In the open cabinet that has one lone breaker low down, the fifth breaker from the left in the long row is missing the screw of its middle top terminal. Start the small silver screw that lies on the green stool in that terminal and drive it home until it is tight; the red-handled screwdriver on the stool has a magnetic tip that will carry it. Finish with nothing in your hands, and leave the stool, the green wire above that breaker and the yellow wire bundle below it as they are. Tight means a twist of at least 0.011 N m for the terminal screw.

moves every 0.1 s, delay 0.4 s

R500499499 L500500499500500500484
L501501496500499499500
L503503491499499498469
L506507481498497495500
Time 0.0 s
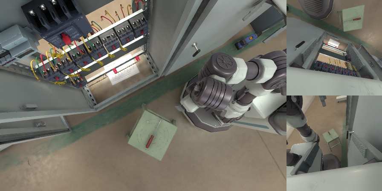C587 R606669320434550443433497575104e711668371 L544674256500600500421500439104e604641276

L509512472497495492466
L512516462495493490500
L516519455494491487468
L522521452495490485500e480504506
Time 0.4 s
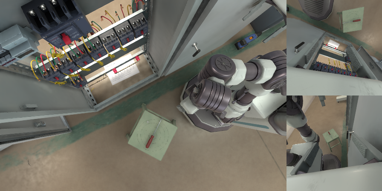C587 R606669321434550443433497575104e711668371 L546676253504600498422502437083e603641276

L527521453495490485470
L533519456496490484500
R501500499 L539517462497490484500
L544516469499489484500
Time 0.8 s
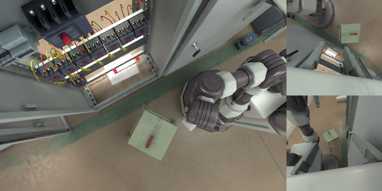C587 R605669321434550443433497575104e711668371 L552684235522597493432510428047e596642278

L549514475500489483500
L550509486500489484500
L552505497501488484500
L549501510501488485500
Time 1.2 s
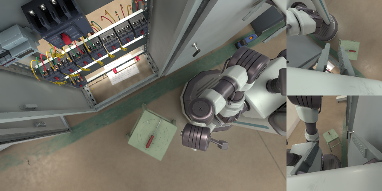C587 R606669321434550443433497575104e712668371 L568691219544589495447522418026e580648284

L543497521500488486500
L534495531498488487500e416598433
L526494541496487487500e437596412
L516496549495487487500e461588397
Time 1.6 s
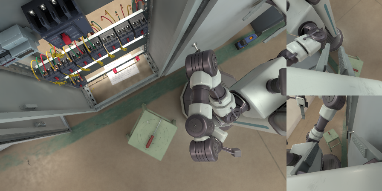C587 R606669321434550443433497575104e712668371 L589694217563578506468533411026e543672283

L504499552495488488500e485571389
L493504552495487489500e505552384
L484510549495486490500e523528387
L476517545495485492500e537506393
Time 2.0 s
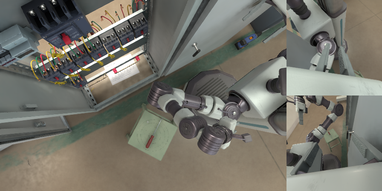C587 R605669320434550443433497575104e712668371 L600693233573566514490531405026e516709251

L470523540495484495500e541486413
L466528533495483498500
L462534527495483501500
L460537520494483504500
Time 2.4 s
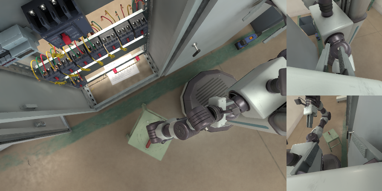C587 R605669320434550443433497575104e712668371 L594697254579557522512522403026e522723207

L459540512492483507500
L460542504491484509500
L460544498490486511500
L460544493488487512500
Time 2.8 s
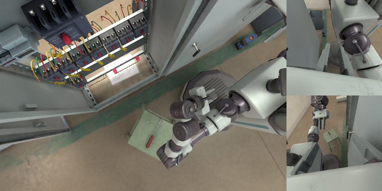C587 R605669320434550443433497575104e712668371 L578711267574558535534514407026e534713188

L462544489487488512500
L463545485486489512500e512473502
L464545481486490512500e513470505
L466545477485490511500e509475506
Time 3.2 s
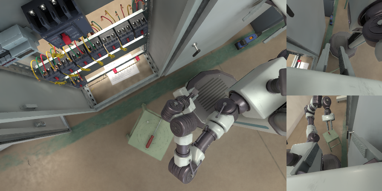C587 R605669320434550443433497575104e711668371 L561729267558572539550506414026e545697181

L468545474485491511500e501486508
L469546472485492511500e496492508
L471546471485492511500e497487511
L473545469484491511500e495490511
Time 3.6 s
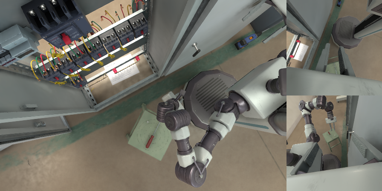C587 R605669320434550443433497575104e711668371 L546748260540586530562498422026e550687182

L476544467484492511500e491500509
L478544464485492511500e489507506
R501499499 L480544462485493511500
L482543461485493511500
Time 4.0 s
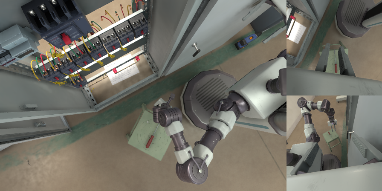C587 R605669320434550443433497575104e711668371 L534768248525596515571492431026e548683186

L484542461485493511500
L487541460486494512500
L490541458486495513500
L494539458486495513500
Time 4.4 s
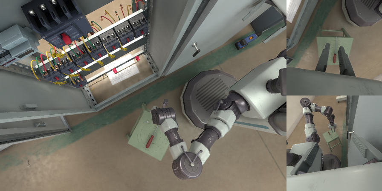C587 R605669320434550443433497575104e711668371 L525787233510599495580489440026e543687189

L497538458487496514500
L498534461488497513500
L499528466490498511500
L500520474492498508500
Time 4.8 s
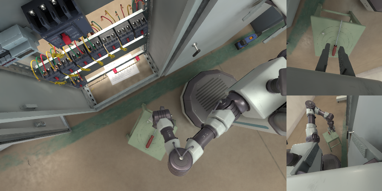C587 R605669320434550443433497575104e711668371 L521804216495597476586492449026e537695190

L500513483495499506500
L500506491
L500502496499500502500
hold
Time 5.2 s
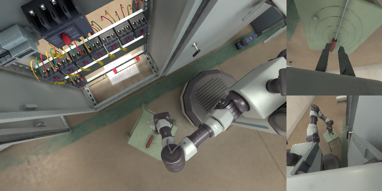C587 R605669320434550443433497575104e711668371 L520817202482591462588498453026e533705191

hold
hold
L501499500
hold
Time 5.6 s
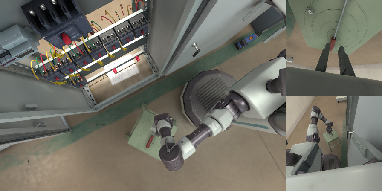C587 R605669320434550443433497575104e712668371 L520819199479589460588500453026e532707191

L501498500
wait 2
L501499500
hold
L501500500
L500504499
L500510498
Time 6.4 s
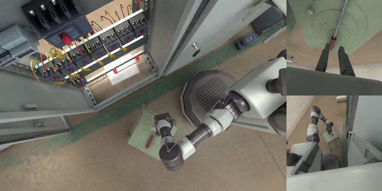C587 R605669320434550443433497575104e711668371 L520819199479589460588500453026e532707191

L498520496
L498528494
L498530494
L498525495
L498517497
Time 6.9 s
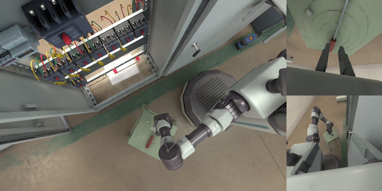C587 R605669320434550443433497575104e711668371 L519823199479589460588500453026e532711191

L499509498
L500504499
hold
hold
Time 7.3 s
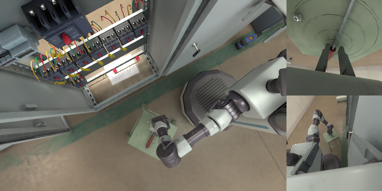C587 R605669320434550443433497575104e711668371 L518834197479589460588500453026e531719191

hold
L501499500
L501501500
L501502500
L500502500
L501499500
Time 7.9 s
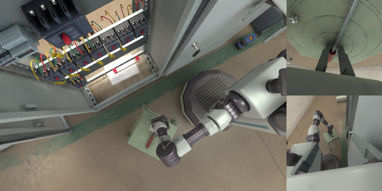C587 R605669320434550443433497575104e712668371 L518836196479589460588500453026e531720191

hold
hold
L500499500
hold
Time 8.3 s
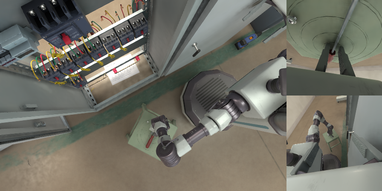C587 R605669320434550443433497575104e711668371 L518836196479589460588500453026e531721191

hold
hold
L500498500500500500474
hold
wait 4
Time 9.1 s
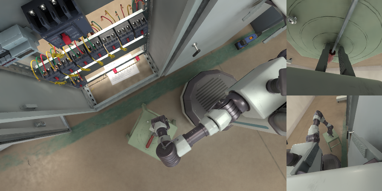C587 R605669320434550443433497575104e711668371 L518836196479589460588500453022e531720191

L501499500
hold
hold
hold
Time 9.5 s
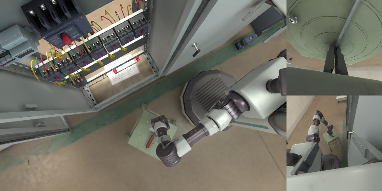C587 R605669320434550443433497575104e712668371 L518836196479589460588500453005e531720191

R501500499500500500484
R499500497502499501500 L501494500
R495500494503498502469 L501487500
R490500489506496503500 L503476503501499499500
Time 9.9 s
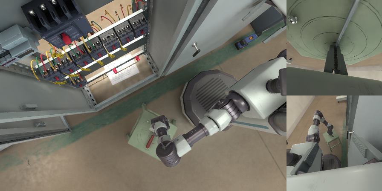C587 R605669320434550443433497575104e711668371 L518836196479589460588500453004e531720191

R484501485509493504468 L506467506502498497500
R479501481511492505500 L510459511504495494500
R476502478513491506471 L514454517507493492500
R476502476514490506500 L518451522509491490500
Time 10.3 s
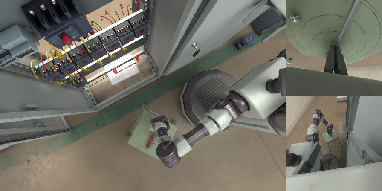C587 R603669318435550444432493573085e709665370 L518833197479589460589500453004e531716191

R476502476513490506473 L521453525510490488500
R475501477513491506500 L523453527510489487500
R475501478513491507500e473481476 L523453528511489487500
R475502477513491507500 L523452529511489487500
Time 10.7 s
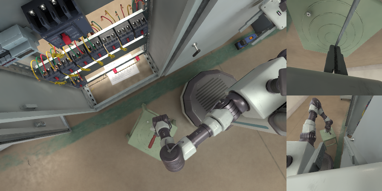C587 R593670310438556445424477561049e697657365 L523815202490594466592495460004e536697191

R476502477513491506500 L522452529511489486500
R475501478513491506500 L522451529511489486500
R475502479513490506500 L522452529511489487500
R478504480513490507500 L521452529510489487500
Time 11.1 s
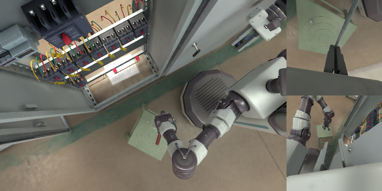C587 R582671301441561448420459543026e685649356 L532795213512597481595483474004e546681190

R481505482513489507500 L520454529509490487500
R485508485512488507500 L519456529508490488500
R489511489511487506500 L517459529506491489500
R494514492511486506500 L516462528504491489500
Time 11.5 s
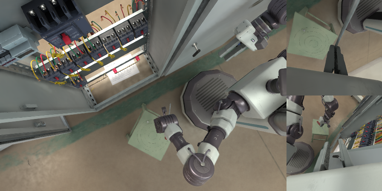C587 R571673291443567452418447522026e673644345 L541776225532595498594468485004e556672188

R497516495511485507500 L516463528503492489500
R498517495510484507500 L515464527503492489500
R498518495510484506500 L515464527503492489500
R498518495510484506500 L514464527502492489500
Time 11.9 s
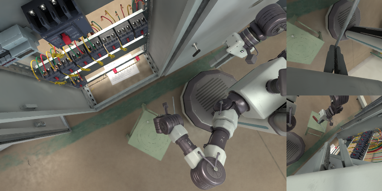C587 R564677285446570454422437497026e667643339 L549758237546588512589454495004e561669187

R498518495511484506500 L514464527502492489500
R498518496511485506500 L515464527503492489500
R498517496511485506500 L515464527503492490500
R498516495510485506500 L514465526502493490500
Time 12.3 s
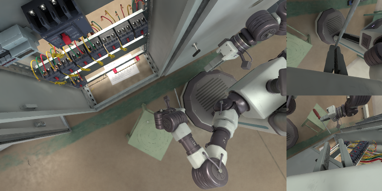C587 R563684284450572453432433470026e663644338 L555743248557580521581441503004e561670187

R497516496510485506500 L514465526502493490500
R498515497509487505500 L512470523502493491500
R499512497507489504500 L509475518502494492500
R500507498504493503500 L507482512502496494500
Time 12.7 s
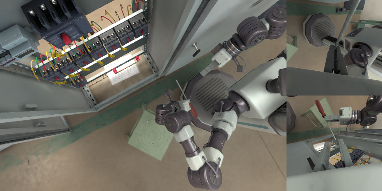C587 R561692282454576454448435445026e659644334 L561728259565570530571430510004e556679182

R500504500503496502500 L505489508
R501501500 L503495504501499499500
hold
hold
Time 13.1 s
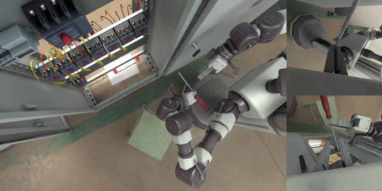C587 R560698280458578455463439429026e656644332 L565717268570561537561422515004e547693181

hold
hold
hold
R502499500
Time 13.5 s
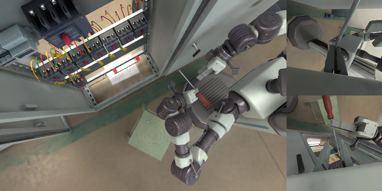C587 R560699280458579455466440427026e656644331 L565715269570560539559421515004e545695182

R503498500
hold
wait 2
R497504497
R493510494
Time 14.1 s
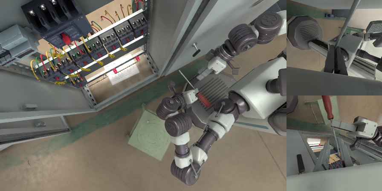C587 R560699280458579455465440428026e657644331 L565715269570560539559421515004e545695182

R489517491
R486522488500500499500
R487523487e479506487
R489521487e482506488
R493516490
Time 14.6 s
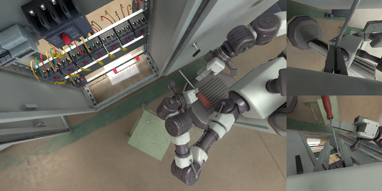C587 R558702279458579455465440428026e653645330 L565715269570560539559421515004e546695182

R496510493
R499505497
hold
R501499500
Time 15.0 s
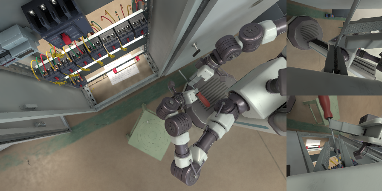C587 R552711273459579455465441428026e645647326 L565715269570560539559421515004e545695182

R501499500500500501474
hold
hold
hold
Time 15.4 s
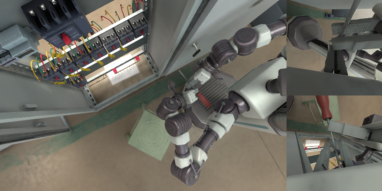C587 R551713272459579455465441428026e644648326 L565715269570560539559421515004e545695182

hold
R502499501
hold
hold
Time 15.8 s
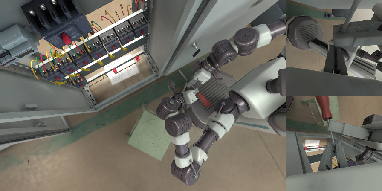C587 R551713272458579455465440428006e644648326 L565715269570560539559421514004e545695182

hold
hold
hold
hold
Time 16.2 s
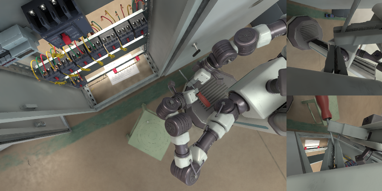C587 R551713272458579455465440428005e644648326 L566715269571559539559421514004e545695182

L501499500499500500520
hold
hold
hold
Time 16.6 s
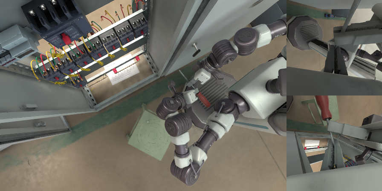C587 R551713272458579455465440428004e644648326 L566715269571559539559421514004e545695182

hold
hold
L500498499
L497495497
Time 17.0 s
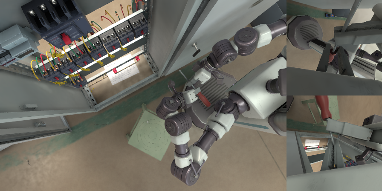C587 R551713272458579455465440428004e645647326 L565715269571560538559421515026e545695182

L491490494
L485484490
R501497500499502499500 L480480486502499500500
R500495501498504498500 L478479484504497501500
R498492501496507497500 L478481481508494501500
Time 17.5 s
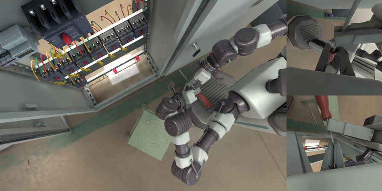C587 R551713272458579455465440428004e645647326 L564714268571560538559421515026e548690182

R497490501493510496500 L480483479511491502500
R495487501491513496500 L482486477513490502518
R495486501491514496500 L483486477514489502500
R496485502491514495500 L483486478515489502500
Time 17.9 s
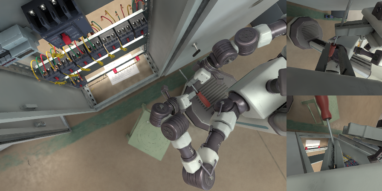C587 R550712273458579456461440430004e644648326 L555706263569558543559420513026e559676182

R496486503491514495500 L483486478515489502500
R495486503491515495500 L483486478514489502500
R495486502491515495500 L484486478514489502500
R495486502491515495500 L487484479513490504500
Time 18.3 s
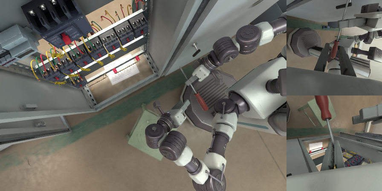C587 R548707273454576454446435447004e645648329 L546700253560549563559420507036e567683172

R494485502491514496500 L490482482512491505500
R494485503491515496500 L493479486510491508500
R494486503490515495500 L497477490507492510500
R494485503490515495500 L500475491506492511500
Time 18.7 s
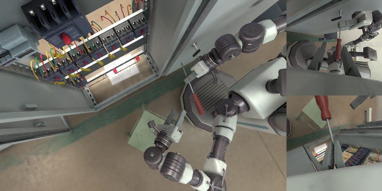C587 R545701274449574455432434469004e645648330 L538694244547535581561420499044e571694165

R494485503491515495500 L500474492506492511500
R494486503491514495500 L500476492506493511500
R494487503491514496500 L501477492505493510500
R495489503493511497500 L501480494504494508500
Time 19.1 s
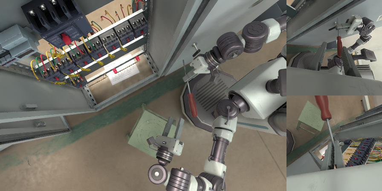C587 R542696276445571457423437494004e645649330 L535685238532528590570429497044e575700162

R497491502495508498500 L501486496503496506500
R499495501497504499500 L501492497502498504500
hold
hold
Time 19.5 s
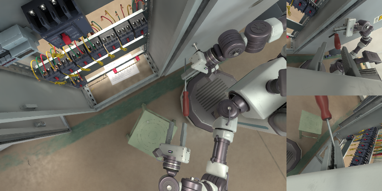C587 R539690277441570460420443519004e644649329 L535676235518524595580440500044e578701160

R502498499500500500500
hold
hold
hold
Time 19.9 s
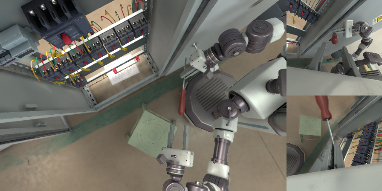C587 R538689278440570461420445524004e644649329 L535673234514523596583444501044e579701160

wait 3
L504501507
L505503515
L507505523500500499500e476523502
L507506529
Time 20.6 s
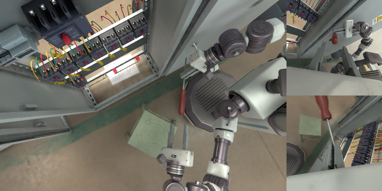C587 R538689277440570461420445524004e644649328 L535673234515523596583444501044e579702160

L507506531
L506505529
R502499500 L505504522
L504503515
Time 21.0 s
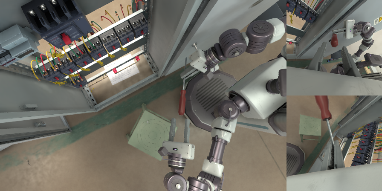C587 R538689277440570461420445524004e644649328 L537675243515523596582443501044e570710161

L503501507501499500500
hold
hold
L502499500500500500460
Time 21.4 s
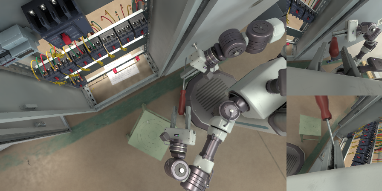C587 R538689277440570461420445524004e644649328 L538677253515523596582443501044e562715165

L502499500500500500460
L501499500500501501460
L501499499500501501464
L502499500500500500500
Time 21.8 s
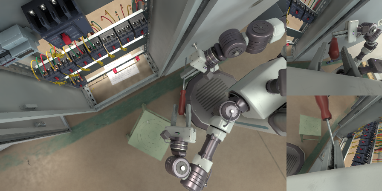C587 R538689277440570461420445524004e644649328 L538678253514522597582443501043e561717165

L502499500
hold
hold
hold
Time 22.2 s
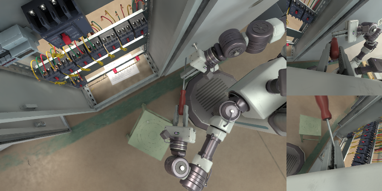C587 R538689277440570461420445524004e644649328 L538678253514522596582443501023e561716165

hold
hold
hold
R501499500500501500520
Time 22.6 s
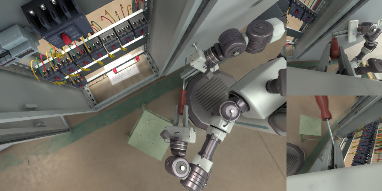C587 R538689277440570461420445524004e644649328 L538678253514522596582443501022e561716165

hold
hold
hold
hold
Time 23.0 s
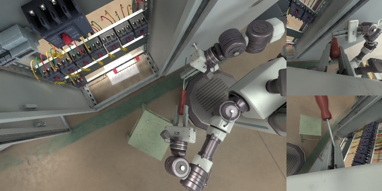C587 R538689277440570461420445524004e644649328 L538678253514522596582443501022e561716165

hold
R503498501
R506495502
R510489505
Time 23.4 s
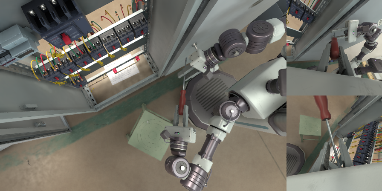C587 R538689277440570461420445525026e644649328 L538678253514522596582443501022e561716165

R515484509 L501501500499500500500
R516482510 L499508500497500501500
R514483510 L496518500493501501500
R510488507500500501500 L491530499489502501500
R506492505 L487541499485502501500
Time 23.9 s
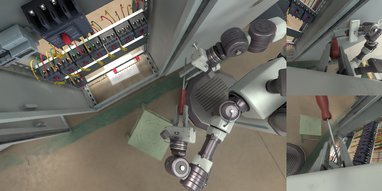C587 R540686279440570461420445525026e647647330 L538678253514522596582443501022e561716165

R502496503 L485548499483502502500
R500497503500500501500 L485551499482502502500
L484552498481502502500
R501498502500501501500 L484552497480502502500
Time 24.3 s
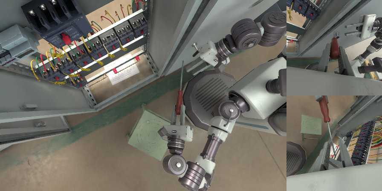C587 R545680283439569461421444525026e652646331 L535688253516534593583445506022e566709163

R501498502 L485549494481502502500
R501498502 L485548490481502502500
R500499501500500501500 L486546484481501503500
L487543479481500505500e494478515
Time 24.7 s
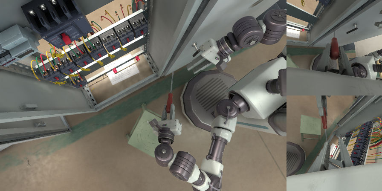C587 R545679284439569461421444525026e652646332 L528710252518558580585450518022e569693166

R501499500 L489540474481500505500
L489539471481500505500
R501499501 L488539471482500505500
R500499501 L488539471482500505500
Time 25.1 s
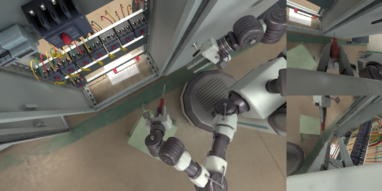C587 R544679284438568462422443526026e652646332 L521731247517578560587460528022e567681174

R500499500500500501500 L489538471481499505500
L489537470481499505500
R501500500 L489537471482500505500
L490535475484500505500
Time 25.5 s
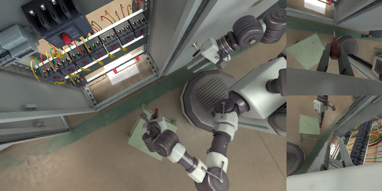C587 R544679285438568462422443526026e652646332 L516748235511592537590475537022e564675179

L492532480487500504500
L495527486491500503500
L498519493
L500511498498499501500
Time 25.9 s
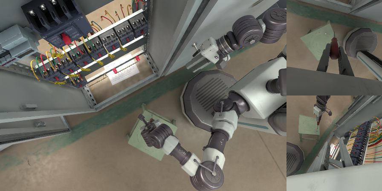C587 R544679285437568462422442526026e652646332 L510764223504599511591492541022e558675184

L501505500
L501501500500500500500
hold
R501499500
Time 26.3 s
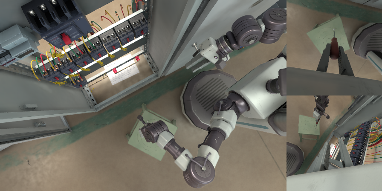C587 R544679285437568462422442526026e652646332 L508775218500600500591499542022e553678185

hold
hold
hold
L501498500
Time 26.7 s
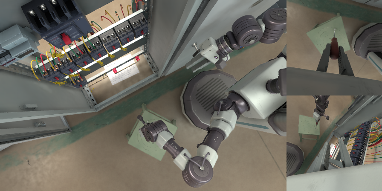C587 R544679285437568462422442526026e652646332 L508776218500600500591500542022e553678185

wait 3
L501500500
L500502501
L500504502
L500504502
L500504501
L501504501
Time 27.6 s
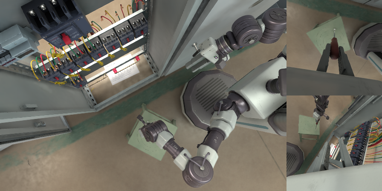C587 R544679285437568462422442526026e652646332 L508776218500600500591500542022e552679185

L501504501
L500504502
L500504502
L501503501
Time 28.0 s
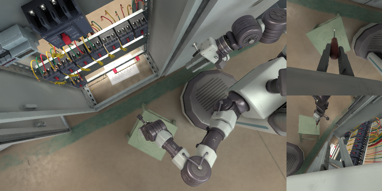C587 R543679285437568462422442526026e652646332 L508779219500600500591500542022e551680185

L501503500
L501502500
L501502500
L501501500
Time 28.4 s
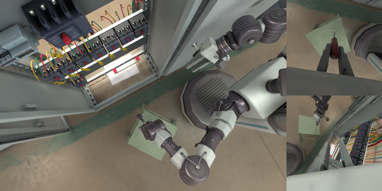C587 R543679285437568462422442526026e652646332 L507781219501600500591500542022e550681186

L501501499
L501501499
L501501500
L501501500
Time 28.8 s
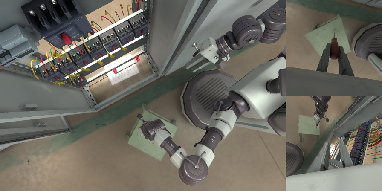C587 R544679285437568462422442526026e652646332 L507782219500600500591500542022e549682185

L501502500
L501499500
hold
hold
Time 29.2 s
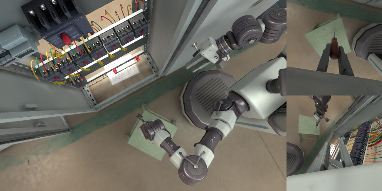C587 R544679285437568462422442526026e652646332 L507783219500600500591500542022e549682185

hold
hold
hold
L501497500
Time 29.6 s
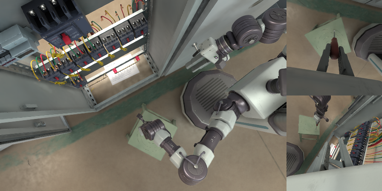C587 R544679285437568462422442526026e652646332 L507783219500600500591500542022e549682185

L501493500
L501488500
L501483500
L501477500
L501475500
L501476500
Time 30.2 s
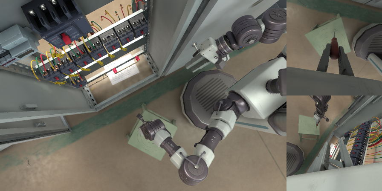C587 R543679285437568462422442526026e652646332 L507781219500600500591500542022e550681186

L501482500
L501489500
hold
hold
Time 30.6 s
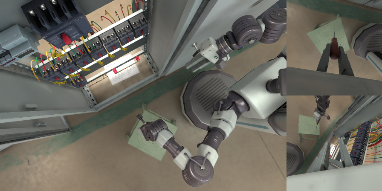C587 R544679285437568462422442526026e652646332 L507772219500600500591500542022e554676187

hold
L500498504502500501500
L499498509504499502500
L498497515507499503500
L497496522510498504500
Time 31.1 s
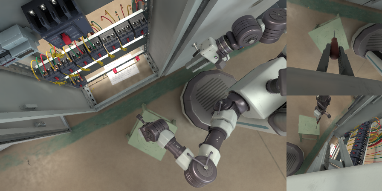C587 R543679285437568462422442526026e652646332 L507769219500600500591500542022e554675187

L496495529513497506500
L495494534515497507500
L494492535517497508500
L494489533517497508500
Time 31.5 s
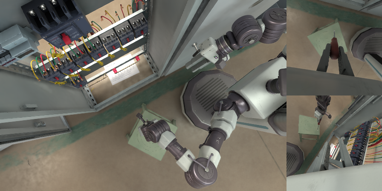C587 R543679285437568462422442526026e652646332 L506768226497599509590499544022e556677184

L493485528517498509500
L494482524517499509500
L495479519517499510500
L494477515517499510500
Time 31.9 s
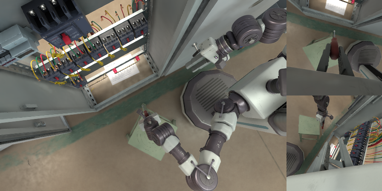C587 R543679285437568462422442526026e652646332 L504766240485594532588498547022e559685176

L495475514517500510500
L495475513516500510500
L495474513516500510500
L495474513517500510500
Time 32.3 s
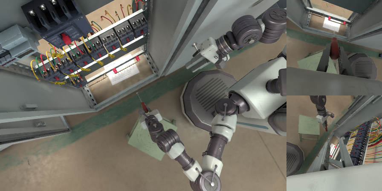C587 R544679285437568462422442526026e652646332 L501758249473580553587498548022e566692168

L495474512517500510500
L496474511517500510500
L497474511516500510500
L496473512516500510500
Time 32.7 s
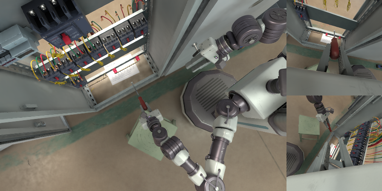C587 R544679285437568462422442526026e652646332 L498748254463561570588498548022e573701162

L496472512517500510500
L496474511516500510500
L496474511516500510500
L496476512515500509500
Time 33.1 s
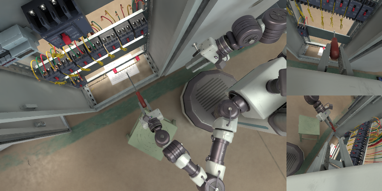C587 R544679285437568462422442526026e652646332 L496737259456536582588499548022e576712159

L494480515512500507500
L492485519508500505500
L489491523505500503500e473510511
L487495525
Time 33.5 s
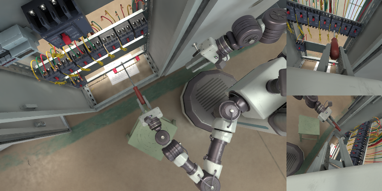C587 R544679285437568462422442526026e652646332 L494727264453511587588500548022e575722158

L488497522501499501500
L491498519
L495499513
L497499508
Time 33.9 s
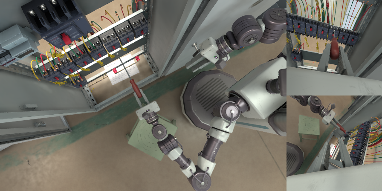C587 R543679285437568462422442526026e652646332 L489723274452501588588500548022e565726163

hold
hold
hold
hold
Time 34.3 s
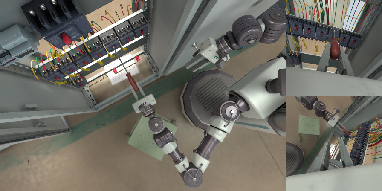C587 R543679285437568462422442526026e652646332 L486723280452501588588500548022e558725166

hold
L500498502
L500498504
L499499505
L499499505
L499498505
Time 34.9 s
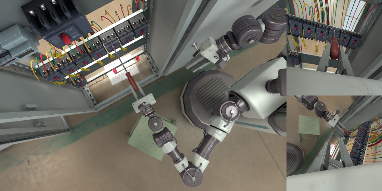C587 R544679285437568462422442526026e652646332 L485723280452501588588500548022e557725166

L500498505
L499498504
L499498504
L499498505
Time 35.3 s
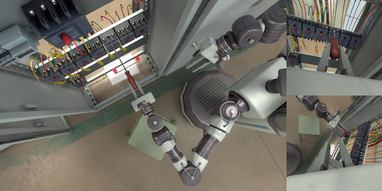C587 R543679285437568462422442526026e652646332 L485723282452501588588500548022e555725168

L499498505
L499498505
L499499504
L499499504
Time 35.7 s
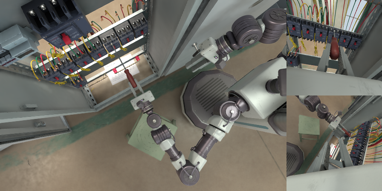C587 R543679285437568462422442526026e652646332 L484722284452501588588500548022e553725169

L499498505
L499498505
L500498505
L500498504
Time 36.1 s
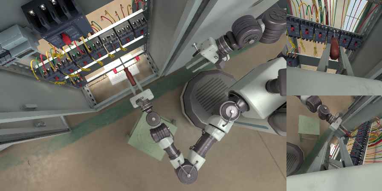C587 R543679285437568462422442526026e652646332 L483723286452501588588500548022e551725170

L499498504
L498498505
L499498505
L500498503
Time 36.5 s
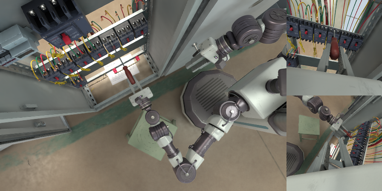C587 R543679285437568462422442526026e652646332 L482722288452501588588500548022e550725172

L500499502
L500499502
L500498502
L500498502
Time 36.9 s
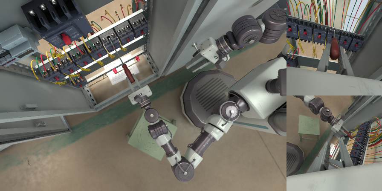C587 R543679285437568462422442526026e652646332 L481722290452501588588500548022e548725173

L500498502
L500499502
L501499500
hold
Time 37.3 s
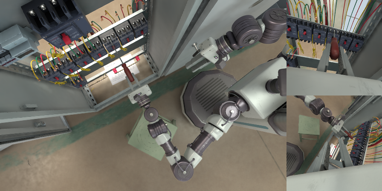C587 R543679285437568462422442526026e652646332 L480722291452501588588500548022e547724174

hold
L502498500
hold
hold
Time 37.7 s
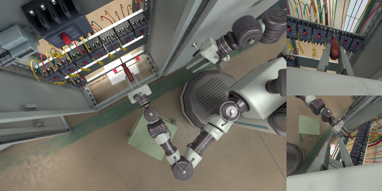C587 R544679285437568462422442526026e652646332 L480722291452501588588500548022e547724174

hold
L501498500497501507500
L501498501492501515500
L501498501485500527500
L501498501480500537500
L501499501477501542500
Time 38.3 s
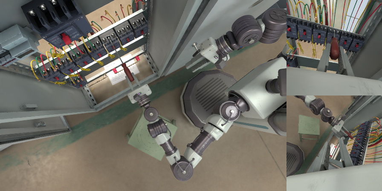C587 R543679285437568462422442526026e652646332 L480722291452501588588501548022e547724174

L501499501477501542500e498501500
L501498501477500542500
L502498501478500539500
L501499501485500526500
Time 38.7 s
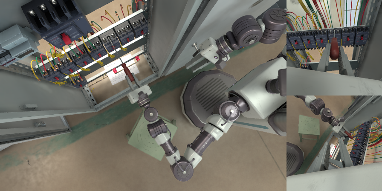C587 R544679285437568462422442526026e652646332 L480722291452501588577548542022e547723174

L501499501493501513500
L501499501497501505500
L502499501498500504500
L502499501498500504500
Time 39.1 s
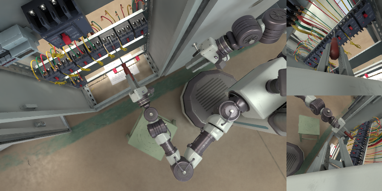C587 R544679285437568462422442526026e652646332 L480722291451500587535592519022e547723174

L501499501498501504500
L501498501498501504500
L501498501498501503500
L502498501498500503500
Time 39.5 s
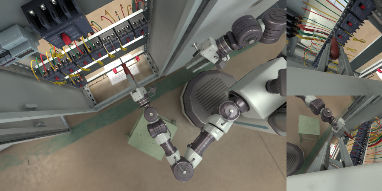C587 R543679285437568462422442526026e652646332 L480722291451500587526595515022e547722174

L502499501498500504500
L501499501498501504500
L501499501498501504500
L501499501498501504500
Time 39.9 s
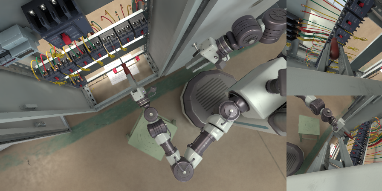C587 R543679285437568462422442526026e652646332 L480722291452500588521597511022e547722174

L502499501498500504500
L501498501498500503500
L501498500498500503500e499493502
L501499500498501504500e500485501
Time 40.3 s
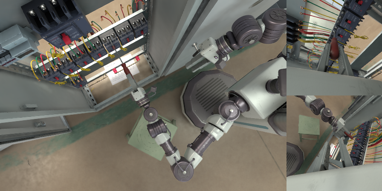C587 R543679285437568462422442526026e652646332 L480722291452500587516598509022e547722174

L501499501498501504500e500481501
L500499498498499504500e500476503
L499498495498499504500e501464505
L500498497498499504500e499456511
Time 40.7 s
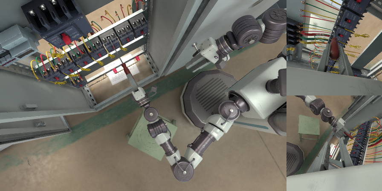C587 R543679285437568462422442526026e652646332 L480722291452500588510599506022e547719174

L502498503498500504500e495460516
L503500506e494475514
hold
hold
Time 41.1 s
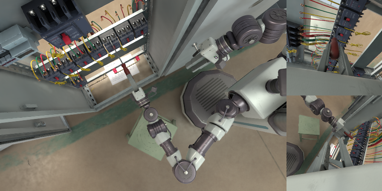C587 R544679285437568462422442526026e652646332 L480722290452500588505600503022e547705176

L501499501
hold
L503499498
L504499496500501499500
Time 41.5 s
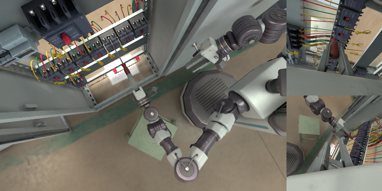C587 R543679285437568462422442526026e652646332 L480722291451500587502600501022e546698180

L504499495503501493500
L503499496508500485500
L502499498517500471500
L502499500523500459500
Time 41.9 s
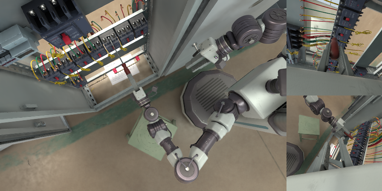C587 R543679285437568462422442526026e652646332 L481722291452500588503600501022e547697179

L501499500526500454500
L501499500527499453500
L501499499527499452500
L501498500527500452500
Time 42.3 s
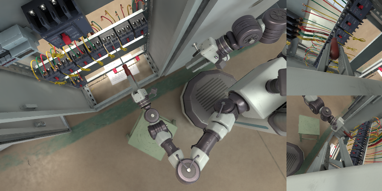C587 R543679285437568462422442526026e652646332 L481722290452501588541589522022e548698178

L502498500527500453500
L501499500528500452500
L501499500527500452500
L501499500527500452500
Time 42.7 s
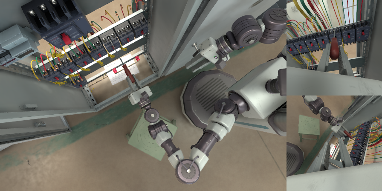C587 R544679285437568462422442526026e652646332 L481722290452501588584529546022e548700177

L502498500527500453500
L502498500527500452500
L501498500527500451500
L501499500527500451500
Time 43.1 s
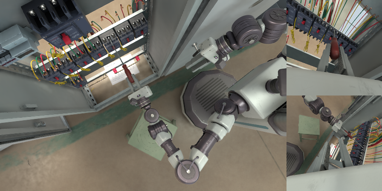C587 R543679285437568462422442526026e652646332 L481722290452500588576450542022e548702177

L501499500528500452500
L501499499528500452500
L501498499527500453500
L502498500527500452500
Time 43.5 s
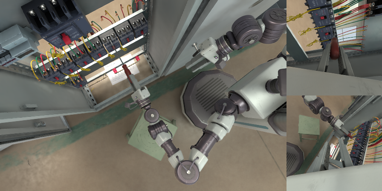C587 R544679285437568462422442526026e652646332 L481722290452501588521403512022e548703176

L502498500527500452500
L501498500527500452500
L501499500527500452500
L501499500527500452500
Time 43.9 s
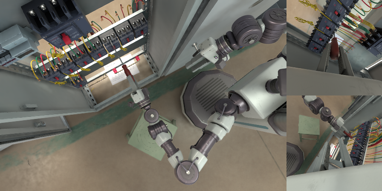C587 R543679285437568462422442526026e652646332 L481722290452500588453416474022e548705175

L502498500527500451500
L502498500527500452500
L501498500527500452500
L501499500528500452500
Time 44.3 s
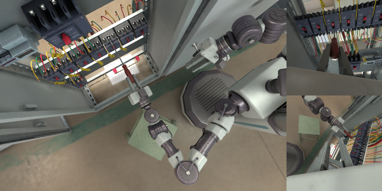C587 R543679285437568462422442526026e652646332 L481722290452500588414480453022e548707175

L501499500528500452500
L502498500526500455500
L501498500518500468500
L501499500509500483500
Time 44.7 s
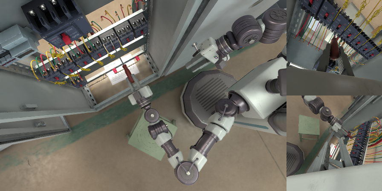C587 R544679285437568462422442526026e652646332 L481722290452501588428557460022e549708175

hold
L502498500501500499500
hold
hold
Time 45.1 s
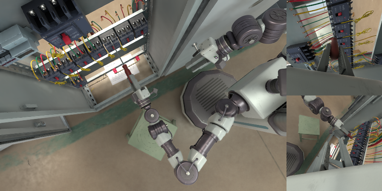C587 R544679285437568462422442526026e652646332 L481723290452501588465592480022e549709174

L499497500
L497496501
L497496503
L499497504500500501500
L500499503497500507500
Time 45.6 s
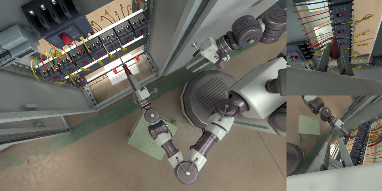C587 R544679285437568462422442526026e652646332 L481722290452501588466592481022e548709174

L500498502492500515500
L500498501484500529500
L501498501478500541500
L501499501475500547500
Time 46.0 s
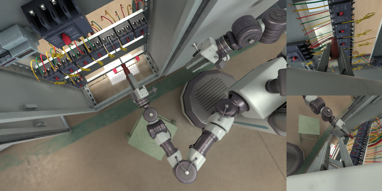C587 R543679285437568462422442526026e652646332 L480722291452501588463590479022e547709175

L500498501474500548500
L500498501473499548500e498501501
L500498501473499549500
L500499501474499548500
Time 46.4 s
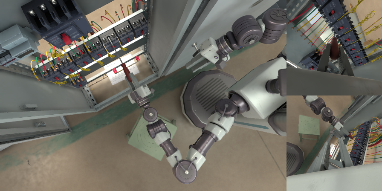C587 R544679285437568462422442526026e652646332 L480722291453500588424550459022e547708176

L500499501474499548500
L500498501473499548500
L500498501473499549500
L499498500474499548500
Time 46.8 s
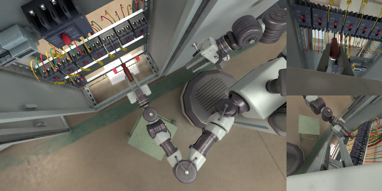C587 R544679285437568462422442526026e652646332 L480722291453500588415473455022e547708176

L499498500474499548500
L499498500474499549500
L500498501474499549500
L500497501474499548500
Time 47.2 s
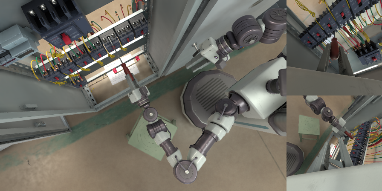C587 R544679285437568462422442526026e652646332 L480722291453501588457412478022e547706176

L500497501474499549500
L499498501475499548500
L499498501474499549500
L499497501474499549500
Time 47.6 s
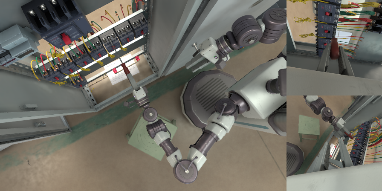C587 R543679285437568462422442526026e652646332 L480722291453501588526405515022e547703177

L500497501474499548500
L500497501475499548500
L499497501474500549500
L499497501474500549500
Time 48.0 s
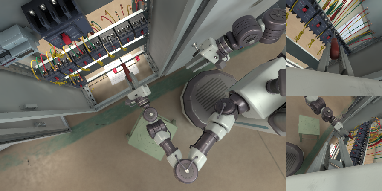C587 R544679285437568462422442526026e652646332 L480722291453501588578455543022e547702178

L500497501474500549500
L500498501475500549500
L500497501475500548500
L500497501474500549500
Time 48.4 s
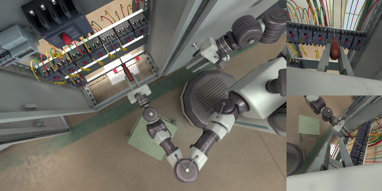C587 R544679285437568462422442526026e652646332 L480722291453502588584532544022e547699179

L500497502476500546500
L500498501485500529500
hold
hold
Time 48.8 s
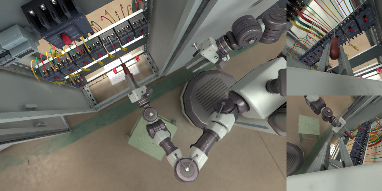C587 R543679285437568462422442526026e652646332 L480722291452501588538590519022e546697180

hold
L502497499
L504497496
L504498495504500494500
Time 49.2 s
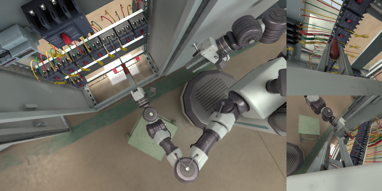C587 R544679285437568462422442526026e652646332 L479722291452501588514599506022e546697180

L503499496509500485500
L502499498517500471500
L502499500523500459500
L502498500526500454500
L502498500527500453500
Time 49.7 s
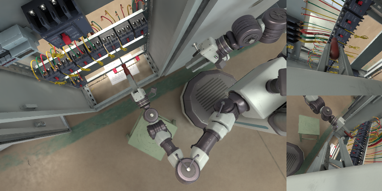C587 R544679285437568462422442526026e652646332 L480721290452501588524596512022e547696179

L501498500527500452500
L501499500527500451500
L501499500527499451500
L502499500527499452500
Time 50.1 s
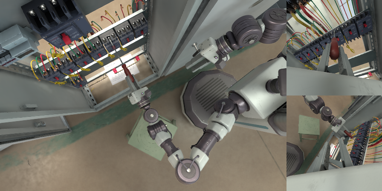C587 R544679285437568462422442526026e652646332 L480721290452500588574554540022e548698178

L501498500527500453500
L501498500527500453500
L501499500527500453500
L502499500527500452500
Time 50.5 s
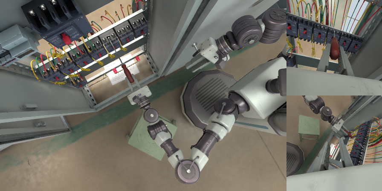C587 R543679285437568462422442526026e652646332 L480722290452501588585475547022e548700177

L501498500527500452500
L501498500527500452500
L501499500527500452500
L502498499527500452500
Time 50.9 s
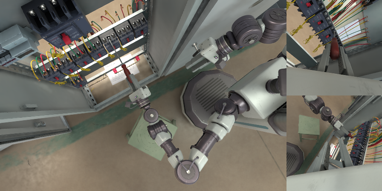C587 R543679285437568462422442526026e652646332 L480722290452500588543413524022e548702177

L502498499527500452500
L501498500527500452500
L501499500527500452500
L501499500527499452500
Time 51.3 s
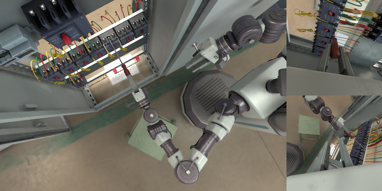C587 R543679285437568462422442526026e652646332 L480722290452501588475404487022e548704176

L502498500527499452500
L502498500527500452500
L501499500528500452500
L501499500528500452500
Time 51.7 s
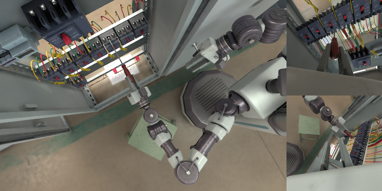C587 R543679285437568462422442526026e652646332 L480722290452501588422454458022e548705175

L501498500527500453500
L501498500527500452500
L501498500527500452500
L501499500526500455500
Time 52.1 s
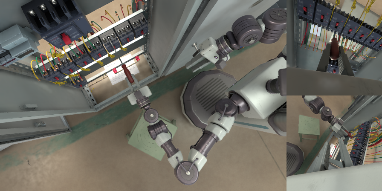C587 R543679285437568462422442526026e652646332 L480722290452500588417533455022e548707175

L502499500519500468500
L502498500510500483500
hold
L501498499501500499500
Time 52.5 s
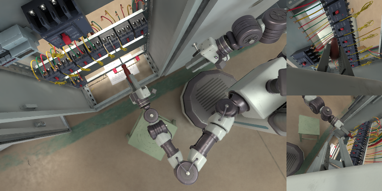C587 R544679285437568462422442526026e652646332 L480722290452501588462590479022e548709175

hold
L501498500500500500500
hold
hold
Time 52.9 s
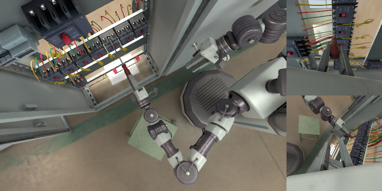C587 R544679285437568462422442526026e652646332 L480722290452500588477596487022e548709174

L501500501
L500501503
L499500504
L499498504500500501500
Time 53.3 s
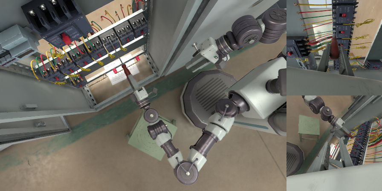C587 R544679285437568462422442526026e652646332 L480721290452501588477596487022e548709174

L500498503496500507500
L500499502492500515500
L500499501484500530500e498503501
L500499501476500543500
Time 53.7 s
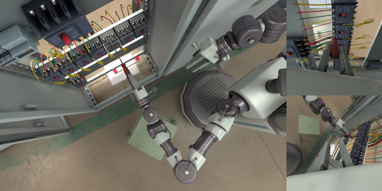C587 R543679285437568462422442526026e652646332 L480722291452500588477596487022e547710175

L501498501473500549500
L501499501472499550500
L501499501472499550500
L500499501471500551500
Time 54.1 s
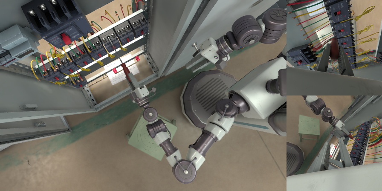C587 R544679285437568462422442526026e652646332 L480722291452500588441574468022e547710176

L500499501471500551500
L500499501472499551500
L500499501472499550500
L500498501472499550500
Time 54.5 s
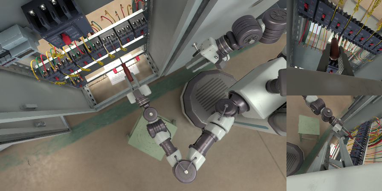C587 R544679285437568462422442526026e652646332 L480722291453500588412501453022e547708176

L499499501472499551500
L499499501471499552500
L499498501472499551500
L500498501472499551500
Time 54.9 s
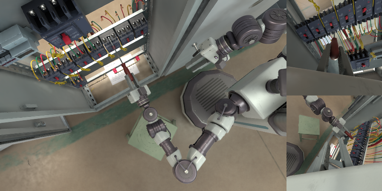C587 R544679285437568462422442526026e652646332 L480722291453500588440427468022e547706177

L500499501473499550500
L499498501472499550500
L499498501472499551500
L499498501472499551500e497501503
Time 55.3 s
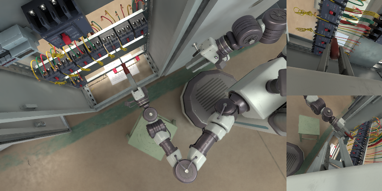C587 R544679285437568462422442526026e652646332 L480722291453501588509401505022e546704177

L500499501473499551500
L500498501473499551500
L500498501473500551500
L499497501472500551500
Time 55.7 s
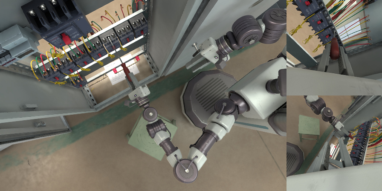C587 R544679285437568462422442526026e652646332 L480722291453501588571441539022e546702178

L500498502472500551500
L500498502472500551500
L500498502472500551500
L500498502472500551500
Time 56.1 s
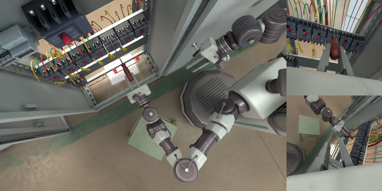C587 R543679285437568462422442526026e652646332 L480722291453501588586519546022e546701179

L500498502472500551500
L500498502474500547500
L500498502484500530500
L500499502494500512500
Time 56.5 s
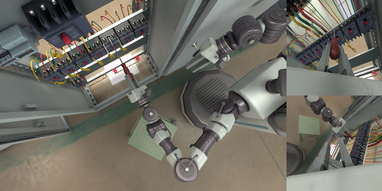C587 R544679285437568462422442526026e652646332 L480722291452501588545586523022e546698180

hold
hold
L502498499
L503498496501500499500
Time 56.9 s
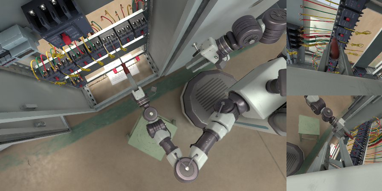C587 R544679285437568462422442526026e652646332 L480722291452501588502600500022e546697180

L504498495504500493500
L504498496509500485500
R502499499 L503499498516500472500
L501499499523500459500
L501499500526500454500
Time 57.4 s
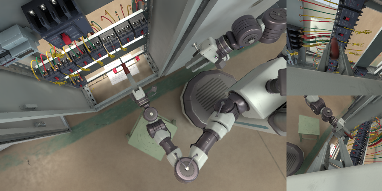C587 R543679285437568462422442526026e652646332 L480722291452501588503600501022e547696180

L501498500527500453500
L502498500527500452500
L501499499527500451500
L502499500527499452500
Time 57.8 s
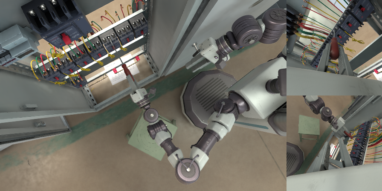C587 R543679285437568462422442526026e652646332 L480722290452501588547584525022e547698179

L501499500527499452500
L501498500527500452500
L501498500527500453500
L502498500527500453500
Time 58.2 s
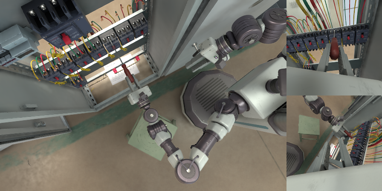C587 R544679285437568462422442526026e652646332 L480722290452501588586519547022e548700178

L502499500528500452500
L501499500528500451500
L501498500527500451500
L501498500527500452500
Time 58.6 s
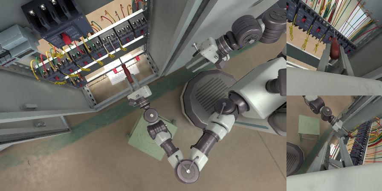C587 R543679285437568462422442526026e652646332 L480722290452500588572443540022e548702177

L502498500527500453500
L502499500527500452500
L501498499527500452500
L501498500527500452500
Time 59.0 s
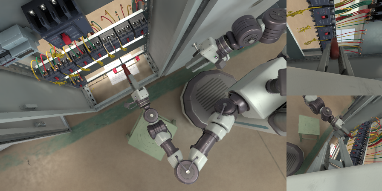C587 R543679285437568462422442526026e652646332 L480722290452500588513401508022e548704176

L501499500527500451500
L501499500527500452500
L501498500528500452500
L501498500527500452500
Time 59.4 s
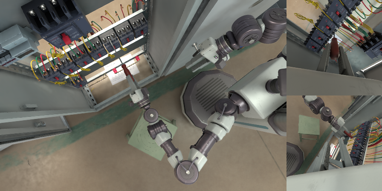C587 R543679285437568462422442526026e652646332 L480722290452500588447421471022e548705176

L502499500527500452500
L502499500527500451500
L502498500527500452500
L501498500527500452500
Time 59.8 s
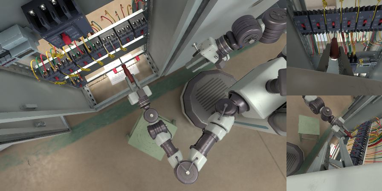C587 R543679285437568462422442526026e652646332 L480722290452500588413489452022e548707175

L501499500526500455500
L501499499518500468500
L501498499510500483500
hold
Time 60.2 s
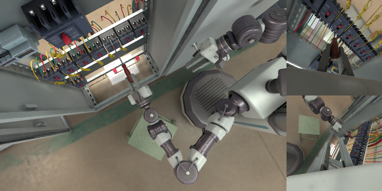C587 R543679285437568462422442526026e652646332 L480722290452501588433564463022e548708175

hold
hold
L500497501
L499496502
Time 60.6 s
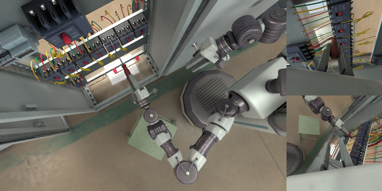C587 R543679285437568462422442526026e652646332 L480722290452500588465592481022e548709175

L499497504
L499498504500500501500
L499499503496500507500
L499499504492499515500
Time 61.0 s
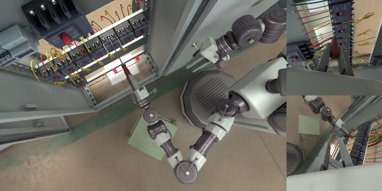C587 R543679285437568462422442526026e652646332 L480721290452500588465592481022e548709175

L499499504484499529500
R501499500 L499499504476499542500
L499499504472500549500
R501500500 L499500504472500550500
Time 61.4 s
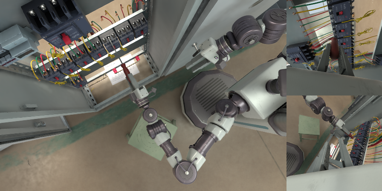C587 R544679284437568462422442525026e652646332 L480721291452500588456586476022e547709175

R501500501 L498500504472500551500e496502503
L499499504472499550500e497502502
L499499504472499551500
L498499504472499550500
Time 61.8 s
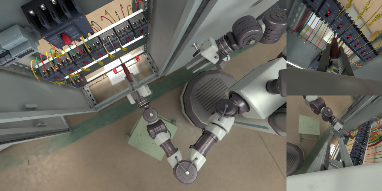C587 R544679284437568462422442526026e652646332 L480721291452500588416529454022e547708176

L498499504472500550500
L498499504472499550500
L498499504472499551500
L498499504473499550500
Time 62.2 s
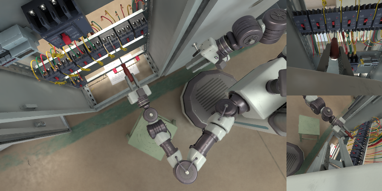C587 R544679284437568462422442526026e652646332 L480721291453500588424449459022e547707176

L498499504472499550500
L498499505473499550500
L498498505473499551500
L498498505473500551500
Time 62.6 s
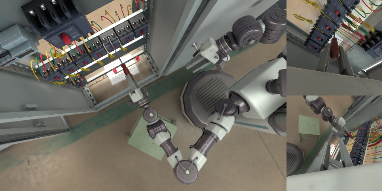C587 R544679284437568462422442526026e652646332 L480721291453501588481402491022e547705177

L498498505472500551500
L498498505473499551500
L498498505473499551500
L498498505472500551500
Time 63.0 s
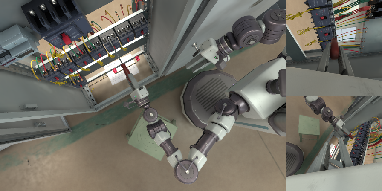C587 R544679284437568462422442525026e651646332 L480721291453501588550418528022e547703177

L498498505472500551500
L498498505473500550500
L498499505473500551500
L498498505473500551500
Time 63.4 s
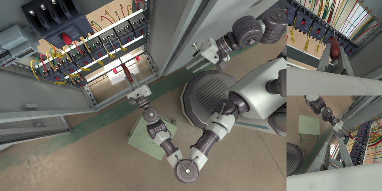C587 R544679284437568462422442526026e652646332 L480721291452501588587488547022e547700178

L498498505473500551500
L498498505474500547500
L498498505482500533500
L498498505491500518500
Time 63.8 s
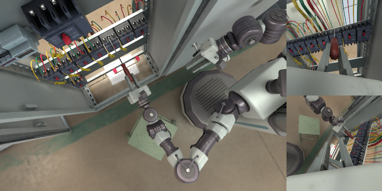C587 R544679284437568462422442526026e652646332 L480722291452501588567565536022e547698179

L499499505496500510500
L499499505496500508500
L499498506496500507500
L498498505497500507500
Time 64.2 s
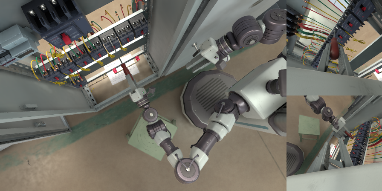C587 R544679284437568462422442526026e652646332 L480721291452501588528595514022e547697180

L498499505497500507500
L498499505497500508500
L499499505496500508500
L499498506496500507500
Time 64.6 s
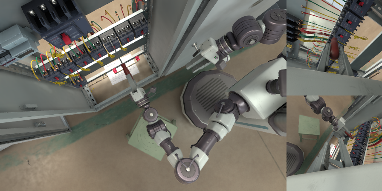C587 R544679284437568462422442526026e652646332 L480721291452501588518598509022e547696180

L498498506497500507500
L498499505497499507500
L496499501497499507500e495484512
L497499502496499508500e492462529
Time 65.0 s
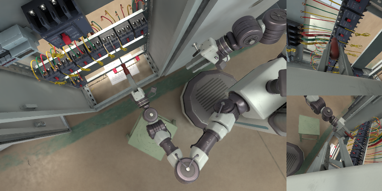C587 R544679284437568462422442526026e652646332 L480721291452501588507600503022e547696180

L499499506497499506500e490462534
L501499507e493481521
R501499500
hold
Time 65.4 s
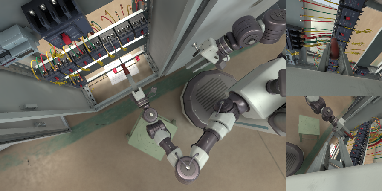C587 R543679285437568462422442526026e652646332 L479721290453500588497600498022e545688186

L499499505
L500499503
L502499499e500496503
L503499497501501497500e501495503
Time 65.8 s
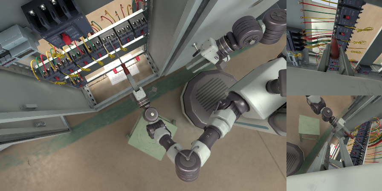C587 R544679284437568462422442525026e651646332 L480721290451500587495600497022e545683190

L504499496505501491500e501498500
L503498496513500478500e501502497
R502499498 L502498497521500463500e501505495
L502499498526500454500
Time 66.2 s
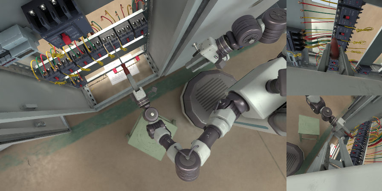C587 R543679285437568462422443526026e652646332 L480721291452501588497600498022e545681191

L502499500528500451500
L502499501528500450500
L501498501528500451500e500505496
L501498500528500451500
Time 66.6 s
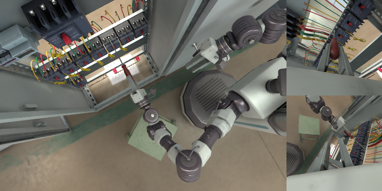C587 R543679285437568462422442525026e652646332 L480721289452500588543588523022e546682189

L501498500528500450500
L501498500528500450500
L501499500528499450500e500505497
L502499500528499450500
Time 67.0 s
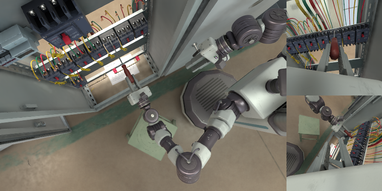C587 R543679285437568462422442526026e652646332 L480721289452500588586523546022e546685187

L502498500528500450500
L501498499529500450500
L501499499528500451500
L501499500528500450500e499505497
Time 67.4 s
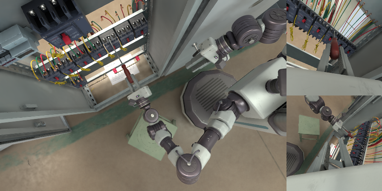C587 R543679285437568462422442526026e652646332 L480721289452501588572443540022e547687185

L502498500529500450500
L502498500528500451500
L501499500528500450500
L501499500528500450500
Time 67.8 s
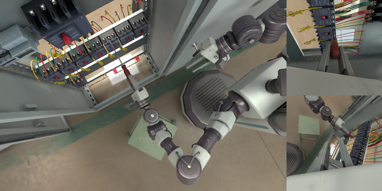C587 R543679285437568462422442526026e652646332 L480721289452500588510401506022e547690183

L501499500528500450500e500505498
L502498500528500450500
L501498500528500451500
L501498500529500450500
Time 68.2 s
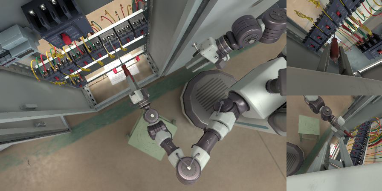C587 R543679285437568462422442526026e652646332 L480722289452501588442425469022e547693181

L501498500528500451500
L502499500528500450500e500504498
L502499500528500450500
L501499500528500450500
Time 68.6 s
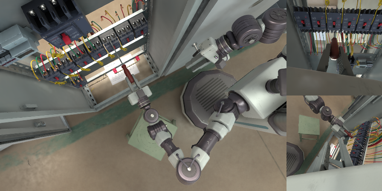C587 R544679285437568462422442526026e652646332 L480721289452500588412498452022e548695180

L501498500528500450500
L501498500523500459500
L502498500514500476500
L502498500507500489500
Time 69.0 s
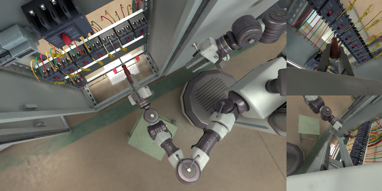C587 R544679285437568462422442526026e652646332 L480721289452501588440573467022e548697178

hold
L501499499
hold
hold
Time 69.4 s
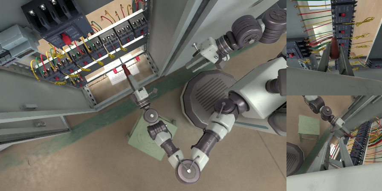C587 R543679285437568462422442526026e652646332 L480721289452500588476596487022e548699178

L500500501
L499501503
L499500504
L499499503499500501500
L500499503496500507500
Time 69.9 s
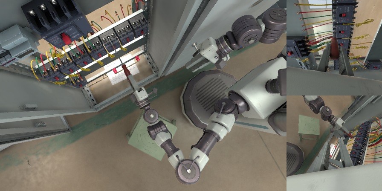C587 R544679285437568462422442526026e652646332 L480722289452500588477596487022e548699178

L500498502492500516500
L500498501484500530500
L501499500477500542500e498494504
L501499500473499548500
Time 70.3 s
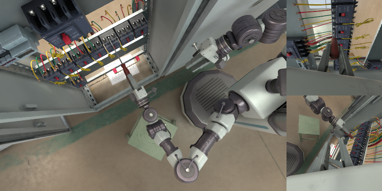C587 R543679285437568462422442526026e652646332 L479722291452501588473595485022e547700179

L501499500472499550500
L501498500472499550500
L500499500472499550500
L500499500472499549500
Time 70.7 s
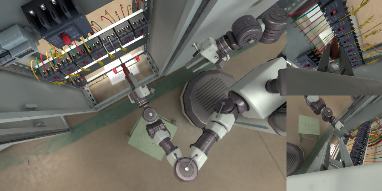C587 R543679285437568462422442526026e652646332 L479722291452500588429558461022e546698180

L500499499471499551500
L500499499471499551500e499492505
L500499500472499549500
L501499500472499550500
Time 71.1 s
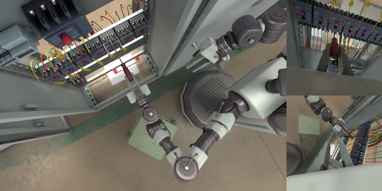C587 R544679285437568462422442526026e652646332 L479722291453500588414480454022e546696181

L501499500472498550500
L500499500472498551500
L500499500473499550500e498493504
L499498499472499551500
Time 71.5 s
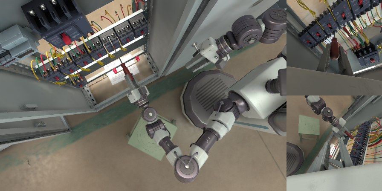C587 R544679285437568462422442526026e652646332 L479722291453500588455414477022e546693182

L500498500472499551500
L500498500472498551500
L501498500473498550500
L500498500473499549500e498494506
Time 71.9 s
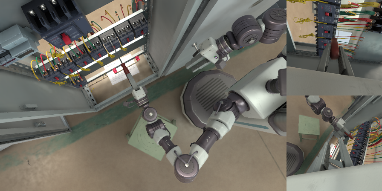C587 R543679285437568462422442526026e652646332 L479722291453500588527405515022e545691184

L500498500472499551500
L500498500473499551500
L501498500473499551500e497495506
L500498500472499551500
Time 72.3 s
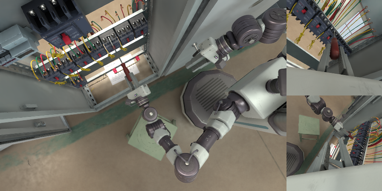C587 R543679285437568462422442526026e652646332 L479722291453501588580459543022e545688186

L501498500472499551500
L501498500473499550500
L500499500473500550500e496496507
L500499500473500550500
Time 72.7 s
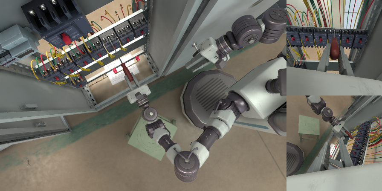C587 R543679285437568462422442526026e652646332 L479722291453501588580541543022e544685189

L501499500474499547500
L501498500483499530500
hold
L501499500499500502500
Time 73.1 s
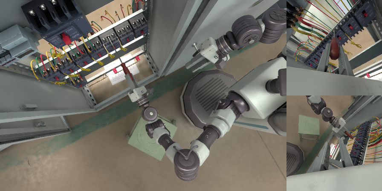C587 R543679285437568462422442526026e652646332 L479722291453500588527595514022e544683191

L501499500
hold
hold
L503499497
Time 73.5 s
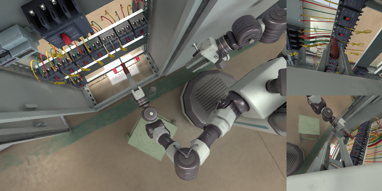C587 R544679285437568462422442526026e652646332 L479722291452501588501600500022e544682192

L504499495501499499500
L504498495504500494500
L503498497509500485500
L502499498516500471500e501502498
L502499499523500459500
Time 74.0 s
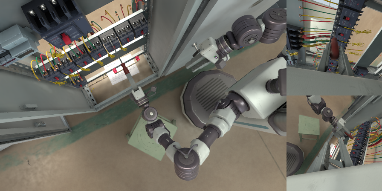C587 R543679285437568462422442526026e652646332 L479722291452501588501600500022e544682191

L501498500526500454500
L501498500527500453500e499507495
L501499500527500452500
L502499500527500452500
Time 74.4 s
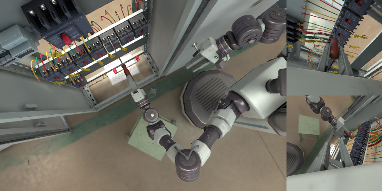C587 R543679285437568462422442526026e652646332 L480722290452501588532593517022e545682190

L502499500528499452500
L501498500527499453500e500505497
L501498500527500452500
L502498500527500452500
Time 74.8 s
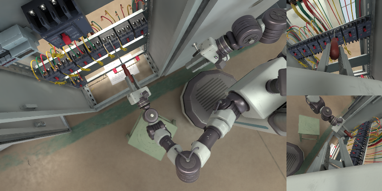C587 R543679285437568462422442526026e652646332 L480722290452501588581539544022e546685187

L502499499527500452500
L501499499527500452500
L501499500527500452500e499506497
L501498500528500451500
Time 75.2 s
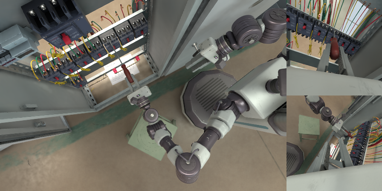C587 R543679285437568462422442526026e652646332 L480722290452500588581461544022e546687185

L501498500527500452500
L501498500527500453500
L502498500527500453500e500505498
L502499500527500452500
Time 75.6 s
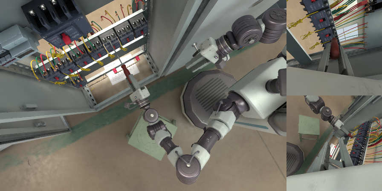C587 R543679285437568462422442526026e652646332 L480722290452501588530406517022e546690183

L501499500527500451500
L501498500527500452500
L501499499527500452500
L502499500527500452500
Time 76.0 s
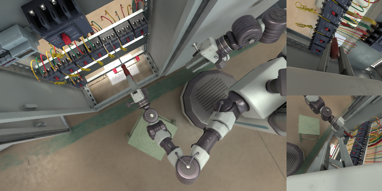C587 R543679285437568462422442526026e652646332 L480722290452500588462410480022e547692182

L502498500527500453500e499504499
L501498500527499453500
L501499500527500452500
L501498500527500452500
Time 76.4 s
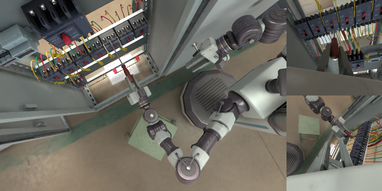C587 R543679285437568462422442526026e652646332 L480722289452501588416470455022e547695180

L501498500527500452500
L502499500526500454500
L502499500519500468500
L501498500510500483500
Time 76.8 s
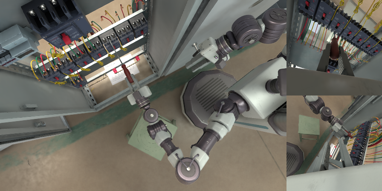C587 R543679285437568462422442526026e652646332 L480722290452500588423547458022e547697179

L501498500503500494500
hold
hold
L501498501
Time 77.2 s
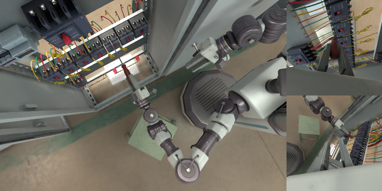C587 R543679285437568462422442526026e652646332 L480722290452500588462590479022e547699178

L501498503
L500498504
L499498504500500501500
L499498503497500507500
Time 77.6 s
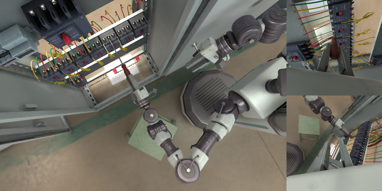C587 R543679285437568462422442526026e652646332 L480722290452501588465592480022e548698178

L500499502492500515500
L501498501484500529500
L501498501477500541500e498494504
L501498500474500547500
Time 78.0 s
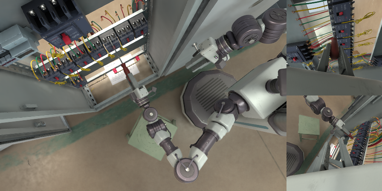C587 R543679285437568462422442526026e652646332 L479722291452500588462590479022e546699179

L501499500474500548500
L501499500473500548500
L501499500473500548500
L501498500473499548500
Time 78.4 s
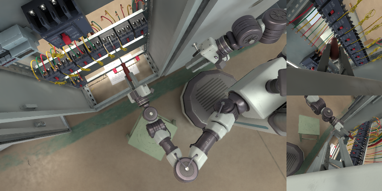C587 R544679285437568462422442526026e652646332 L479722292452501588423549458022e546697180

L500499500473499548500e498494505
L500498500473500548500
L500499500473499549500
L501499500474499548500
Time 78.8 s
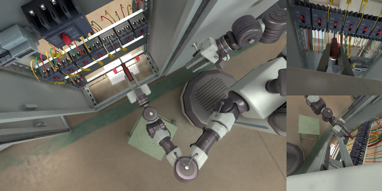C587 R543679285437568462422442526026e652646332 L479722292452500588416471455022e546696181

L500499500474499548500
L500498500473499548500e498493506
L500498500473499549500
L500498500473499549500
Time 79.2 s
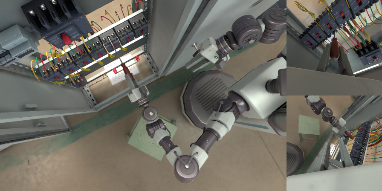C587 R543679285437568462422442526026e652646332 L479722292453500588460411479022e545693183

L500498500474499549500
L500498500474499549500
L501498501474499549500e497495506
L501498501474499548500
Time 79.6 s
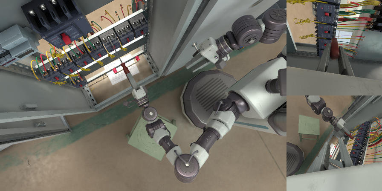C587 R544679285437568462422442526026e652646332 L479722292453501588528405516022e545690185

L500498501474499548500
L500498500474499548500
L500498500474500549500e496496506
L500498500474500549500
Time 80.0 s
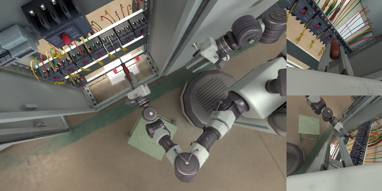C587 R543679285437568462422442526026e652646332 L479722292453501588580458543022e545687187

L501498501474499549500
L501498501474499548500
L501498501474500549500e497495507
L500498501474500548500
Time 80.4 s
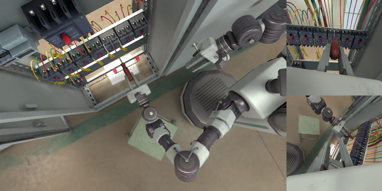C587 R543679285437568462422442526026e652646332 L479722292453501588582536544022e544685189

L501498501476500545500
L501497501484500528500
L501498501494500512500
hold
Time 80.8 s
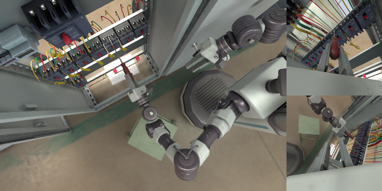C587 R543679285437568462422442526026e652646332 L479722292452501588534592518022e544683191

hold
L503498498
L504498496501499498500
L504498495504499493500
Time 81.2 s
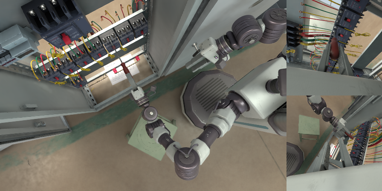C587 R544679285437568462422442526026e652646332 L479722292452501588509600504022e543682192

L503498496509500485500
L503499498517501471500e500504497
L502499500523500459500
L501499500526500454500
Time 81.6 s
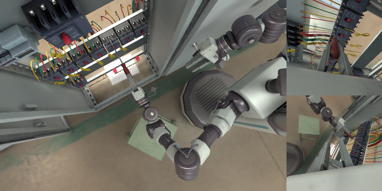C587 R543679285437568462422442526026e652646332 L480722291452501588513599506022e545681191

L501498500527500452500
L501499499527500452500e500506495
L502498500527499452500
L502499500527499453500
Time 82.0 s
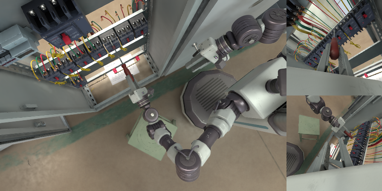C587 R543679285437568462422442526026e652646332 L480722290452500588561572533022e545683189

L501498500527500453500e499507496
L501499500527500452500
L501498500527500452500
L502498500527500452500
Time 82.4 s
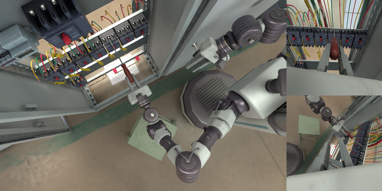C587 R544679285437568462422442526026e652646332 L480722290452500588588501548022e546686187

L502498500527500452500e500506497
L502499500527500452500
L501499500528500452500
L501499500527500452500
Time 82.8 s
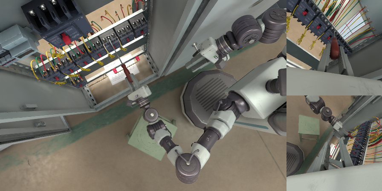C587 R543679285437568462422442526026e652646332 L480722290452501588561428534022e546688185

L501499499527500452500e500504498
L501498499527499452500
L501498500527499452500
L502498500527500452500
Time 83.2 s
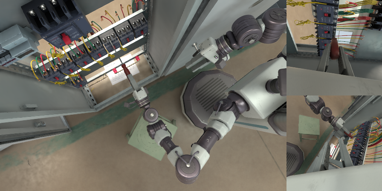C587 R543679285437568462422442526026e652646332 L480722290452500588496400498022e546691183

L502498500527500452500
L501498500527500453500
L501499500528500452500e498505499
L501499500527500452500
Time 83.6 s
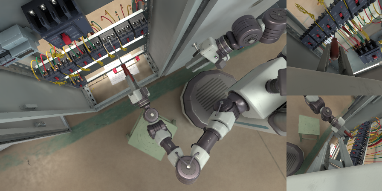C587 R543679285437568462422442526026e652646332 L480722290452501588434434464022e547692182

L501499500527500452500
L502498500527500453500
L502498500528500452500
L501498500527500452500
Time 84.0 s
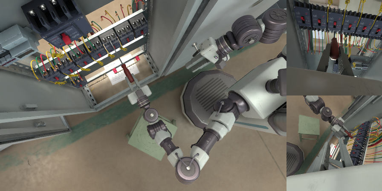C587 R543679285437568462422442526026e652646332 L480722290452501588413509452022e547694181

L501499500526500454500
L501498499518500469500
L502499500510500483500
hold
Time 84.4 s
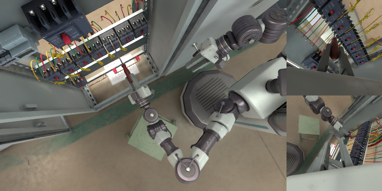C587 R543679285437568462422442526026e652646332 L480722290452500588445578470022e547697179

hold
L501498499
hold
L501498500
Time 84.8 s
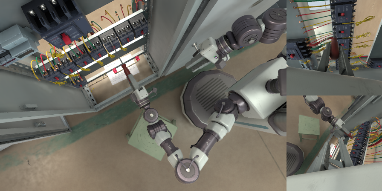C587 R543679285437568462422442526026e652646332 L480722290452500588473595485022e547699179

L500499501
L499499502
L499499503
L499498504500500501500
L499498503496500507500
L500498502491500515500
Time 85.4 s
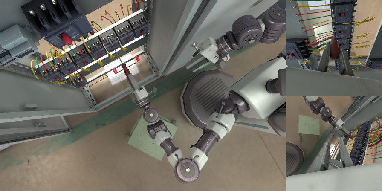C587 R543679285437568462422442526026e652646332 L480722290452500588473595485022e547699179

L500498501484500530500
L501499501477500542500e497495505
L500499501473499549500
L501499501472499550500
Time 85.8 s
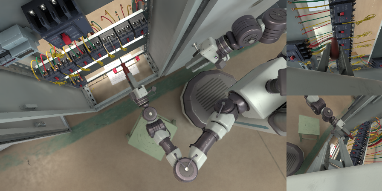C587 R543679285437568462422442526026e652646332 L479722292453501588463590479022e546699179

L500499500472499551500
L500499500472500550500
L500498500472499550500
L500498501471499551500e498491506
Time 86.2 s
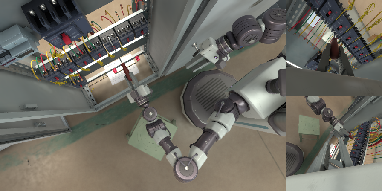C587 R544679285437568462422442526026e652646332 L479722292452500588418536456022e546697181

L500499500472499550500
L499499500472499550500
L500499500473499550500
L500499500472499550500
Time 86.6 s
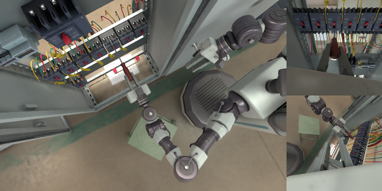C587 R543679285437568462422442526026e652646332 L479722292453500588421455458022e545694182

L500498501472498550500
L500498501473498550500e497493507
L499499500473499550500
L499498500473499550500
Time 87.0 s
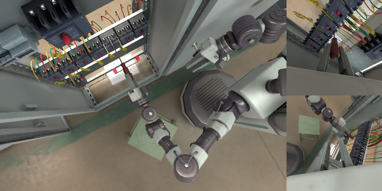C587 R543679285437568462422442526026e652646332 L479722292453500588477403488022e545692184

L499498500473499550500
L500498501472498551500
L500498501472499551500e497494507
L500498501473499551500
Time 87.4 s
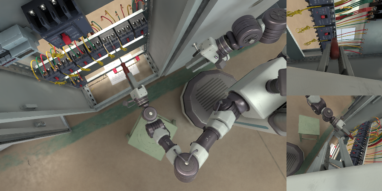C587 R543679285437568462422442526026e652646332 L479722292453501588547416526022e545689186

L500498501473499550500
L500498501473499550500e497495507
L500498501472499551500
L500498501472500551500
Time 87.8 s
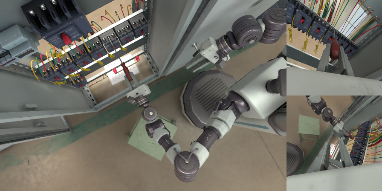C587 R544679285437568462422442526026e652646332 L479722292453501588587484547022e544686188

L500498501472500551500e497495507
L500498501473500550500
L500498501473499550500
L500498501474499547500e497495508
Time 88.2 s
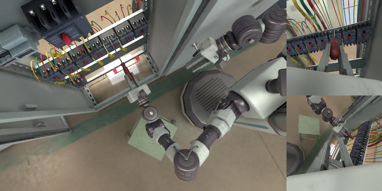C587 R544679285437568462422442526026e652646332 L479722292453501588569563536022e544684190

L500498501483499530500
L500498501494500512500
hold
hold
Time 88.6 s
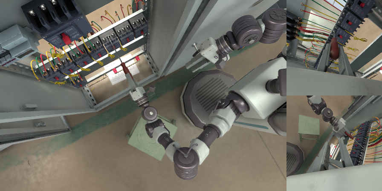C587 R544679285437568462422442526026e652646332 L479722292452500588507600503022e543681193

L502498498
L504498496501499498500
L504498495504499493500
L504498496509500485500
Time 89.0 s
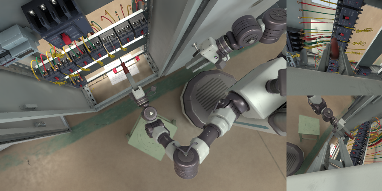C587 R543679285437568462422442526026e652646332 L479722292453500588496600498022e543681194

L502499498517500471500
L501499500523500459500e500505496
L501499500526500454500
L502498500527500453500
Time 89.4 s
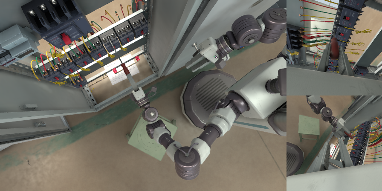C587 R544679285437568462422442526026e652646332 L480722290452500588508600504022e544681193

L502498500527500452500e500506495
L501498499527500452500
L501499500527500452500
L501499500527500453500
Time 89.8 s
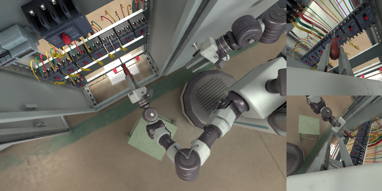C587 R543679285437568462422442526026e652646332 L480722290452500588564568535022e545683190

L501499500527500452500e500506496
L501498499527500452500
L502498500527500452500
L502498500528500451500e500506496
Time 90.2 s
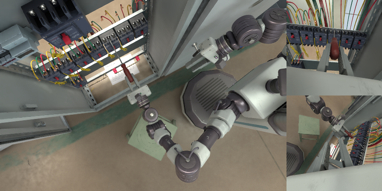C587 R543679285437568462422442526026e652646332 L480722290452500588588495548022e545686187

L501499500527500451500
L501498500527500452500
L501498500527499452500
L502498500527499452500
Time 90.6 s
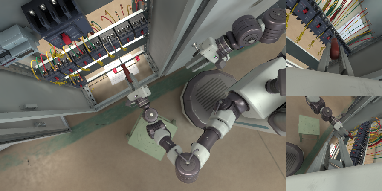C587 R543679285437568462422442526026e652646332 L480722290452500588557424531022e546688186

L502499500527500452500e499505497
L502499500527500452500
L501499499527500453500
L501499500527500453500
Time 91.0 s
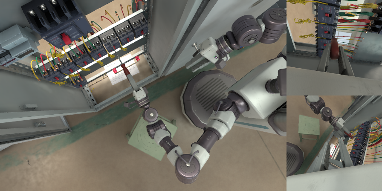C587 R543679285437568462422442526026e652646332 L480722290452500588491401496022e546690184

L501498500528500452500
L501498500527500452500e500504498
L502498500527500452500
L501499500527500452500
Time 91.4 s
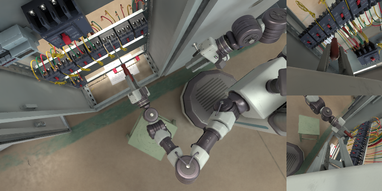C587 R543679285437568462422442526026e652646332 L480722290452500588431439462022e546693182

L501499499527500452500
L501499499527500453500
L502498500527500453500
L502498501526500455500
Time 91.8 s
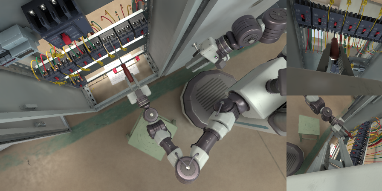C587 R544679285437568462422442526026e652646332 L480722290452500588413515452022e547695181

L501499500518500468500
L501498500510500483500e499499501
hold
L501498500501500499500
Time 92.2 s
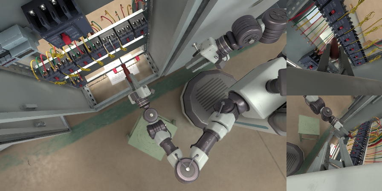C587 R543679285437568462422442526026e652646332 L480722290452500588448581471022e547698179

hold
hold
L501499501
L501499502
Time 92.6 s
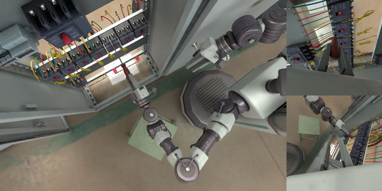C587 R543679285437568462422442526026e652646332 L480722290452500588462590479022e547697180

L500499503
L499498504499500501500
L499498504496500507500
L500499502492500515500
L501499501485500529500
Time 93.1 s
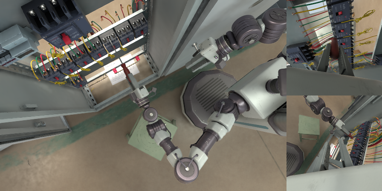C587 R543679285437568462422442526026e652646332 L479722291452500588461590479022e546698180

L500499501478500541500
L500498501474499546500
L501498501473499547500
L500499501473499548500
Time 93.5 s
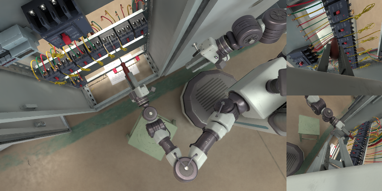C587 R544679285437568462422442526026e652646332 L479722292452500588442575469022e545698181

L500499501473500548500e498494505
L500499501473500548500
L500499501473499548500
L500499501473499548500
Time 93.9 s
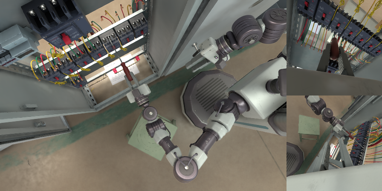C587 R544679285437568462422442526026e652646332 L479722292452500588412507453022e545696181

L500499501473499548500
L500499501474499547500e498493505
L500498501474499547500
L499498501473499549500
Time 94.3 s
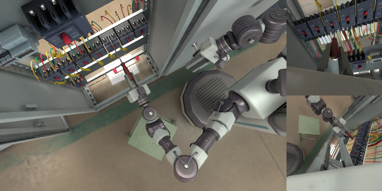C587 R544679285437568462422442526026e652646332 L479722292453500588434433465022e545694183

L499498501473499549500
L500498501474499548500
L500498501474499548500e497494507
L500498501474499549500
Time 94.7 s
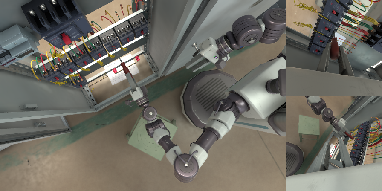C587 R544679285437568462422442526026e652646332 L479722292453501588496400498022e545691185

L500498501474499549500
L500498501474499549500
L500498501474499548500e497494507
L500497501474499548500
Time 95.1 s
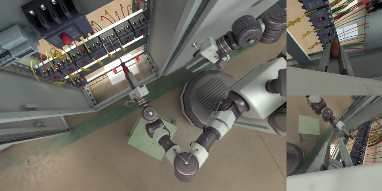C587 R543679285437568462422442526026e652646332 L479722292453501588560427532022e544688187

L500498501474499549500
L500498501474499548500
L500497501474499548500e497495508
L500497502474499548500
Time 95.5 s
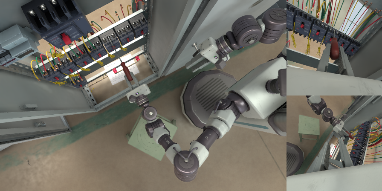C587 R543679285437568462422442526026e652646332 L479722292453501588588498547022e544685189

L500497502474500548500
L500498501473500549500
L500498501475500545500e496495508
L500498502484499529500
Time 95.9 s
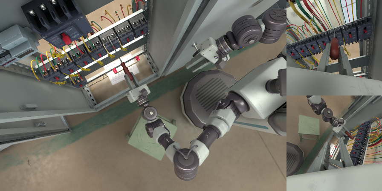C587 R544679285437568462422442526026e652646332 L479722292452501588563570534022e543683192

L501498502494499511500
hold
hold
L501498498
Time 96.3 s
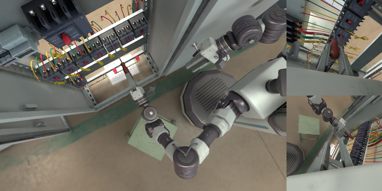C587 R543679285437568462422442526026e652646332 L479722292452501588511599505022e543681194

L503498496501500499500
L504498495504500493500
L504499496509500485500
L503499498516500472500
L501498499522500461500e500505497
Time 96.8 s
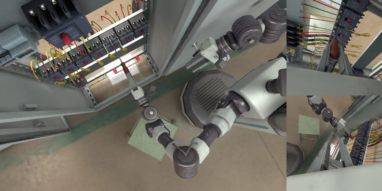C587 R543679285437568462422442526026e652646332 L479722292452501588509599504022e543680194

L501498500526500455500
L501498500526500455500
L502499500526500454500
L501498499526500453500e501504496
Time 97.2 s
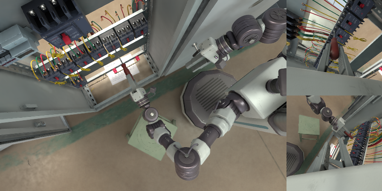C587 R543679285437568462422442526026e652646332 L480722291452501588539590521022e544681192

L501499500526500454500
L501498500526500454500
L502499500526500454500
L502498500526500453500e500504497
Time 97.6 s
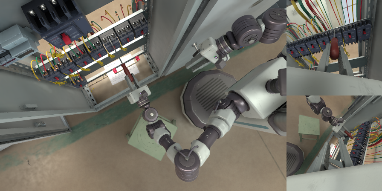C587 R543679285437568462422442526026e652646332 L480722291452500588583534545022e545684189

L501499500526500454500
L501498500526499454500
L501499499526500453500
L502498499526500454500
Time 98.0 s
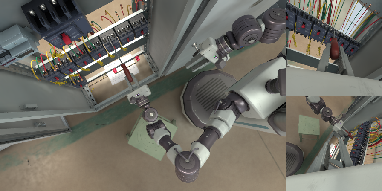C587 R543679285437568462422442526026e652646332 L480722291452500588580458543022e545686187

L502499500526500454500e500505497
L501498500527500453500
L501499500526500453500
L501498500524500457500
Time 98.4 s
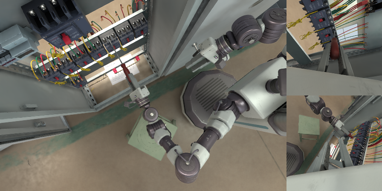C587 R543679285437568462422442526026e652646332 L480722290452501588531407517022e546689185

L502498500518500469500
L502499500510500483500
L501499500
hold
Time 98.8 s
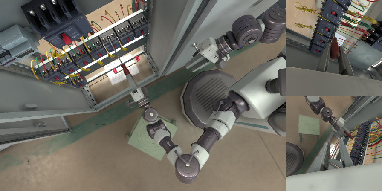C587 R543679285437568462422442526026e652646332 L480722291452501588465408481022e546691183

hold
hold
L502498502
L503498504
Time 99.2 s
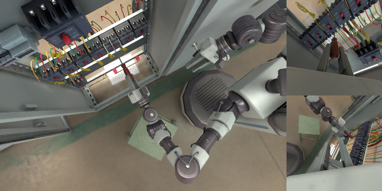C587 R543679285437568462422442526026e652646332 L480722291452500588445422471022e546692183

L502498504
L500498504500500501500
L499498503497500507500e496499504
L500499502492500515500
L501498501484500529500
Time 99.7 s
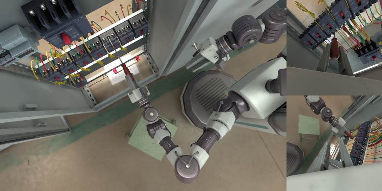C587 R543679285437568462422442526026e652646332 L480722292452500588445422471022e546692183

L501498501477500542500
L500498501473500549500
L500498501473500550500
L501498501473500550500e497495506
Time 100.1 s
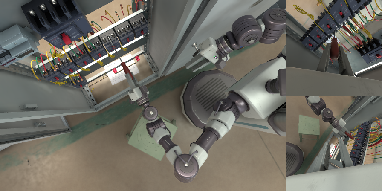C587 R543679285437568462422442526026e652646332 L480722293452500588458412477022e545691184

L501498501473500549500
L501497501473500549500
L501498501474500548500
L501498501479500540500e496498505
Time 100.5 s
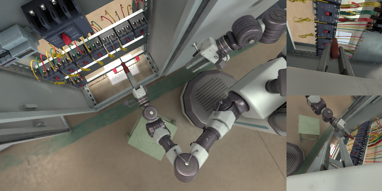C587 R544679285437568462422442526026e652646332 L480722293452501588526405515022e545689186

L500498501484500531500
L500497501486500526500
L502499500503500494500
L502499500
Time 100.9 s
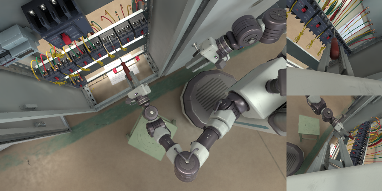C587 R543679285437568462422442526026e652646332 L480722293452501588578454543022e544686188

hold
hold
hold
L503499498
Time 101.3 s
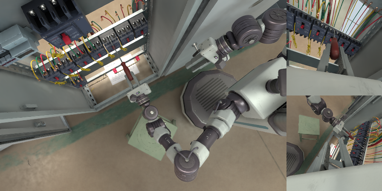C587 R543679285437568462422442526026e652646332 L480722293452501588582466546022e544686188

L504499495
L507498489
L511498482
L517498473e517489492
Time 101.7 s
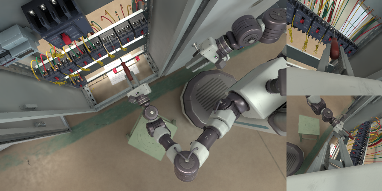C587 R543679285437568462422442526026e652646332 L480722292452501588582465546022e544686188

L521498466e522487490
L524495461501502500500e527487488
L524492461501505500500e528489487
R501499500 L522487466502509498500e524493488
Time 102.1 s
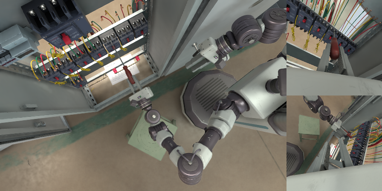C587 R543679285437568462422442526026e652646332 L484722285452502588582464545022e550682185

L520482471503513497500e519498489
R500500500500501500500 L518479476503516497500
L517477478504518496500
L517475478504519496500
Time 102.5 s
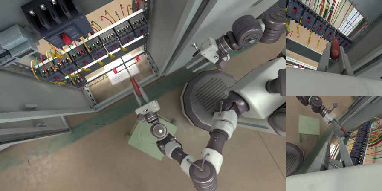C587 R544679285437568462422442526026e652646332 L493719269458501591584462539022e562677180

R501499500500501500500 L517475478504519496500
L519474480503519496500
R501500500499501500500 L522472483502519495500
R501500500499501500500 L526470490499518496500
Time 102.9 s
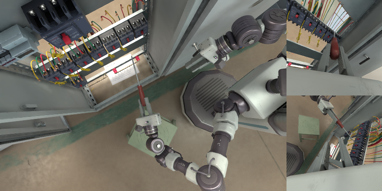C587 R543679285437568462423442526026e651646332 L500710259481497598588456516022e566680175

R500500501499502500500 L531468497496518496500
R500500500499502500500 L536465503494517496500
R499501499499502500500 L538465506493515496500
R496504497500502500500 L534470507493512497500
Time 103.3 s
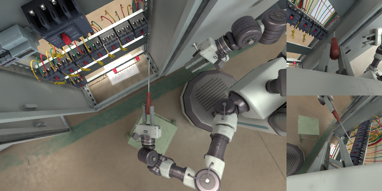C587 R543679285437568462423443528026e651646332 L509699252508496600586450491022e566690170

R492508496500502500500 L525478505495509498500
R488513493 L514487502498506499500
R485515491 L506494501
R486514491 L503498501500501500500
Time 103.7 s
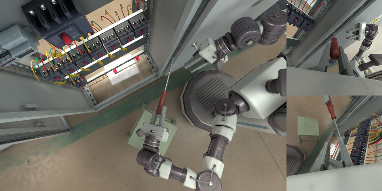C587 R541680285436567464424443531026e650646331 L523686254529506596580444479022e566691169

R489512493
R493509495 L502498500
R496505497
R499502498
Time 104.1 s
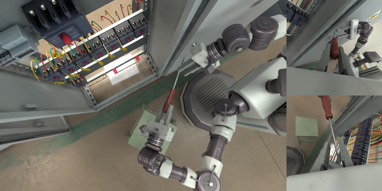C587 R535686281436568464424444532026e644649329 L526683254534507594578442476022e565693169

hold
hold
R502498500500500501474
hold
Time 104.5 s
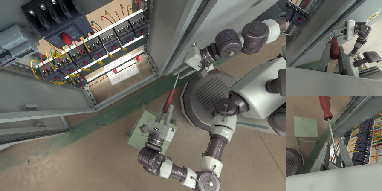C587 R532689280435567464424444532026e641650328 L527682254535508594578442476022e565693169

R501499500
hold
hold
hold
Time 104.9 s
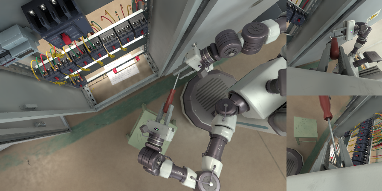C587 R533689280435567464424443532026e642650328 L527682254535508594578442476022e565693169

R502499500
hold
hold
hold
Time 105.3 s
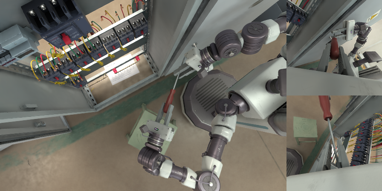C587 R532689280435567464424443532009e641650328 L527682254535508594578442476022e565693169

hold
hold
hold
hold
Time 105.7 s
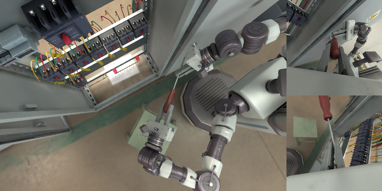C587 R532689280435567464424443532005e641650328 L527682254535507593578442476022e565693169

L501499500500500500521
hold
hold
hold
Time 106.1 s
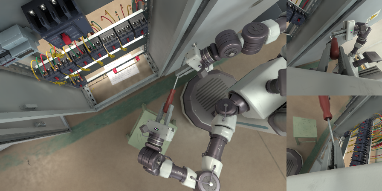C587 R532689280434567465424443532004e642650328 L527682254535507594578442476022e565693169

hold
hold
L501499497
L499499493
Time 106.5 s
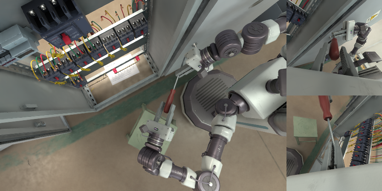C587 R532689280435567464424443531004e641650328 L526682254535507594578442476043e565693169

L496498485
L493497476
R502499500500499500500 L493497471
R504501500500498499500 L496499472500502498500
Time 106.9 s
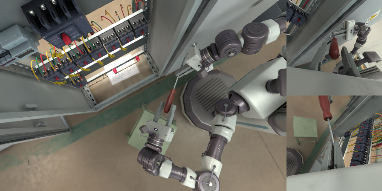C587 R532689280435567464424443532004e641650328 L526682253535507594578442476043e564695168

R509503500502495499500 L504501479498504495500
R514505499504491498500 L515504488497508492500
R518507499505488497500 L524506496496510489500
R520509499505486497500 L529507500496512487500
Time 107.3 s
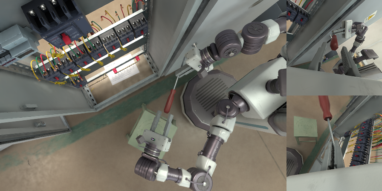C587 R533690280436568464423443530004e641650328 L523682242535507593577441475043e559709167

R521511499506485497500 L531508502496512486483
R521510499506485497500 L531508502496512486500
R521510498507485496500 L530508503495512487500
R521510499507485496500 L530508506494513488500
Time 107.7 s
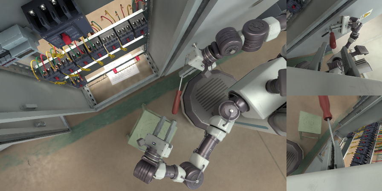C587 R539693279445573459418445513004e643650330 L531684239548505587563429469043e556722168

R522510499506485497500 L529510512493513491500
R523510500506485497500 L527512519491514495500
R523510500507485496500 L526514526489514499500
R522511500507484496500 L525515529489515501500
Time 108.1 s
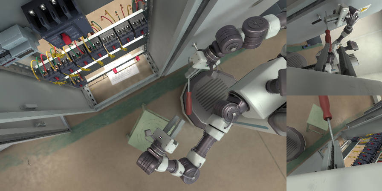C587 R548698279458580456415449489004e643650331 L543688240564500577541416466026e554734169

R523511500507484496500 L525516530489515502500
R523511501507484496500 L524516532488515503500
R523510501507484496500 L524515532488514503500
R523510501507484496500 L524515532488514503500
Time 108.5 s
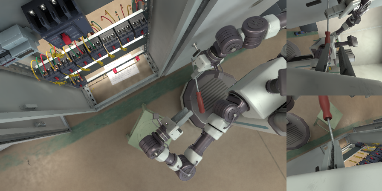C587 R557702279473586456418456464004e644649330 L554694250578507562531410471026e550731172

R521509501506486497500 L524514529489513503500
R517508501505488497500 L523513525491511502500
R512505500503492498500 L524511519494507501500
R511504498502493497500 L525508513497503501500
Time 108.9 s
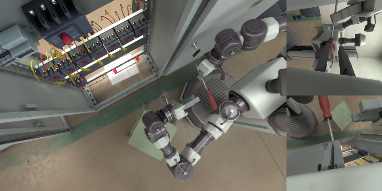C587 R566707279488591461427465442004e645648326 L564701263589520540529406480026e542717178

L525506509
L524505508
L519504506
L513502504
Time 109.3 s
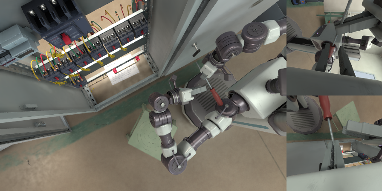C587 R569709280491593465431469434004e646646324 L574706271593524527529405486026e535715186

L507500503
hold
hold
L501499500501500500474
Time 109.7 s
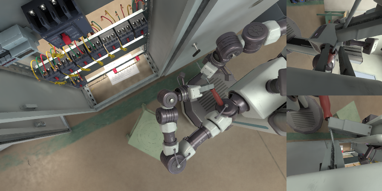C587 R569709280491593465431469434004e646646324 L582708274593525527529405486026e535714186

hold
hold
hold
hold
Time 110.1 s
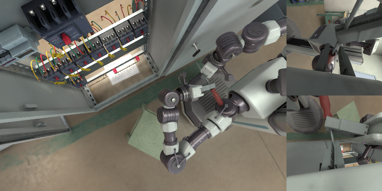C587 R569709280491593465432469434004e646646324 L583709274593525527529405486025e535715186

hold
hold
hold
L500498500499499500500
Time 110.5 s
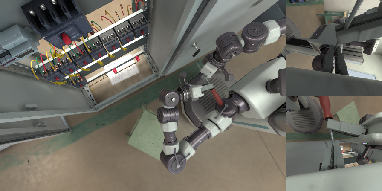C587 R569709280492593465432469434004e646646324 L583709274593525527529405485006e535715186

hold
hold
hold
R508502497500495497520
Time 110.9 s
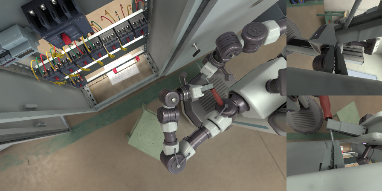C587 R569709280492593465432469434004e646647324 L583709274593525527530406485004e535715186

hold
hold
hold
hold
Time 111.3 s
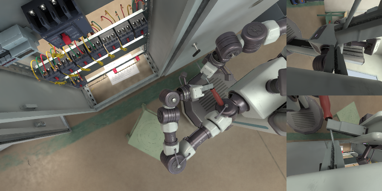C587 R570710280493593465433470433009e646647324 L583709274593526527530406485004e535715186

R501499500
hold
hold
Le502494499
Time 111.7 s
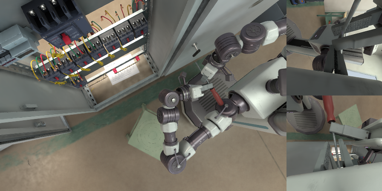C587 R571710279496593465434471431026e645647324 L582709274593525528530406485004e535714186

hold
R502496501 L502498499e502494499
R502491503 L501497500e499498502
R502482506 L499494502
R502475509 L496492504
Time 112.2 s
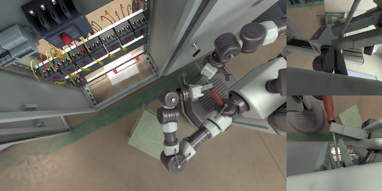C587 R571710279496593465434471431026e645647324 L582708274593525528530406485004e536713186

R502473510 L488494504500499502500
R503475509 L479498504499499504500e490508510
R503483506 L476501502498499505500e490505511
R502491503 L479504499498499505500e498490502
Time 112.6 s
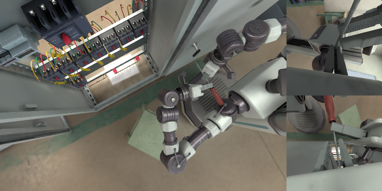C587 R571703282496593465434471431026e646647324 L581707275593525527530405486004e534714188

R501495501 L482507498499499505500e509471494
R502496500 L483507498499499506500e514460493
R502497501 L482511498498498506500e518454495
R502497501 L478524495497498509500e524440497
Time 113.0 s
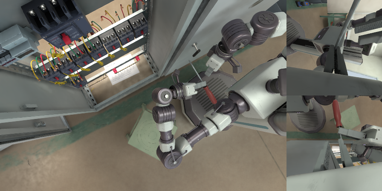C587 R571696285496593465434471431026e647646324 L572708276591531528535407488004e531715191

L477539491497497512500e532428505
L481550488496497513500
R501499500 L484556485496497514500
L485558484496497514500
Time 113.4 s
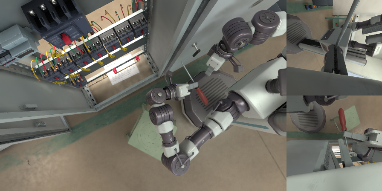C587 R571695285496593465434471431026e647646324 L563714275587540529544411491004e539696189

L486557484496497515500
L486556484496497514500
L485555484496498514500
L485554481495499514500
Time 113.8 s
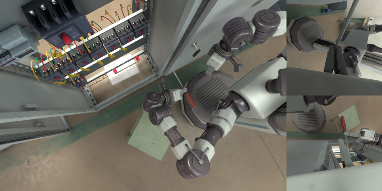C587 R571694285496593465434471431026e647646324 L555737270576557531560420497004e549671196

L486550477494501514500
L487544472493505514500
R502499500 L486539467493508514500
L486536464492511514500
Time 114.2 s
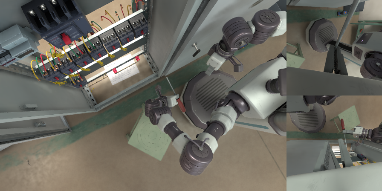C587 R571695285496593465434471431026e647646324 L548761262563572530575434503004e547667204

L486534461491512513500
L485533461491513513500
L485532461491513513500
L485532461491513514500
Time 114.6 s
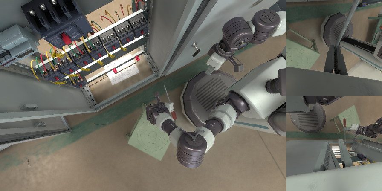C587 R571695285496593465434471431026e647646324 L542779249549586516587450500004e544666211

L485532461491512514500
L485532462491512514500e484516507
L484532462491512513500e483520505
L484531463491512513500e483523500
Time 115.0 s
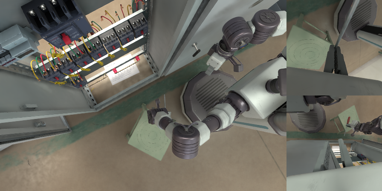C587 R571695285496593465434471431026e647646324 L535794232533594497594467488004e538669217

L484530463492512514500e484527496
L484530463492513514500
L484531464492512513500
L486531469492510512500
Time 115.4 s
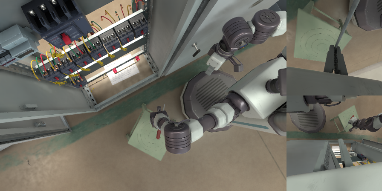C587 R571695285496593465434471431026e647646324 L528807216513597481595482474004e532677219

L488531474493509510500
L492529483496506507500
L496525491498503505500
L499517497
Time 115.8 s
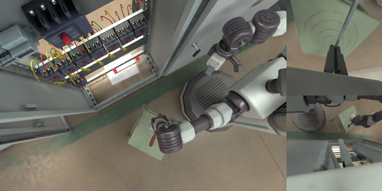C587 R571695285496593465434471431026e647646324 L521821201491595469591495458004e526690214

L500510500
L500504501
hold
hold
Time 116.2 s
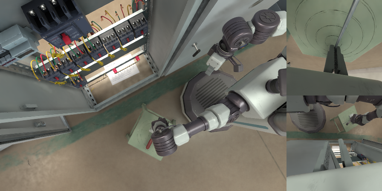C587 R571695285496593465434471431026e647646324 L518831196482592466588500453004e524703209

hold
L501502500
L501505500
L501506500
L500505500
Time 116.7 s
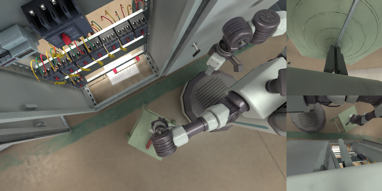C587 R571695285496593465434471431026e647646324 L518833196482592466588500453004e524705208

L501503500
L501501500
hold
hold
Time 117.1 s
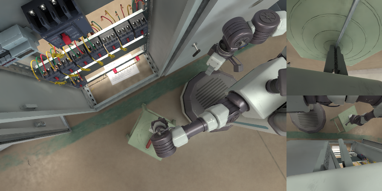C587 R571695285496593465434471431026e647646324 L518836196482592466588500453004e524708206

hold
L501499500500500500520
hold
hold
hold
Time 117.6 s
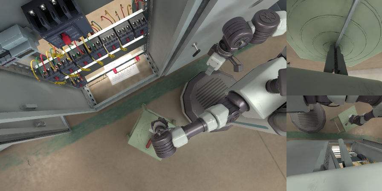C587 R571695285496593465434471431026e647646324 L518836196482592466588500453004e524709206

hold
hold
L501497500
L501494501
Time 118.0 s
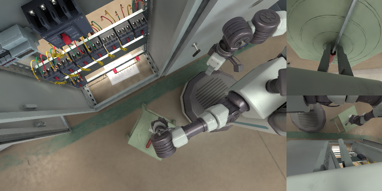C587 R571695285496593465434471431026e647646324 L518836196482592466588500453026e524709206

L501489502
L502482503
L503475504
L503469505
L503467506
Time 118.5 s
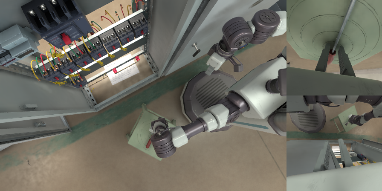C587 R571695285496593465434471431026e647646324 L519835197482592466588500453026e524706207

L504469505e506469516
L503475504
L502483502
L501491501
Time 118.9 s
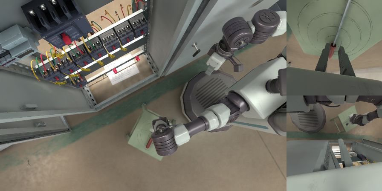C587 R571695285496593465434471431026e647646324 L519824199482592466588500453026e525694213

L501496500
hold
L501499500
hold
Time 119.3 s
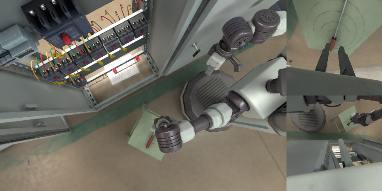C587 R571695285496593465434471431026e647646324 L520815200482592466588500453026e527686216

hold
hold
L500500500
hold
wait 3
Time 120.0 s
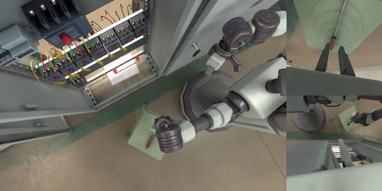C587 R571695285496593465434471431026e647646324 L520815200482592466588500453026e527686217

hold
hold
hold
hold
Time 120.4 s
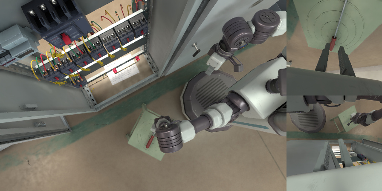C587 R571695285496593465434471431026e647646324 L520815200482592466588500453026e527686217

hold
hold
hold
hold
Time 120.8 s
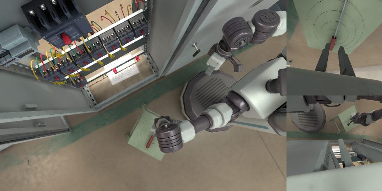C587 R571695285496593465434471431026e647646324 L520815200482592466588500453026e527686217

done
